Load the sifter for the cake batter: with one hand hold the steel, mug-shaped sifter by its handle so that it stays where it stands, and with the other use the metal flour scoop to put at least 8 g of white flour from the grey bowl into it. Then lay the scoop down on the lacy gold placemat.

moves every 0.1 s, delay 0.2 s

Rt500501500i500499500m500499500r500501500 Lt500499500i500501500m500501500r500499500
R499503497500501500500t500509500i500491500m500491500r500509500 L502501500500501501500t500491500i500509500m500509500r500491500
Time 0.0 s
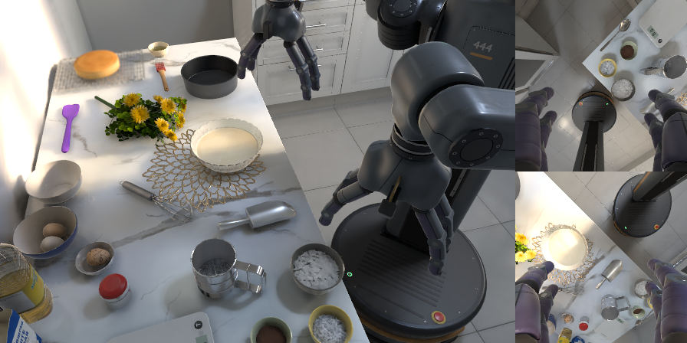C545 R511627454500600500586500449151t522413676i522587676m478587676r478413676e549568553 L550628344500600500414500551152t522588676i522412676m478412676r478588676e654579343

R496508493500503500500t500512500i500488500m500488500r500512500 L504504501499503501500t500488500i500512500m500512500r500488500
R492516487500506500500t500510500i500489500m500489500r500511500 L508508501499505503500t500489500i500511500m500511500r500489500
R487526479500509500500t500507499i500490499m500490499r500510499 L513512501499508505500t500493500i500511500m500511500r500489500
R484533473500512500500t500505500i500489500m500489500r500511500 L517515501498510506500t500495500i500511500m500511500r500489500
R483536470500513501500t500505500i500489500m500489500r500511500 L520518501497512506500t500495500i500511500m500511500r500489500
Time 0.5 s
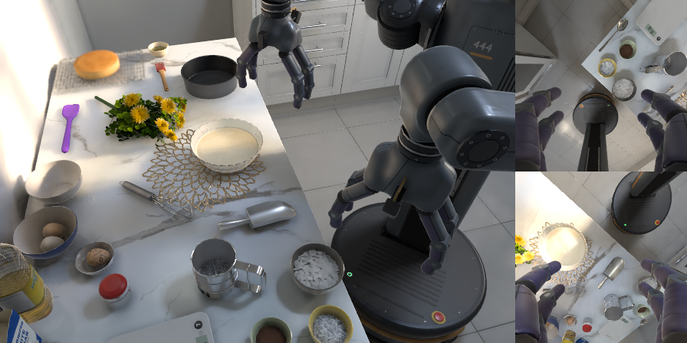C545 R509632450500600500582500443129t522425676i522574676m478574676r478426676e546568550 L552630345496600499418498556129t522574676i522426676m478426676r478574676e658580341

R482537470500513501500t500507500i500488500m500488500r500512500 L521519502497513507500t500494500i500511500m500511500r500489500
R481537470499514500500t500508500i500489500m500489500r500511500e462519474 L521519503498513507500t500493500i500511500m500511500r500489500
R481537469499514501500t500509500i500489500m500489500r500511500 L521519503498513507500t500492500i500511500m500511500r500489500
R481538469499513501500t500509500i500488500m500488500r500512500 L521520502498514507500t500491500i500511500m500511500r500488500
R482537469499513501500t500509500i500488500m500488500r500512500 L521520502498513507500t500491500i500512500m500512500r500488500
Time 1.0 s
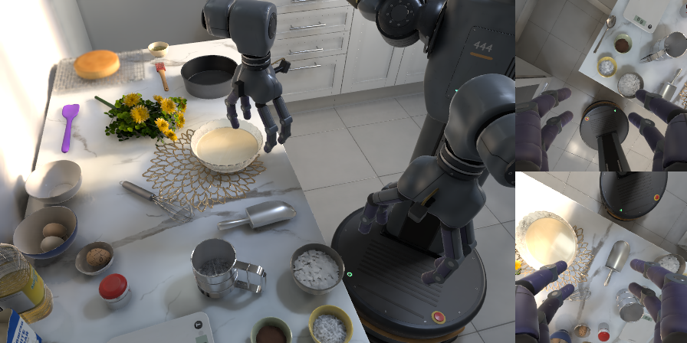C545 R499652433501600501565500424101t522436676i522556676m478556676r478444676e525572536 L563640346482598496434491575102t522564676i522443676m478443676r478557676e677586335

R483535470499513501500t500509500i500488500m500488500r500512500 L520518502498512507500t500491500i500512500m500512500r500488500
R483534472500512501500t500509500i500488500m500488500r500512500 L518516502498512506500t500491500i500512500m500512500r500488500
R483533474500511501500t500511500i500488500m500488500r500512500 L516515502498510505500t500490500i500505500m500505500r500495500
R485534476499511501500t500512500i500495500m500495500r500505500 L513513501498508504500t500489500i500505500m500505500r500495500
R488535480499509502500t500512500i500495500m500495500r500505500e494541481 L510509501499506503500t500488500
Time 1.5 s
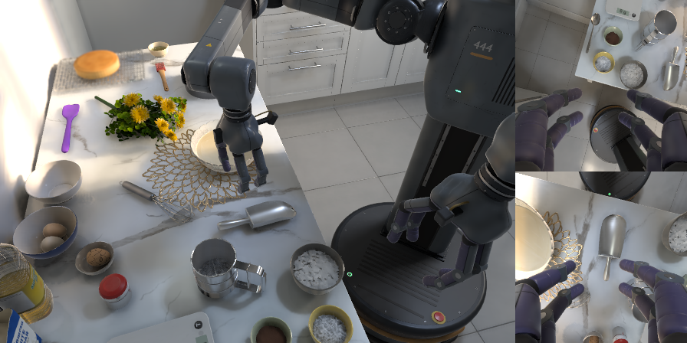C545 R489672417501600501545500411068t522451676i522538676m478538676r478462676e508596522 L573650347469595497456488589070t522550676i522461676m478461676r478539676e697595334

R492535486500506502500i500499500m500499500r500501500e497528485 L507505500499504502500t500498499i500506499m500506499r500494499
R496532492t500502499i500492498m500492498r500508498 L504503500500502501500t500496499i500511498m500511498r500490498
R499530498t500504500i500499500m500499500r500501500 Li500502500m500502500r500498500
R499522500t500503499i500497499m500497499r500503499 Lt500493499i500504499m500504499r500496499
R500513500t500507499i500493499m500493499r500507499 L500499500t500498501i500495501m500495501r500505501
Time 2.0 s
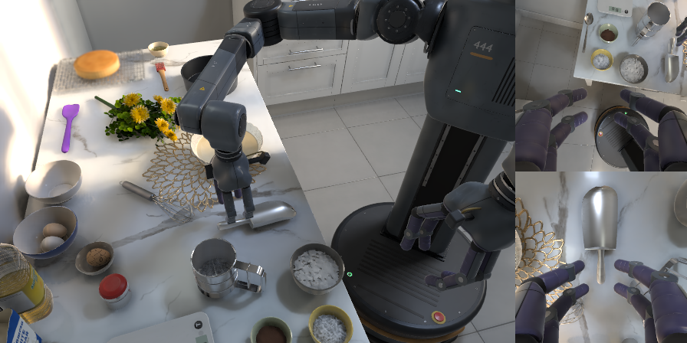C545 R484691409500600501534501406046t522464676i522530675m478530675r478470675e505619513 L577654348464593498464488592050t522538675i522470675m478470675r478530675e706598335

R501505500t500501500i500499500m500499500r500501500 Lt500500501
R501501500t500500501i500504501m500504501r500496501
R500500500 Li500498500m500498500
hold
hold
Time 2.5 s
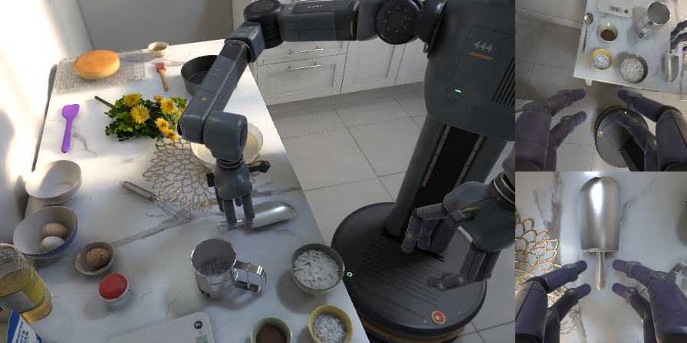C545 R484697409500600500534500406042t522468676i522529676m478529676r478471676e505621513 L577654347464593498464488592051t522535676i522466676m478466676r478535676e706598335

R500502500500501500500
R500504499
R500506499
R500506500
R500505500499501500500
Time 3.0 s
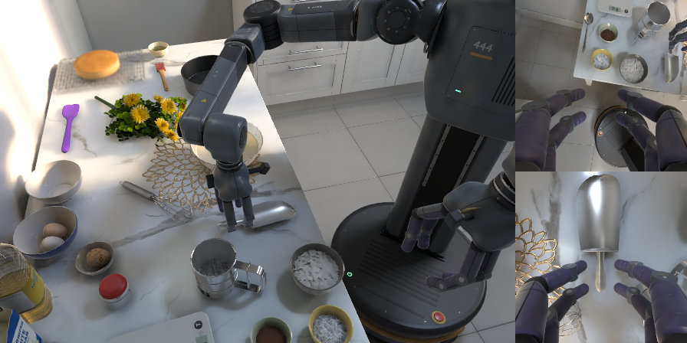C545 R484698409500600500533500406044t522468676i522531676m478531676r478469676e505621512 L577654348464593498464488592052t522535676i522465676m478465676r478535676e705598335

R500505499
R500505500
R501505500
R500505500
R500506500
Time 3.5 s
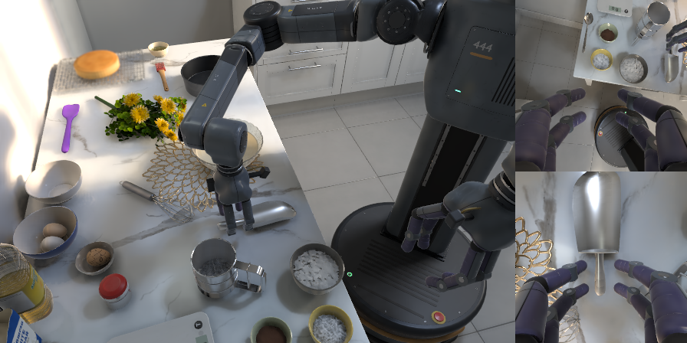C545 R484701409500600500532500405044t522468676i522531676m478531676r478469676e505622512 L577654348464593498464488592052t522536676i522465676m478465676r478535676e705598335

R500505500
R500505500
R500505500
R501506500
R501506500
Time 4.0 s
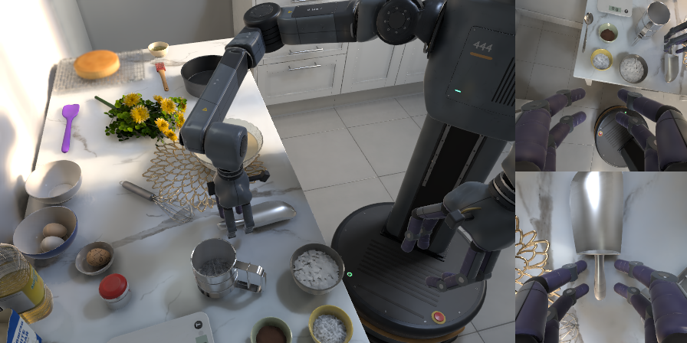C545 R484704409500600500532500405044t522468676i522531676m478531676r478469676e505623512 L577654348464593498464488592052t522536676i522465676m478465676r478535676e705598335

R500505500
R500505500
R500506500
R500506500
R500505500
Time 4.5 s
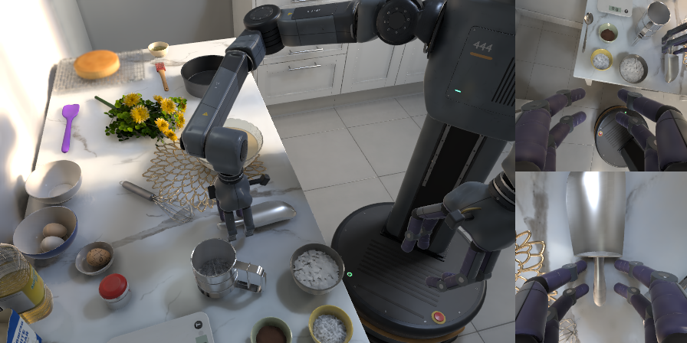C545 R484707409500600500532500405044t522468676i522531676m478531676r478469676e505625512 L577654348464593498464488592052t522535676i522465676m478465676r478535676e705598335

R500505500
R500505500
R500500500
hold
hold
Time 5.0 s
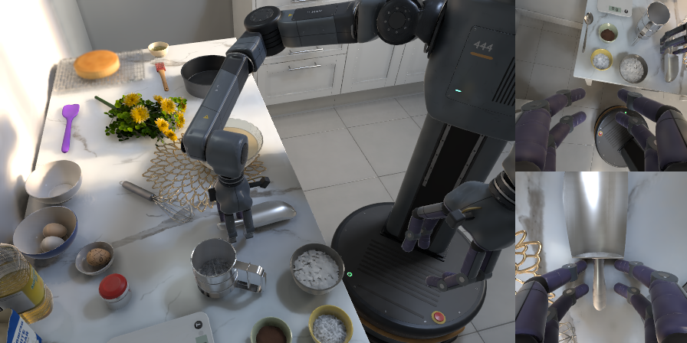C545 R484709409500600499532500405044t522468676i522531676m478531676r478469676e506626511 L577654348464593498464488592052t522536676i522465676m478465676r478535676e705598335

hold
hold
hold
R500494500500500499500
R500489500
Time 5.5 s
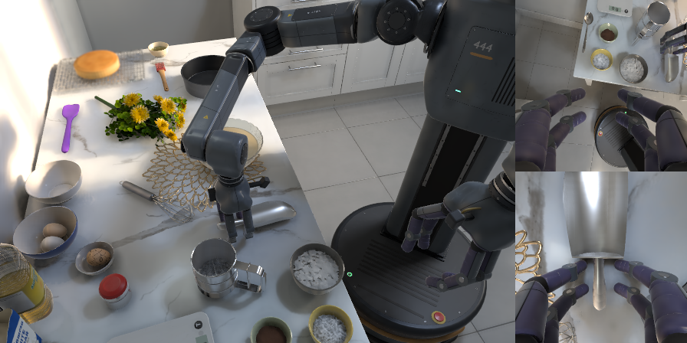C545 R484709409500600500532500405044t522468676i522531676m478531676r478468676e506626511 L577654348464593498464488592052t522536676i522465676m478465676r478535676e705598335

R500491500
hold
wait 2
Rt500505500i500495500m500495500r500505500
hold
Rt500505500i500495500m500495500r500505500
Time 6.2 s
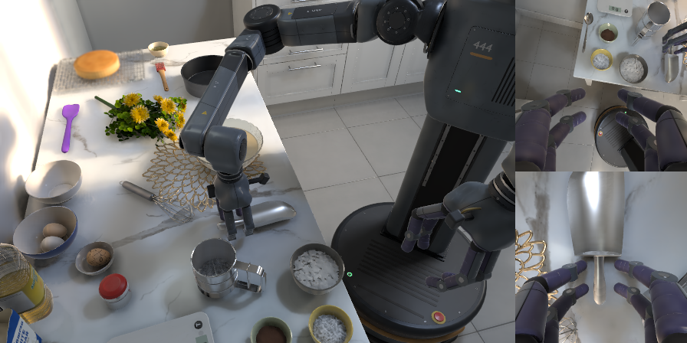C545 R484706409501600500532499405044t522468676i522531676m478531676r478468676e505624512 L577654348464593498464488592052t522536676i522465676m478465676r478535676e705598335

Rt500505500i500495500m500495500r500505500
Rt500505500i500495500m500495500r500505500
Rt500505500i500495500m500495500r500505500
Rt500505500i500495500m500495500r500505500
Rt500505500i500495500m500495500r500505500
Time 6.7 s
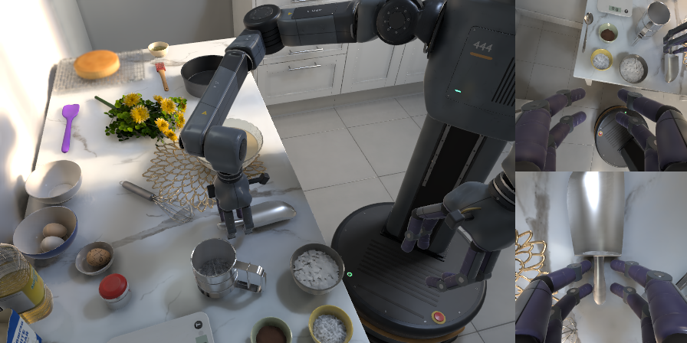C545 R484706409501600500532499405028t522477676i522524676m478524676r478476676e505625512 L577654348464593498464488592052t522535676i522465676m478465676r478535676e705598335

Rt500505500i500495500m500495500r500505500
Rt500505500i500495500m500499500r500502500
Rt500499500i500495500r500500499
Rt500501499i500499499m500497499r500502499
Rt500513494i500483492m500480492r500520492
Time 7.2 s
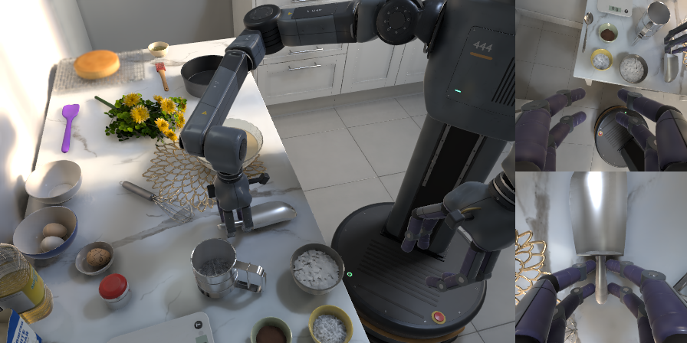C545 R484706409501600500532499405014t522484676i522517676m478519677r478481676e505624512 L577654348464593498464488592052t522536676i522465676m478465676r478535676e705598335

Rt500526487i500468482m500465482r500536482
Rt500533482i500457473m500455472r500546472
Rt500531483i500458474m500455473r500544474
hold
hold
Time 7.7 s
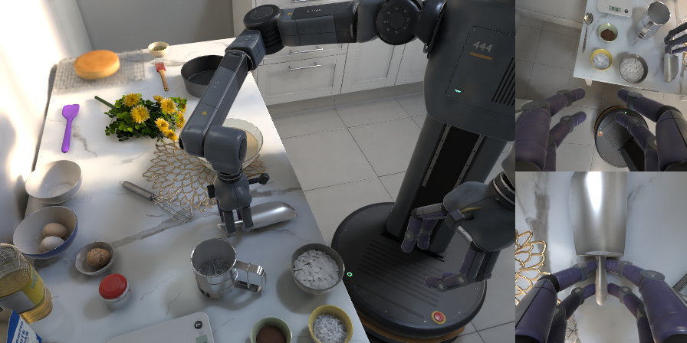C545 R484706409501600500532499405009t522486675i522514674m478517675r478484675e505625512 L577654348464593498464488592052t522536676i522465676m478465676r478535676e705598335

R500495500
R500489500
R500479500
R501471499
R503467497499498502500
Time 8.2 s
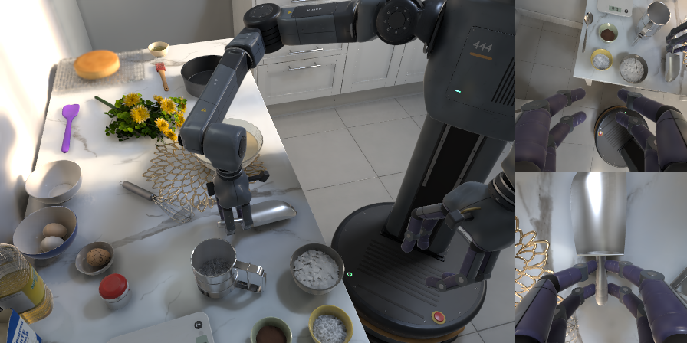C545 R484703409501600500532499405009t522486675i522514675m478517675r478484675e505624512 L577654348464593498464488592052t522536676i522465676m478465676r478535676e705598335

R507467495499496503500
R512469489497493505500
R516471485496489507500
R519473482495487509500
R520474480494487509500
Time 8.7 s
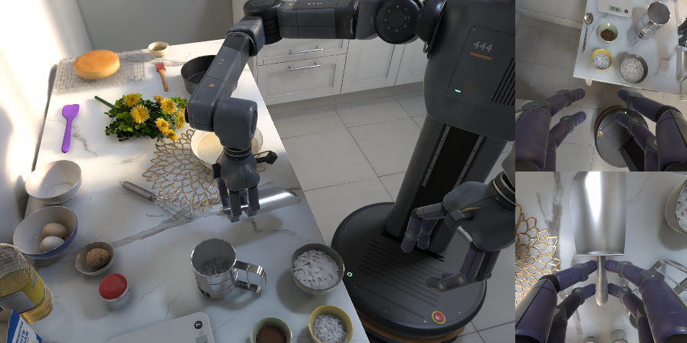C545 R488686405494600495540498409009t522486675i522514675m478517675r478484675e505618513 L577654348464593498464488592052t522536676i522465676m478465676r478535676e705598335

R520474480494487509500
R520475481494486509500
R520476481494486509500
R520478481493486508500
R520481481492486507500
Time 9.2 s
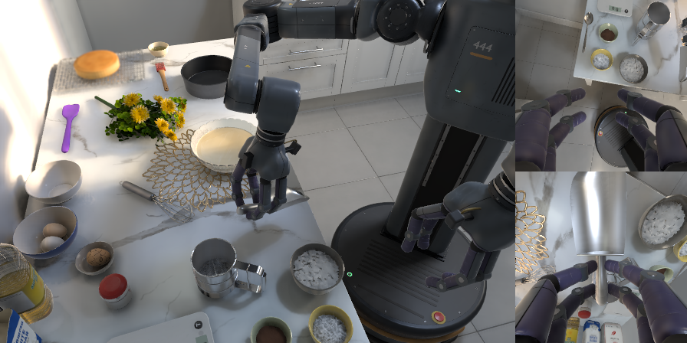C545 R498671394479596481563499422009t522486675i522514675m478517675r478484675e504618512 L577654348464593498464488592052t522536676i522465676m478465676r478535676e705598335

R520484481491487507500
R519486481491487507500
R519487481491486506500
R519487481490486506500
R519487482490486505500
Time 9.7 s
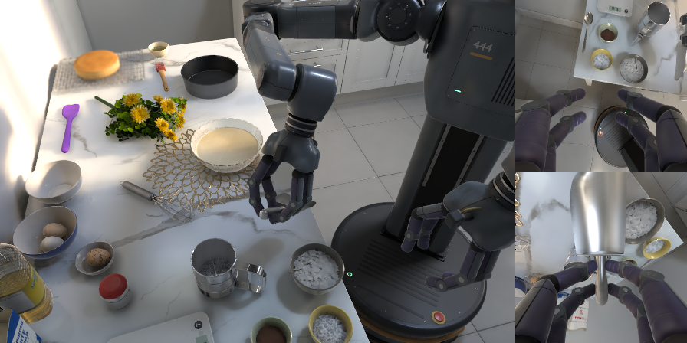C545 R509662382473587460581499442009t522486675i522514675m478517675r478484675e504618511 L577654348464593498464488592052t522536676i522465676m478465676r478535676e705598335

R519488482490486505500
R518490481490486505500
R518492481489486504500
R518494481489486503500
R518495481489487502500
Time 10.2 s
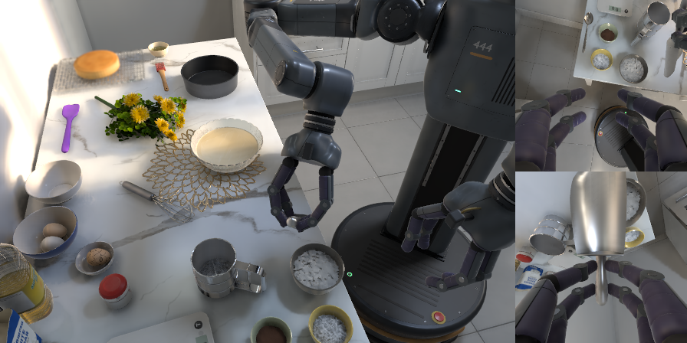C545 R519655371478575438594499466009t522486675i522514675m478517675r478484675e504616513 L577654348464593498464488592052t522536676i522465676m478465676r478535676e705598335

R518497481488487501500
R518498481488486501500
R517498481489486501500
R516498481489487501500
R514499483490488501500
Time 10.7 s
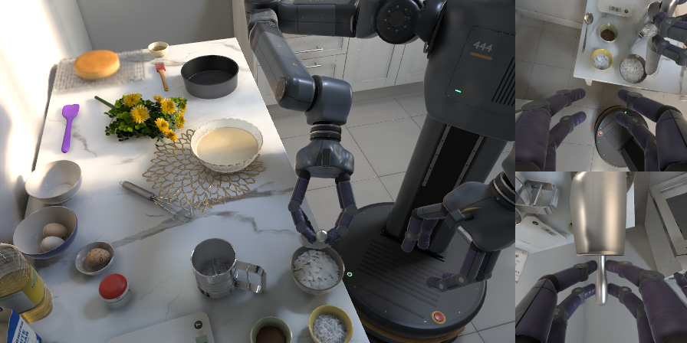C545 R530652359494559419600499492009t522486675i522514674m478517675r478484675e505615515 L577654348464593498464488592052t522536676i522465676m478465676r478535676e705598335

R510499488493491500500
R506499493495495500500
R503499497
hold
hold
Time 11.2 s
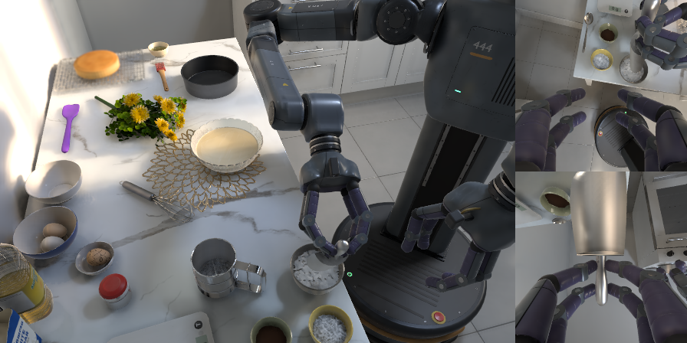C545 R536651352507547412600500508009t522486675i522514674m478517675r478484675e505621513 L577654348464593498464488592052t522536676i522465676m478465676r478535676e705598335

hold
R500500500500499500500
R501500500e501505501
Re503512500
Re504515500
Re504516500
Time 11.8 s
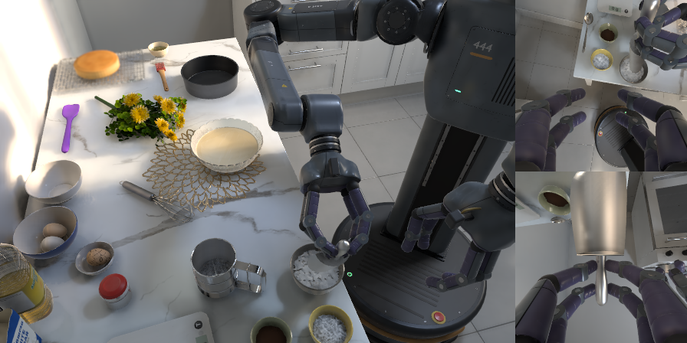C545 R537651352508547412600500509009t522486675i522514674m478517675r478484675e505622513 L577654348464593498464488592052t522536676i522465676m478465676r478535676e705598335

Re505518500
Re506519499
R500499500e507520499
Re508523499
Re509524498
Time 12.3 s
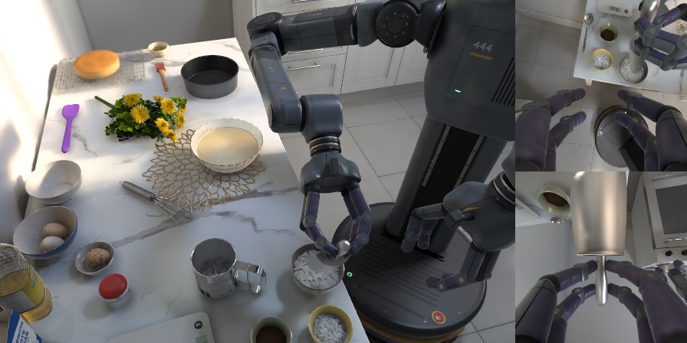C545 R537651352508547412600500509009t522486675i522514674m478517675r478484675e508631513 L577654348464593498464488592052t522536676i522465676m478465676r478535676e705598335

Re510525497
Re512526497
Re513527496
Re514526495
Re515526494
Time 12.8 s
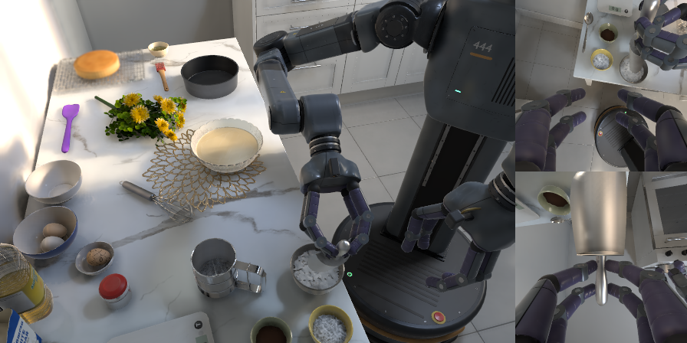C545 R537651352508547412600500509009t522486675i522514674m478517675r478484675e513644512 L577654347464593498464488592052t522536676i522465676m478465676r478535676e705598335

Re516526493
Re517526492
Re518525492
Re519524491
Re519523490
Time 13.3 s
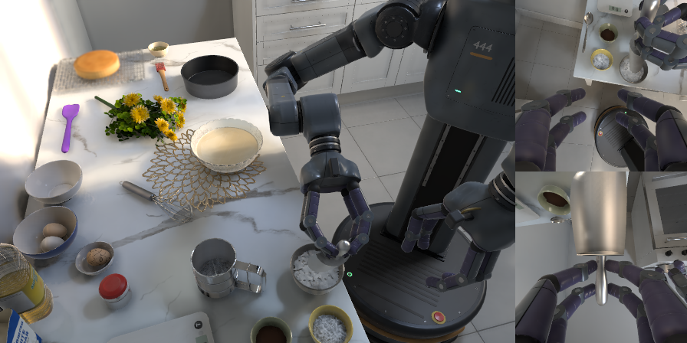C545 R536651352508547412600500509009t522486675i522514674m478517675r478484675e522659508 L577654348464593498464488592052t522536676i522465676m478465676r478535676e705598335

Re520523489
R500500501499500500500e521521492
R500502506496500500500e521514507
R499505512493500500500e522507524
R499508518489500499500
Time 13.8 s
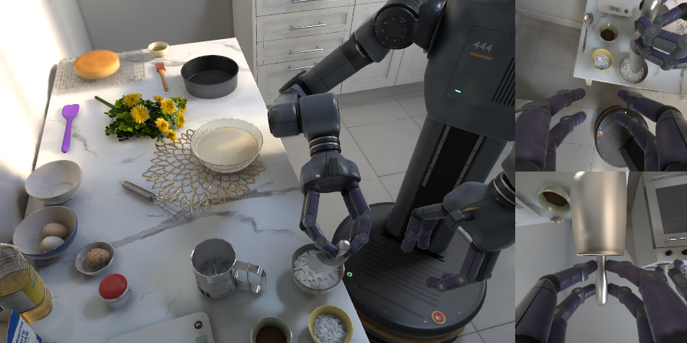C545 R536651352508546412600500509009t522486675i522514674m478517675r478484675e533672504 L577654347464593498464488592052t522536676i522465676m478465676r478535676e705598335

R499510522487500498500e545510538
R498514522487500498500e550510534
R498517519488500499500
R498521512493501500500
R498524505
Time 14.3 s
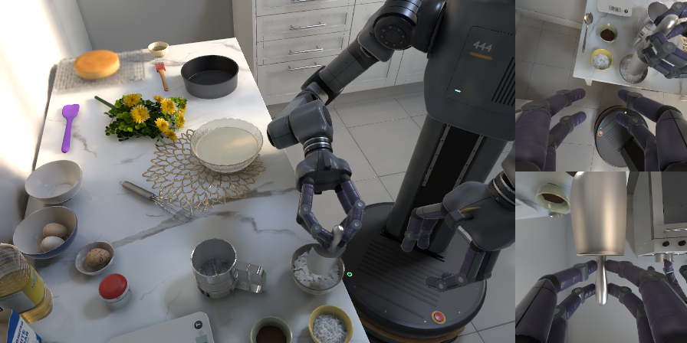C545 R536656362509528404600500510009t522486675i522514674m478517675r478484675e553676521 L577654348464593498464488592052t522536676i522465676m478465676r478535676e705598335

R500519501504500500500
R501512499510500501500
R501507495515500501500
R502504491517499501500
R501503487518499502500
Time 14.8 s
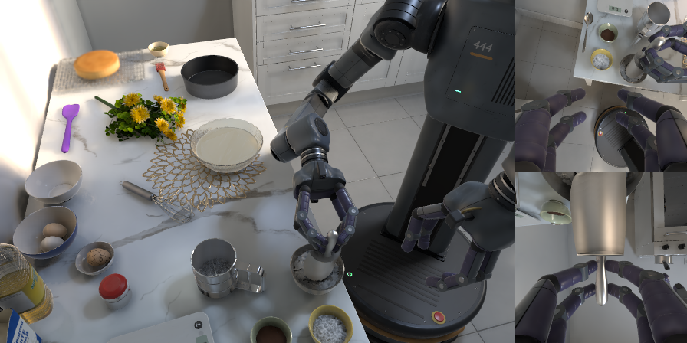C545 R535666365509528405600500509009t522486675i522514675m478517675r478484675e558675526 L577654348464593498464488592052t522536676i522465676m478465676r478535676e705598335

R500503484519500502500
R501503482519501502500e465498453
R501504482519500502500e477504446
R502505481518500502500e479501444
R502506480518500502500
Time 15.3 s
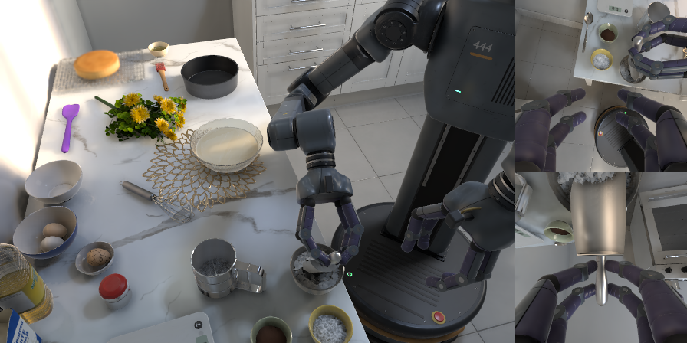C545 R536669357507558419600500509009t522487675i522514675m478517675r478484675e537673508 L577654348464593498464488592052t522536676i522465676m478465676r478535676e705598335

R502506481518500501500
R502507482518500501500e480485449
R502509482518499502500e484483451
R501510483517499502500r500542475
R502510484517500502500
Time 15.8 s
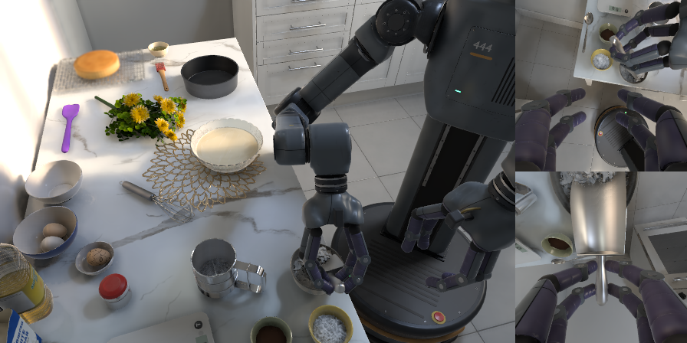C545 R537674348505582443600500509009t522486675i522514674m478517675r478484675e526670479 L577654347464593498464488592052t522536676i522465676m478465676r478535676e705598335

R503511484518500502500e496483455
R502512486518500501500e494477459
R501513488517500501500e494475463
R501510490517500502500e496474465
R501507493517500502500e499474465
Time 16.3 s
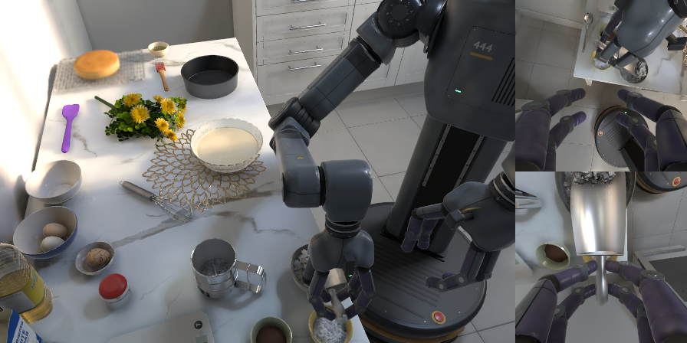C545 R538681340503597474600500509009t522486675i522514675m478517675r478484675e523660454 L577654347464593498464488592052t522536676i522465676m478465676r478535676e705598335

R501504496514500502500e500478473
R501503498510500501500e501484481
R500501499506500500500
R500499500502500500500
hold
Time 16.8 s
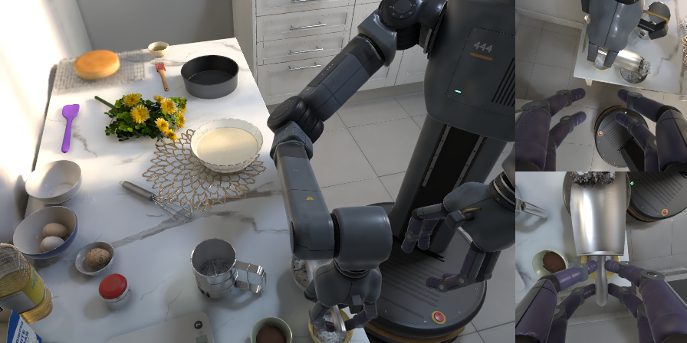C545 R538686337499600502600500509009t522486675i522514674m478517675r478484675e522648437 L577654347464593498464488592052t522536676i522465676m478465676r478535676e705598335

hold
hold
hold
hold
hold
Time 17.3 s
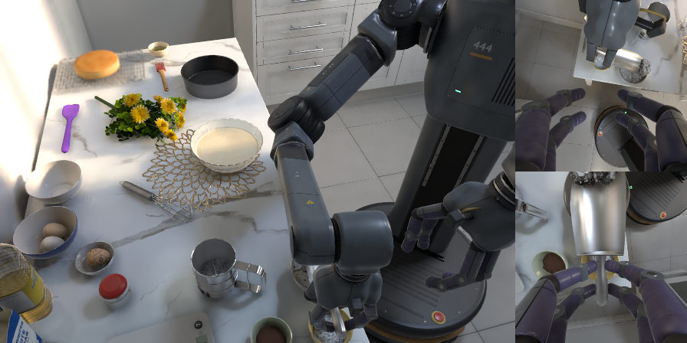C545 R538686337499600503600500509009t522486675i522514674m478517675r478484675e523647436 L577654348464593498464488592052t522536676i522465676m478465676r478535676e705598335

hold
R500496500
R499491500e495491499
R494486501500502500500e490484501
R487484502500504500500e487481503 L499500501
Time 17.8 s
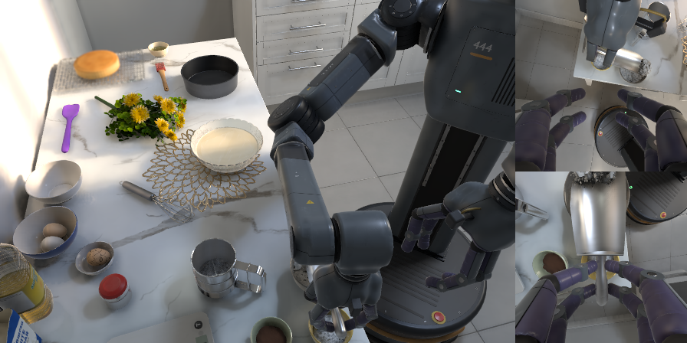C545 R538685337500600503600500509009t522486675i522514674m478517675r478484675e523647436 L577654347464593498464488592052t522536676i522465676m478465676r478535676e705598335

R478484502499506500500e484478506 L493502502499502501500
R469485503499509499500e483477509 L485505503498505502500
R461487504499512499500e486483511 L473509506498508504500
R456491505499513499500 L462512509497511506500
R454493505498514499500 L456514510496513507500
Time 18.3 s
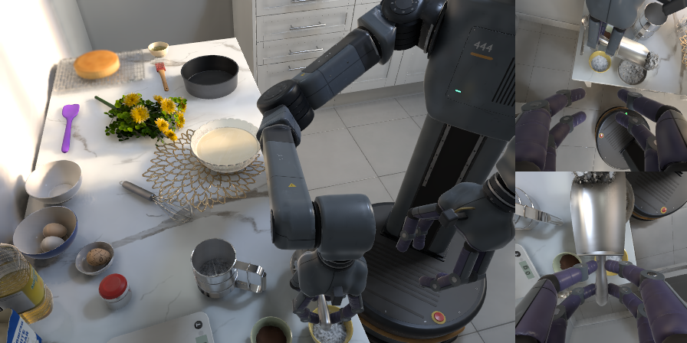C545 R528677338500600502600500499009t522486675i522514674m478517675r478484675e515636439 L574655348463593498467489594052t522536676i522465676m478465676r478535676e703599335

R453493505498514499500 L453515510495514508500
R453494505498514500500 L452516511496514508500
R454495505498514501500 L451516510497515509500
R454496505498514501500 L451516510497515510500e468515502
R454497505498514500500 L451516510497514510500e468516504
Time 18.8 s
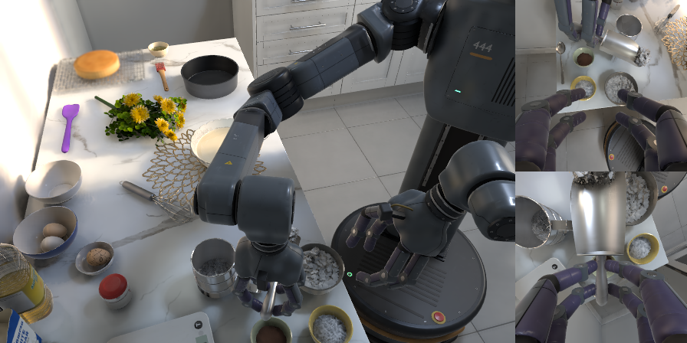C545 R503673340502600498596498473009t522486675i522514674m478517675r478484675e510632445 L549663354452588503492493599052t522536676i522465676m478465676r478535676e685605333

R454497505498514500500 L452516510498514509500
R453496505498514501500 L454517510498513509500
R454498504498514501500 L458519509499510508500
R455498504498514501500 L464522508499507506500
R455498505498514501500 L471523507499504503500
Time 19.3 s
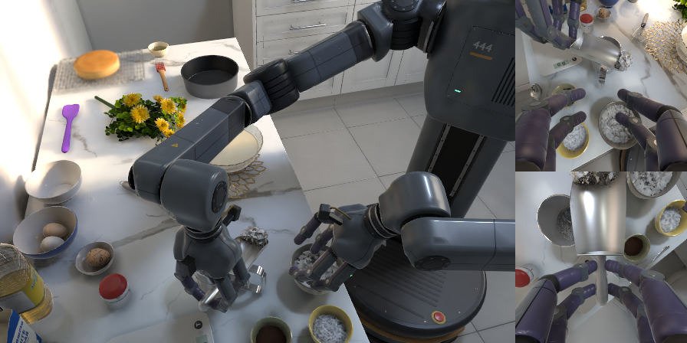C545 R477672343501600494585496448009t522486675i522514674m478517675r478484675e508627446 L522672360441580514521498598052t522536676i522465676m478465676r478535676e666616336

R455498505499514501500 L478523506
R461498504499513502500 L485517504
R469498502499510502500 L492511502
R478498502499507501500 L497504500
R486498501499504501500 L500501501500500501500
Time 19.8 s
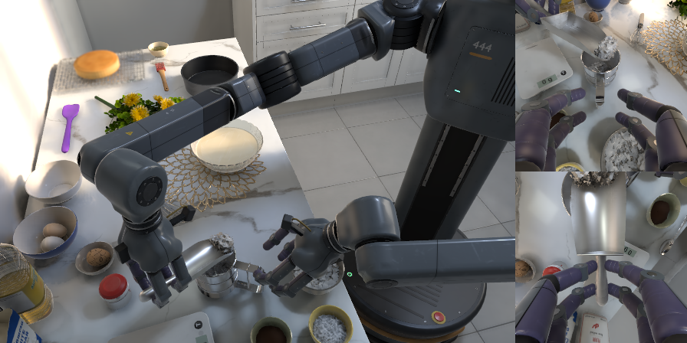C545 R452671345498600491569495428009t522486675i522514674m478517675r478484675e508619441 L507684364439577518528500596052t522536676i522465676m478465676r478535676e652624342

R494499500
R499499500500501501500
hold
hold
R500499500 L498502500t500495500i500504500m500504500r500496500
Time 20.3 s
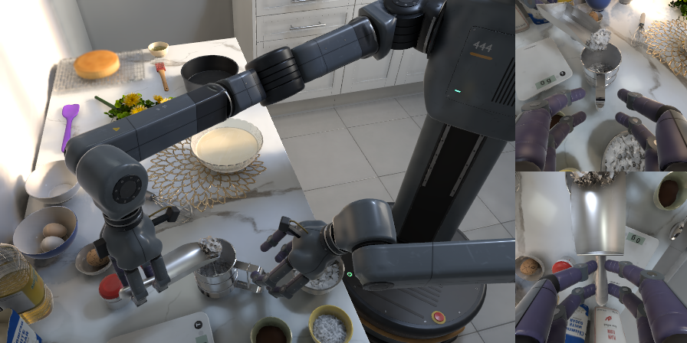C545 R445671346496599490563495423009t522486675i522514674m478517675r478484675e509616438 L506685364438577518528500596052t522536676i522465676m478465676r478535676e652625342

L496504501i500505500m500505500r500495500
Rm500455472r500541476 L494508502t500494500i500505500m500505500r500495500
L492511502500499500500t500494500i500505500m500505500r500495500
L491512503t500495500i500505500m500505500r500495500
L491511503t500494500i500505500m500505500r500495500
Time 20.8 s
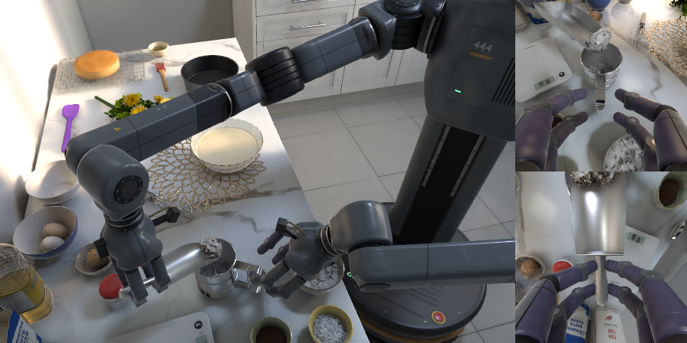C545 R445671346496599490563495423009t522486675i522514674m478517675r478484675e509616438 L504687364438577518528500596042t522530676i522469676m478469676r478531676e650626343

L493509501t500495500i500505500m500505500r500495500
L495505501t500495500i500505500m500505500r500495500
L498502501t500495500i500505500m500505500r500495500
Lt500495500i500505500m500505500r500495500
Lt500495500i500505500m500505500r500495500
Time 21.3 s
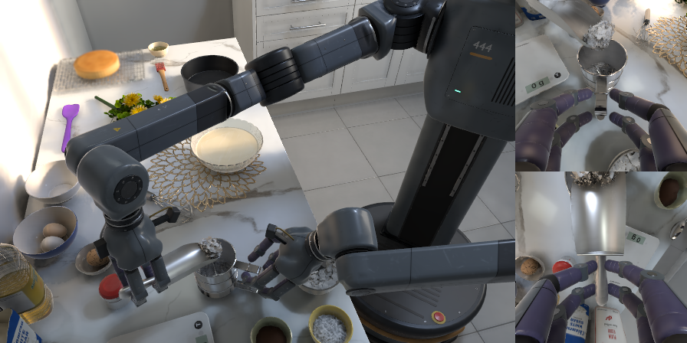C545 R445671346496599490563495423009t522486675i522514674m478517675r478484675e509616438 L500693365438577517527500596026t522521676i522477676m478477676r478523676e646629346

Lt500495500i500505500m500505500r500495500
Lt500499500i500505500m500500499r500495500
Lt500497499i500502499m500503499r500498499
Lt500494497i500507497m500508497r500493497
Lt500490496i500512495m500514496r500488495
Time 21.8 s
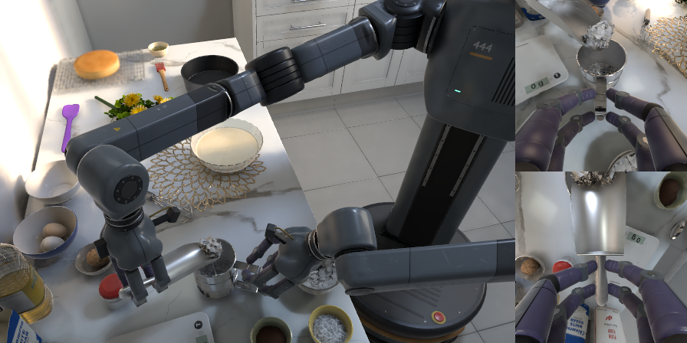C545 R445671346496599490563495423009t522486675i522514674m478517675r478484675e509616438 L500693365438577517527500596015t522516677i522482676m478481676r478517677e646629346

Lt500490496i500514495m500515495r500487495
Lr500487495
Li500511496
hold
L500502500500500500500r500487494
Lt499495498i500506498m500509496r500490496
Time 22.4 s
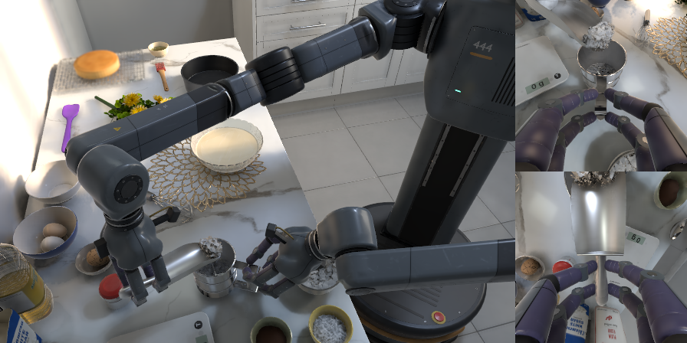C545 R445671346496599490563495423009t522486675i522514674m478517675r478484675e509616438 L500692365438576517527500596008t523513675i522486675m478483676r478516676e646629346

Lt499500500i500502499m500504498r500496498
Re502504499 Lt499499499i500504498m500505498r500495498
hold
Re503506498 Lt500497499i500506497m500508497r500492497
Lt500496499i500507497m500509497r500491497
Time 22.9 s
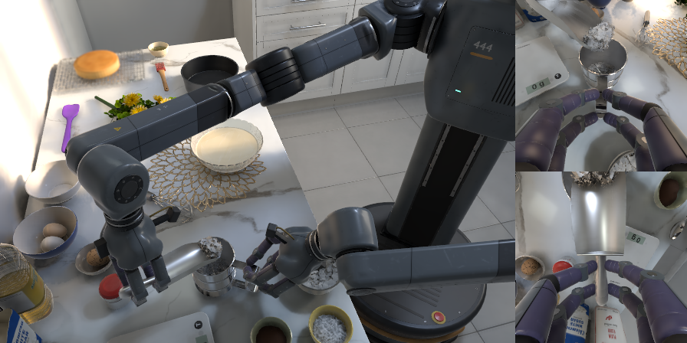C545 R445671346496599490563495423009t522486675i522514674m478517675r478484675e510617438 L500692365437576517527500596003t523510674i522488674m478486674r478513674e646629346

Re503506497
R500499500500500500500 L500502500
R500498501497500500500 Li500508497
R500494502494500502500
R502490505490500504500e493529531
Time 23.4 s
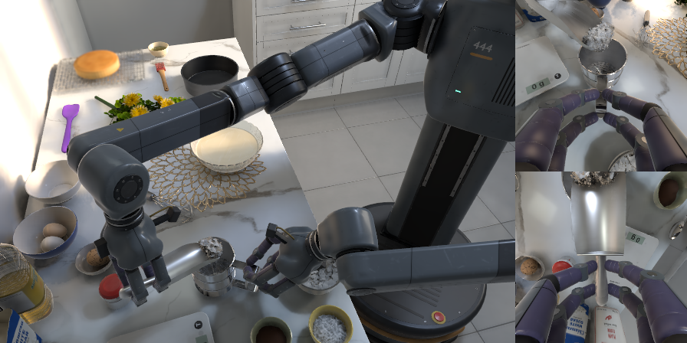C545 R445671346496599490563495423009t522486675i522514674m478517675r478484675e511620437 L500692365438576517527500596003t523509674i522488674m478487674r478513674e646629346

R503487507486500505500
R503486509484500505500
R504485510484499505500
R505485511484499505500
R505486512484500505500
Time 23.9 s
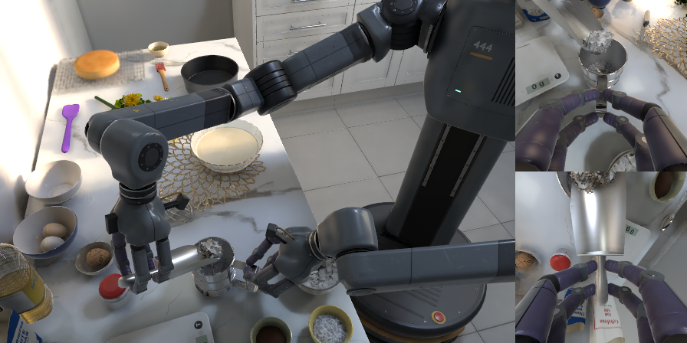C545 R446665348488594469564484425009t522486675i522514674m478517675r478484675e507634455 L500692365438576517527500596003t523509674i522488674m478487674r478513674e646629346

R505487513484500505500
R505487514484500505500e508521541
R506489515484500505500
R506491515484499505500
R506491515484499506500
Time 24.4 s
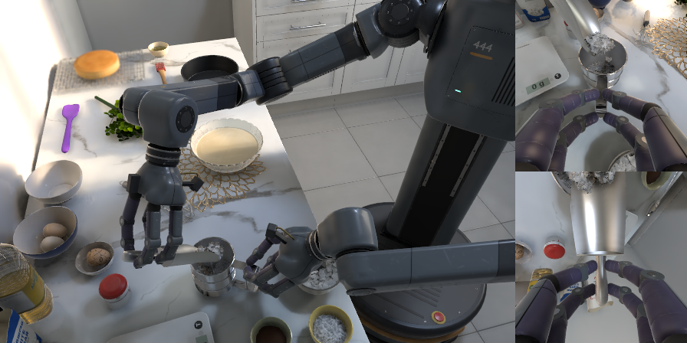C545 R448657354477578442567469432009t522486675i522514674m478517675r478484675e508646480 L500692365438576517527500596003t523509674i522488674m478487674r478513674e646629346

R506492516484500506500
R506493516485500505500
R507494517484500505500
R507496518484500506500
R507497518484500506500
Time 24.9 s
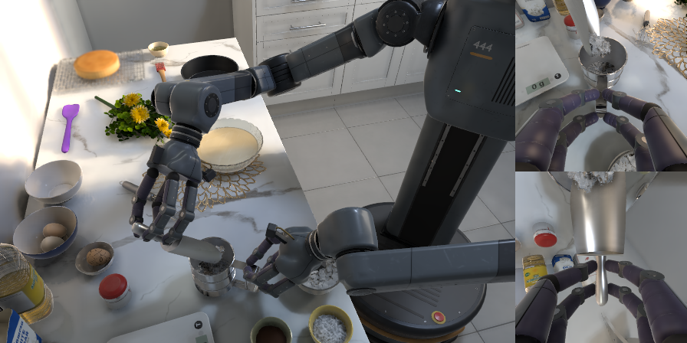C545 R451651362470554421571458444009t522486675i522514674m478517675r478484675e516654502 L500692365438576517527500596003t523509674i522488674m478487674r478513674e646629346

R507498518484500506500
R507500518484500506500
R507501518483500506500
R506502518483500506500
R506504518484500506500
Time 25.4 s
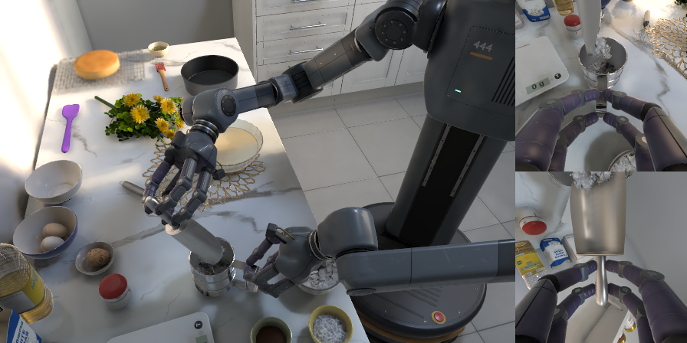C545 R455648372466524409577452458009t522486675i522514674m478517675r478484675e535669513 L500692365438576517527500596003t523509674i522488674m478487674r478513674e646629346

R507506517484500506500
R507507517483500506500
R507507516484500506500e552525461
R506506511487500505500e537516467
R504504507491500503500e524509476
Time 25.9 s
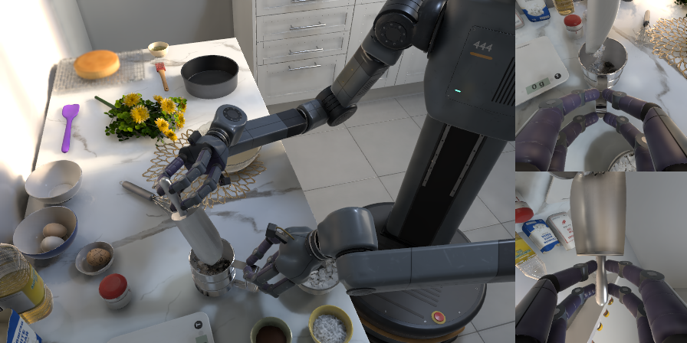C545 R459650383465491407582450474009t522486675i522514674m478517675r478484675e563686505 L500692365438576517527500596003t523509674i522488674m478487674r478513674e646629346

R502502502495500502500e512504486
hold
hold
hold
hold
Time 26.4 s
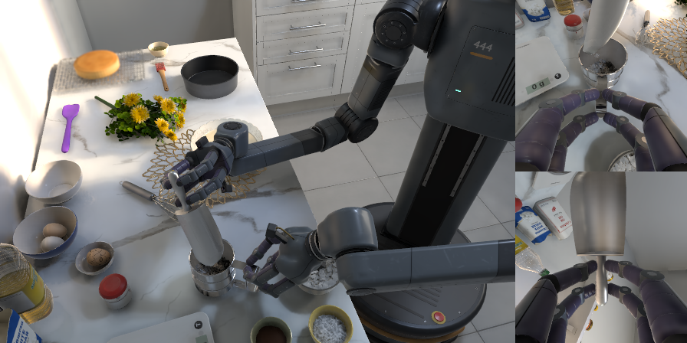C545 R460651387465476409585452480009t522486675i522514674m478517675r478484675e575691495 L500692365438576517527500596003t523509674i522488674m478487674r478513674e646629346

hold
hold
hold
hold
hold
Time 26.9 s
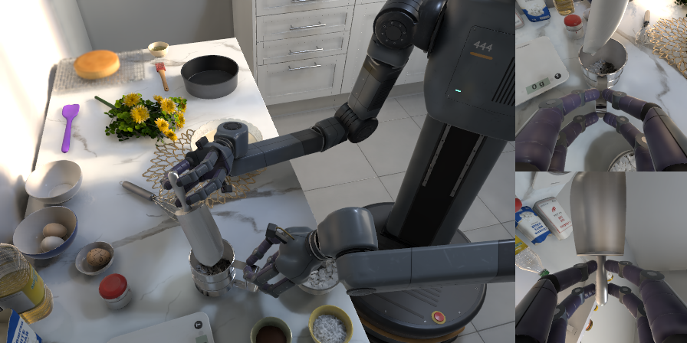C545 R460651387466476409585451480009t522486675i522514674m478517675r478484675e575691495 L500692365438576517527500596003t523509674i522488674m478487674r478513674e646629346

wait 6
R500499500499500500500
hold
R500500500
hold
hold
hold
hold
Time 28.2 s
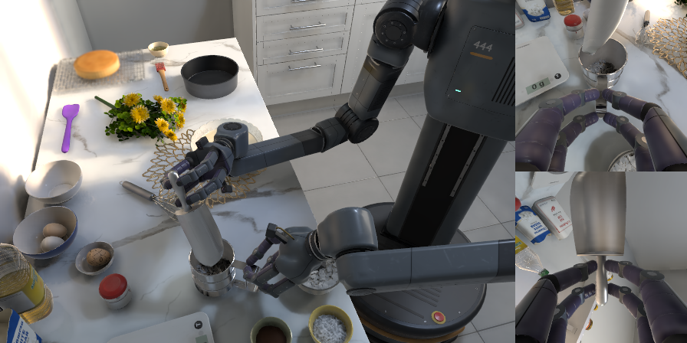C545 R460651387466475409585451481009t522486675i522514674m478517675r478484675e575691494 L500692365438576517527500596003t523509674i522488674m478487674r478513674e646629346

hold
hold
hold
hold
hold
hold
hold
hold
hold
Lt499495498
hold
hold
hold
Rt500531482r499541477
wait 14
L500500500500500500500
hold
hold
hold
R500495501 Lt499496498i500507497m500507497r500493497
R500490501501501499500 Lt500499499i500503499m500503499r500497499
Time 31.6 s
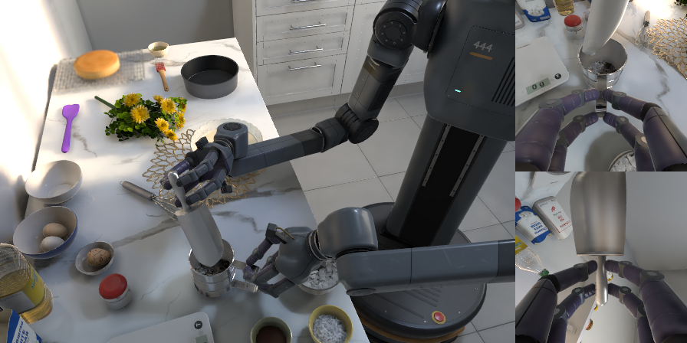C545 R460651387466475409585451481009t522486675i522514674m478517675r478484675e575691494 L500692365437576517527500596003t523509674i522488674m478487674r478513674e646629346

R498486505503503498500 Lt500501500i500499500m500499500r500501500
R497485510505504496500 Lt500502500i500498500m500498500r500502500
R495490515508507494500 Lt500504501i500496500m500497500r500503500
R494495518511509493500 Lt500505501i500495500m500496500r500504500
R495497517510509493500e475469558 Lt500516502i500487501m500488501r500512501
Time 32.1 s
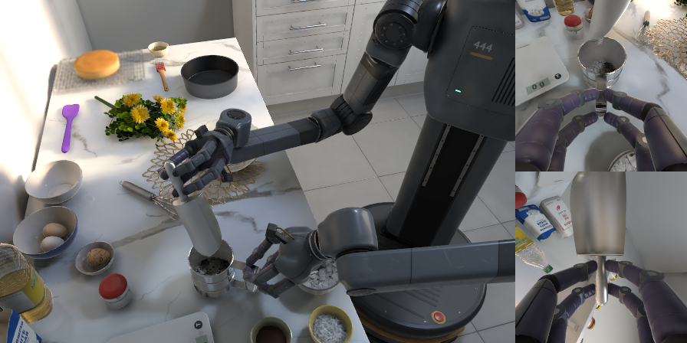C545 R459645390460483410582449473009t522486675i522514674m478517675r478484675e572689502 L500692365438576517527500596005t523510673i522487674m478485675r478514674e646629346

R496497514508507494500e480472543 Lt499527501i500481501m500481501r500519501
R496498513508507494500e487481525 Lt499521501i500484502m500485501
R495498514509508494500e493490512 Lt500509500m500491500
R494499516510508493500 Lt500500501
R493499518511509492500 L502498500
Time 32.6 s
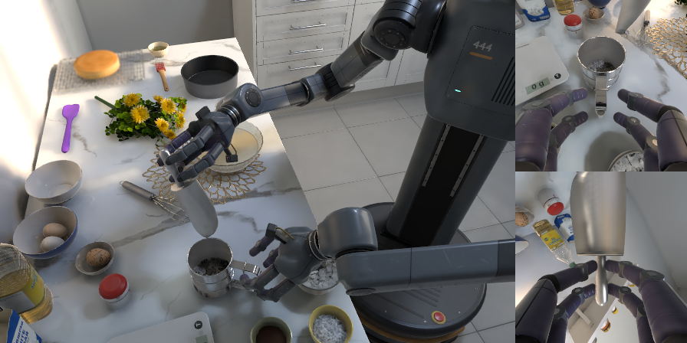C545 R456645399445504417569447451009t522486675i522514674m478517675r478484675e561676527 L500692365438576517527500596051t522537675i522467676m478467676r478533676e646629346

R491499519512511491500 L505495499t500499500
R491500520512512490500e489501491 L511489497
R492501520512511490500e481492500 L516482495
R492502520511511489500e477489501 L520475494
R491503520509511488500e477491497 L523471494
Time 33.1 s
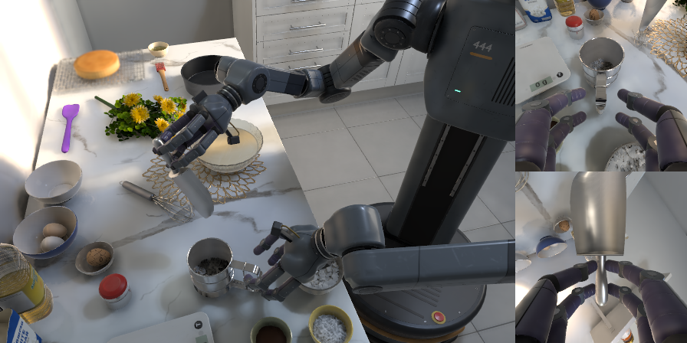C545 R451646410433530433549450429009t522486675i522514674m478517675r478484675e558676525 L503689364438576517527500596051t522536676i522465676m478465676r478535676e648627344

R491505520508511487500 L523472494
R491507519508511487500 L520474494
R491507519508511487500 L516480495
R491507520508511486500 L511487497
R491507520508511486500 L505493499
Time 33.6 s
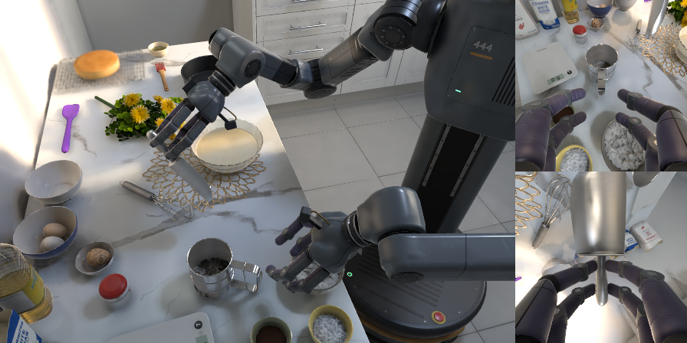C545 R445650422431556454521455413009t522486675i522514674m478517675r478484675e547671524 L515674361437576517527501596051t522536676i522465676m478465676r478535676e661621338

R490507519508511487500
R490508519507511487500
R490509520507511486500
R490512520506511485500
R490515520504511485500
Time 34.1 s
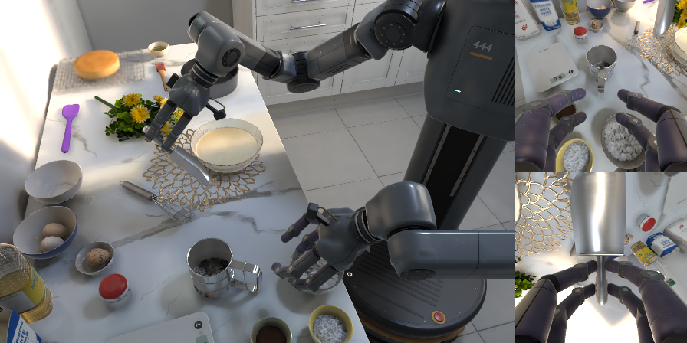C545 R440655434441577477492466406009t522486675i522514674m478517675r478484675e533664521 L517672360438576517527500596051t522536676i522465676m478465676r478535676e663619337

R490519520502511486500e488489497
R490521520501511485500e489487501
R490522520501511485500e489487500
R489522520501511485500e488483503 L501500500
R489522521501511485500e488482503
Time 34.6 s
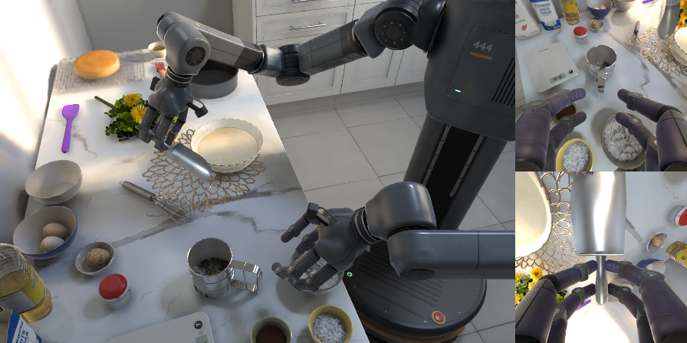C545 R435666446463592492464478409009t522486675i522514674m478517675r478484675e525656519 L517672360438576517527500596051t522536676i522465676m478465676r478535676e663619337

R489522522501511485500e489487497
R490522520500511486500
R490523519500510486500
R492526516501508489500
R494529511501506492500
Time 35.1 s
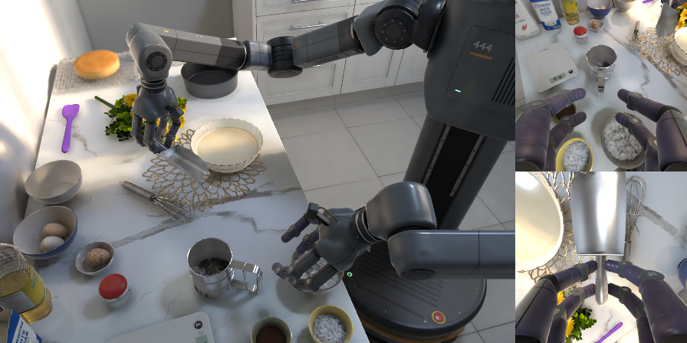C545 R430679457490599498441493419009t522486675i522514674m478517675r478484675e519649518 L517672360438576517527500596051t522536676i522465676m478465676r478535676e664619337

R497532506500504496500
R499534502
R501532501500500500500
R501526500
R500519500
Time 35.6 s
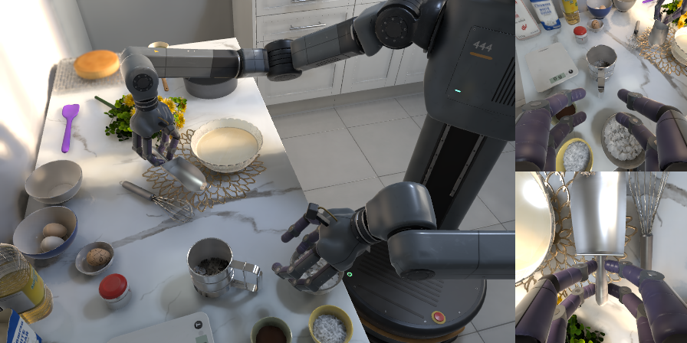C545 R428697462500600500434500425009t522486675i522514674m478517675r478484675e518650515 L517672360438576517527500596051t522536676i522465676m478465676r478535676e663619337

R500513500
R501508500
R501505500
R500503500i499459475m499455471r499541477
hold
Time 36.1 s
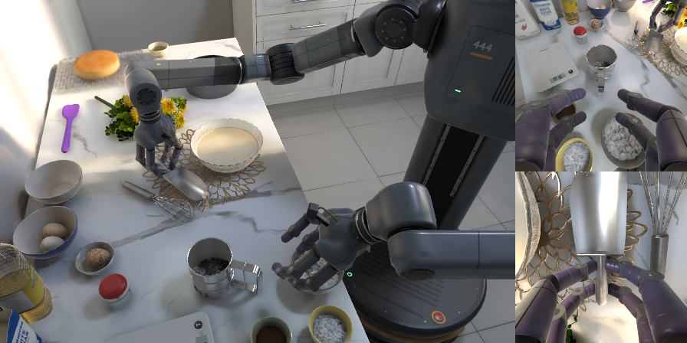C545 R428705462500600500435500424009t522487675i522514674m478517675r478484675e520653514 L517672360438576517527500596051t522536676i522465676m478465676r478535676e663619337

hold
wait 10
Rt501525487i499466482m499462478r499534483
Rt500510496i500486495m500484494r500514495
Rt500499500i500500501m500501500r500499500
Rt500498500i500502500m500502500r500499500
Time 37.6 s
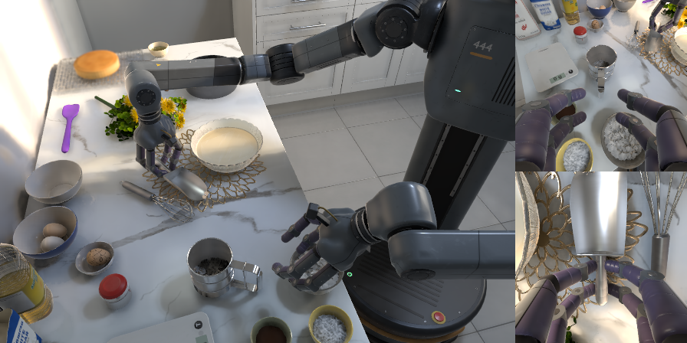C545 R428706462501600499435500424009t522486675i522514674m478517675r478484675e520653514 L517672360438576517527500596051t522536676i522465676m478465676r478535676e663619337

Rt500497499i500503499m500502499r500498499
R501500500t500497499i500503499m500503499r500497499
Rt500488501i500512501m500511500r500489500
Rt500487501i500513501m500512500r500488500
Ri500510501m500508500
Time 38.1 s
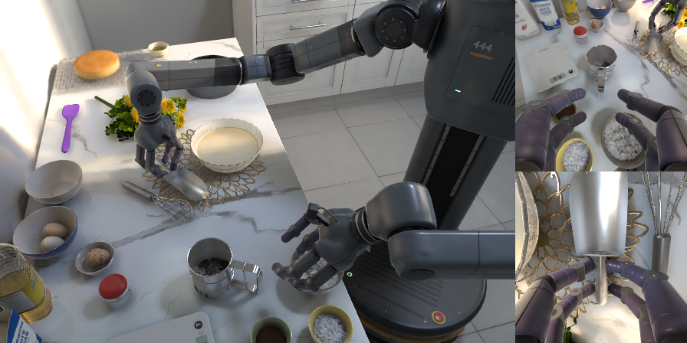C545 R428706462500600500435500424018t522481674i522519674m478521675r478479675e520653514 L517672360438576517527500596051t522536676i522465676m478465676r478535676e663619337

Rm500503500r500496500
hold
Ri500501500
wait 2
R500499500
R500494500
R500487500
R500477500e497496499
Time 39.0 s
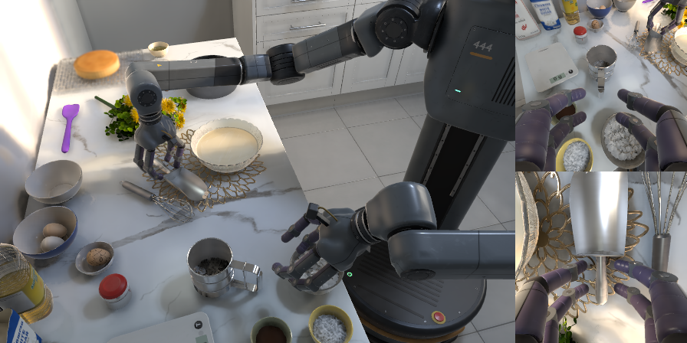C545 R428706462500600500435500424042t522469675i522531676m478531676r478469675e520653514 L517672360438576517527500596051t522536676i522465676m478465676r478535676e663619337

R500467500
R500460500
R500457500
R501459500e490479506
R500462500e490477507
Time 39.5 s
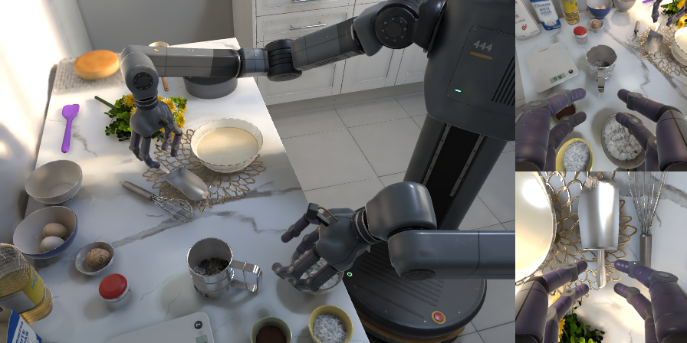C545 R428692462500600500435500424043t522469675i522531676m478531676r478469675e518649515 L517672360438576517527500596051t522536676i522465676m478465676r478535676e663619337

R500472500e493484503
R500482500
R500492500
R500497500
hold
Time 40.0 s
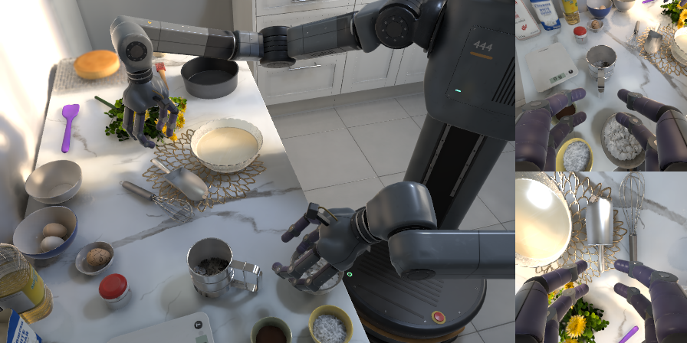C545 R428674462500600500435500424043t522469675i522531676m478531676r478469675e513640517 L517672360438576517527500596051t522536676i522465676m478465676r478535676e663619337

hold
hold
hold
hold
hold
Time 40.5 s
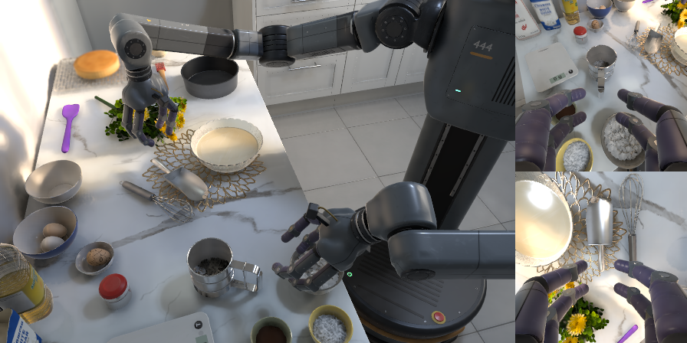C545 R428673462500600500435500424043t522469675i522531676m478531676r478469675e513640517 L517672360438576517527500596051t522536676i522465676m478465676r478535676e663619337

hold
hold
hold
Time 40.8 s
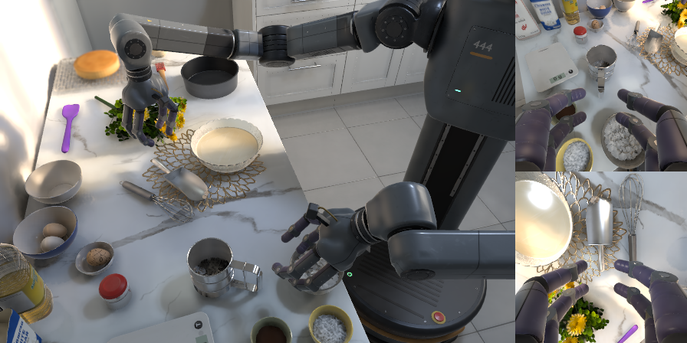C545 R428673462500600500435500424043t522469675i522531676m478531676r478469675e513640517 L517672360438576517527500596051t522536676i522465676m478465676r478535676e663619337

hold
hold
hold
hold
hold
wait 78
done
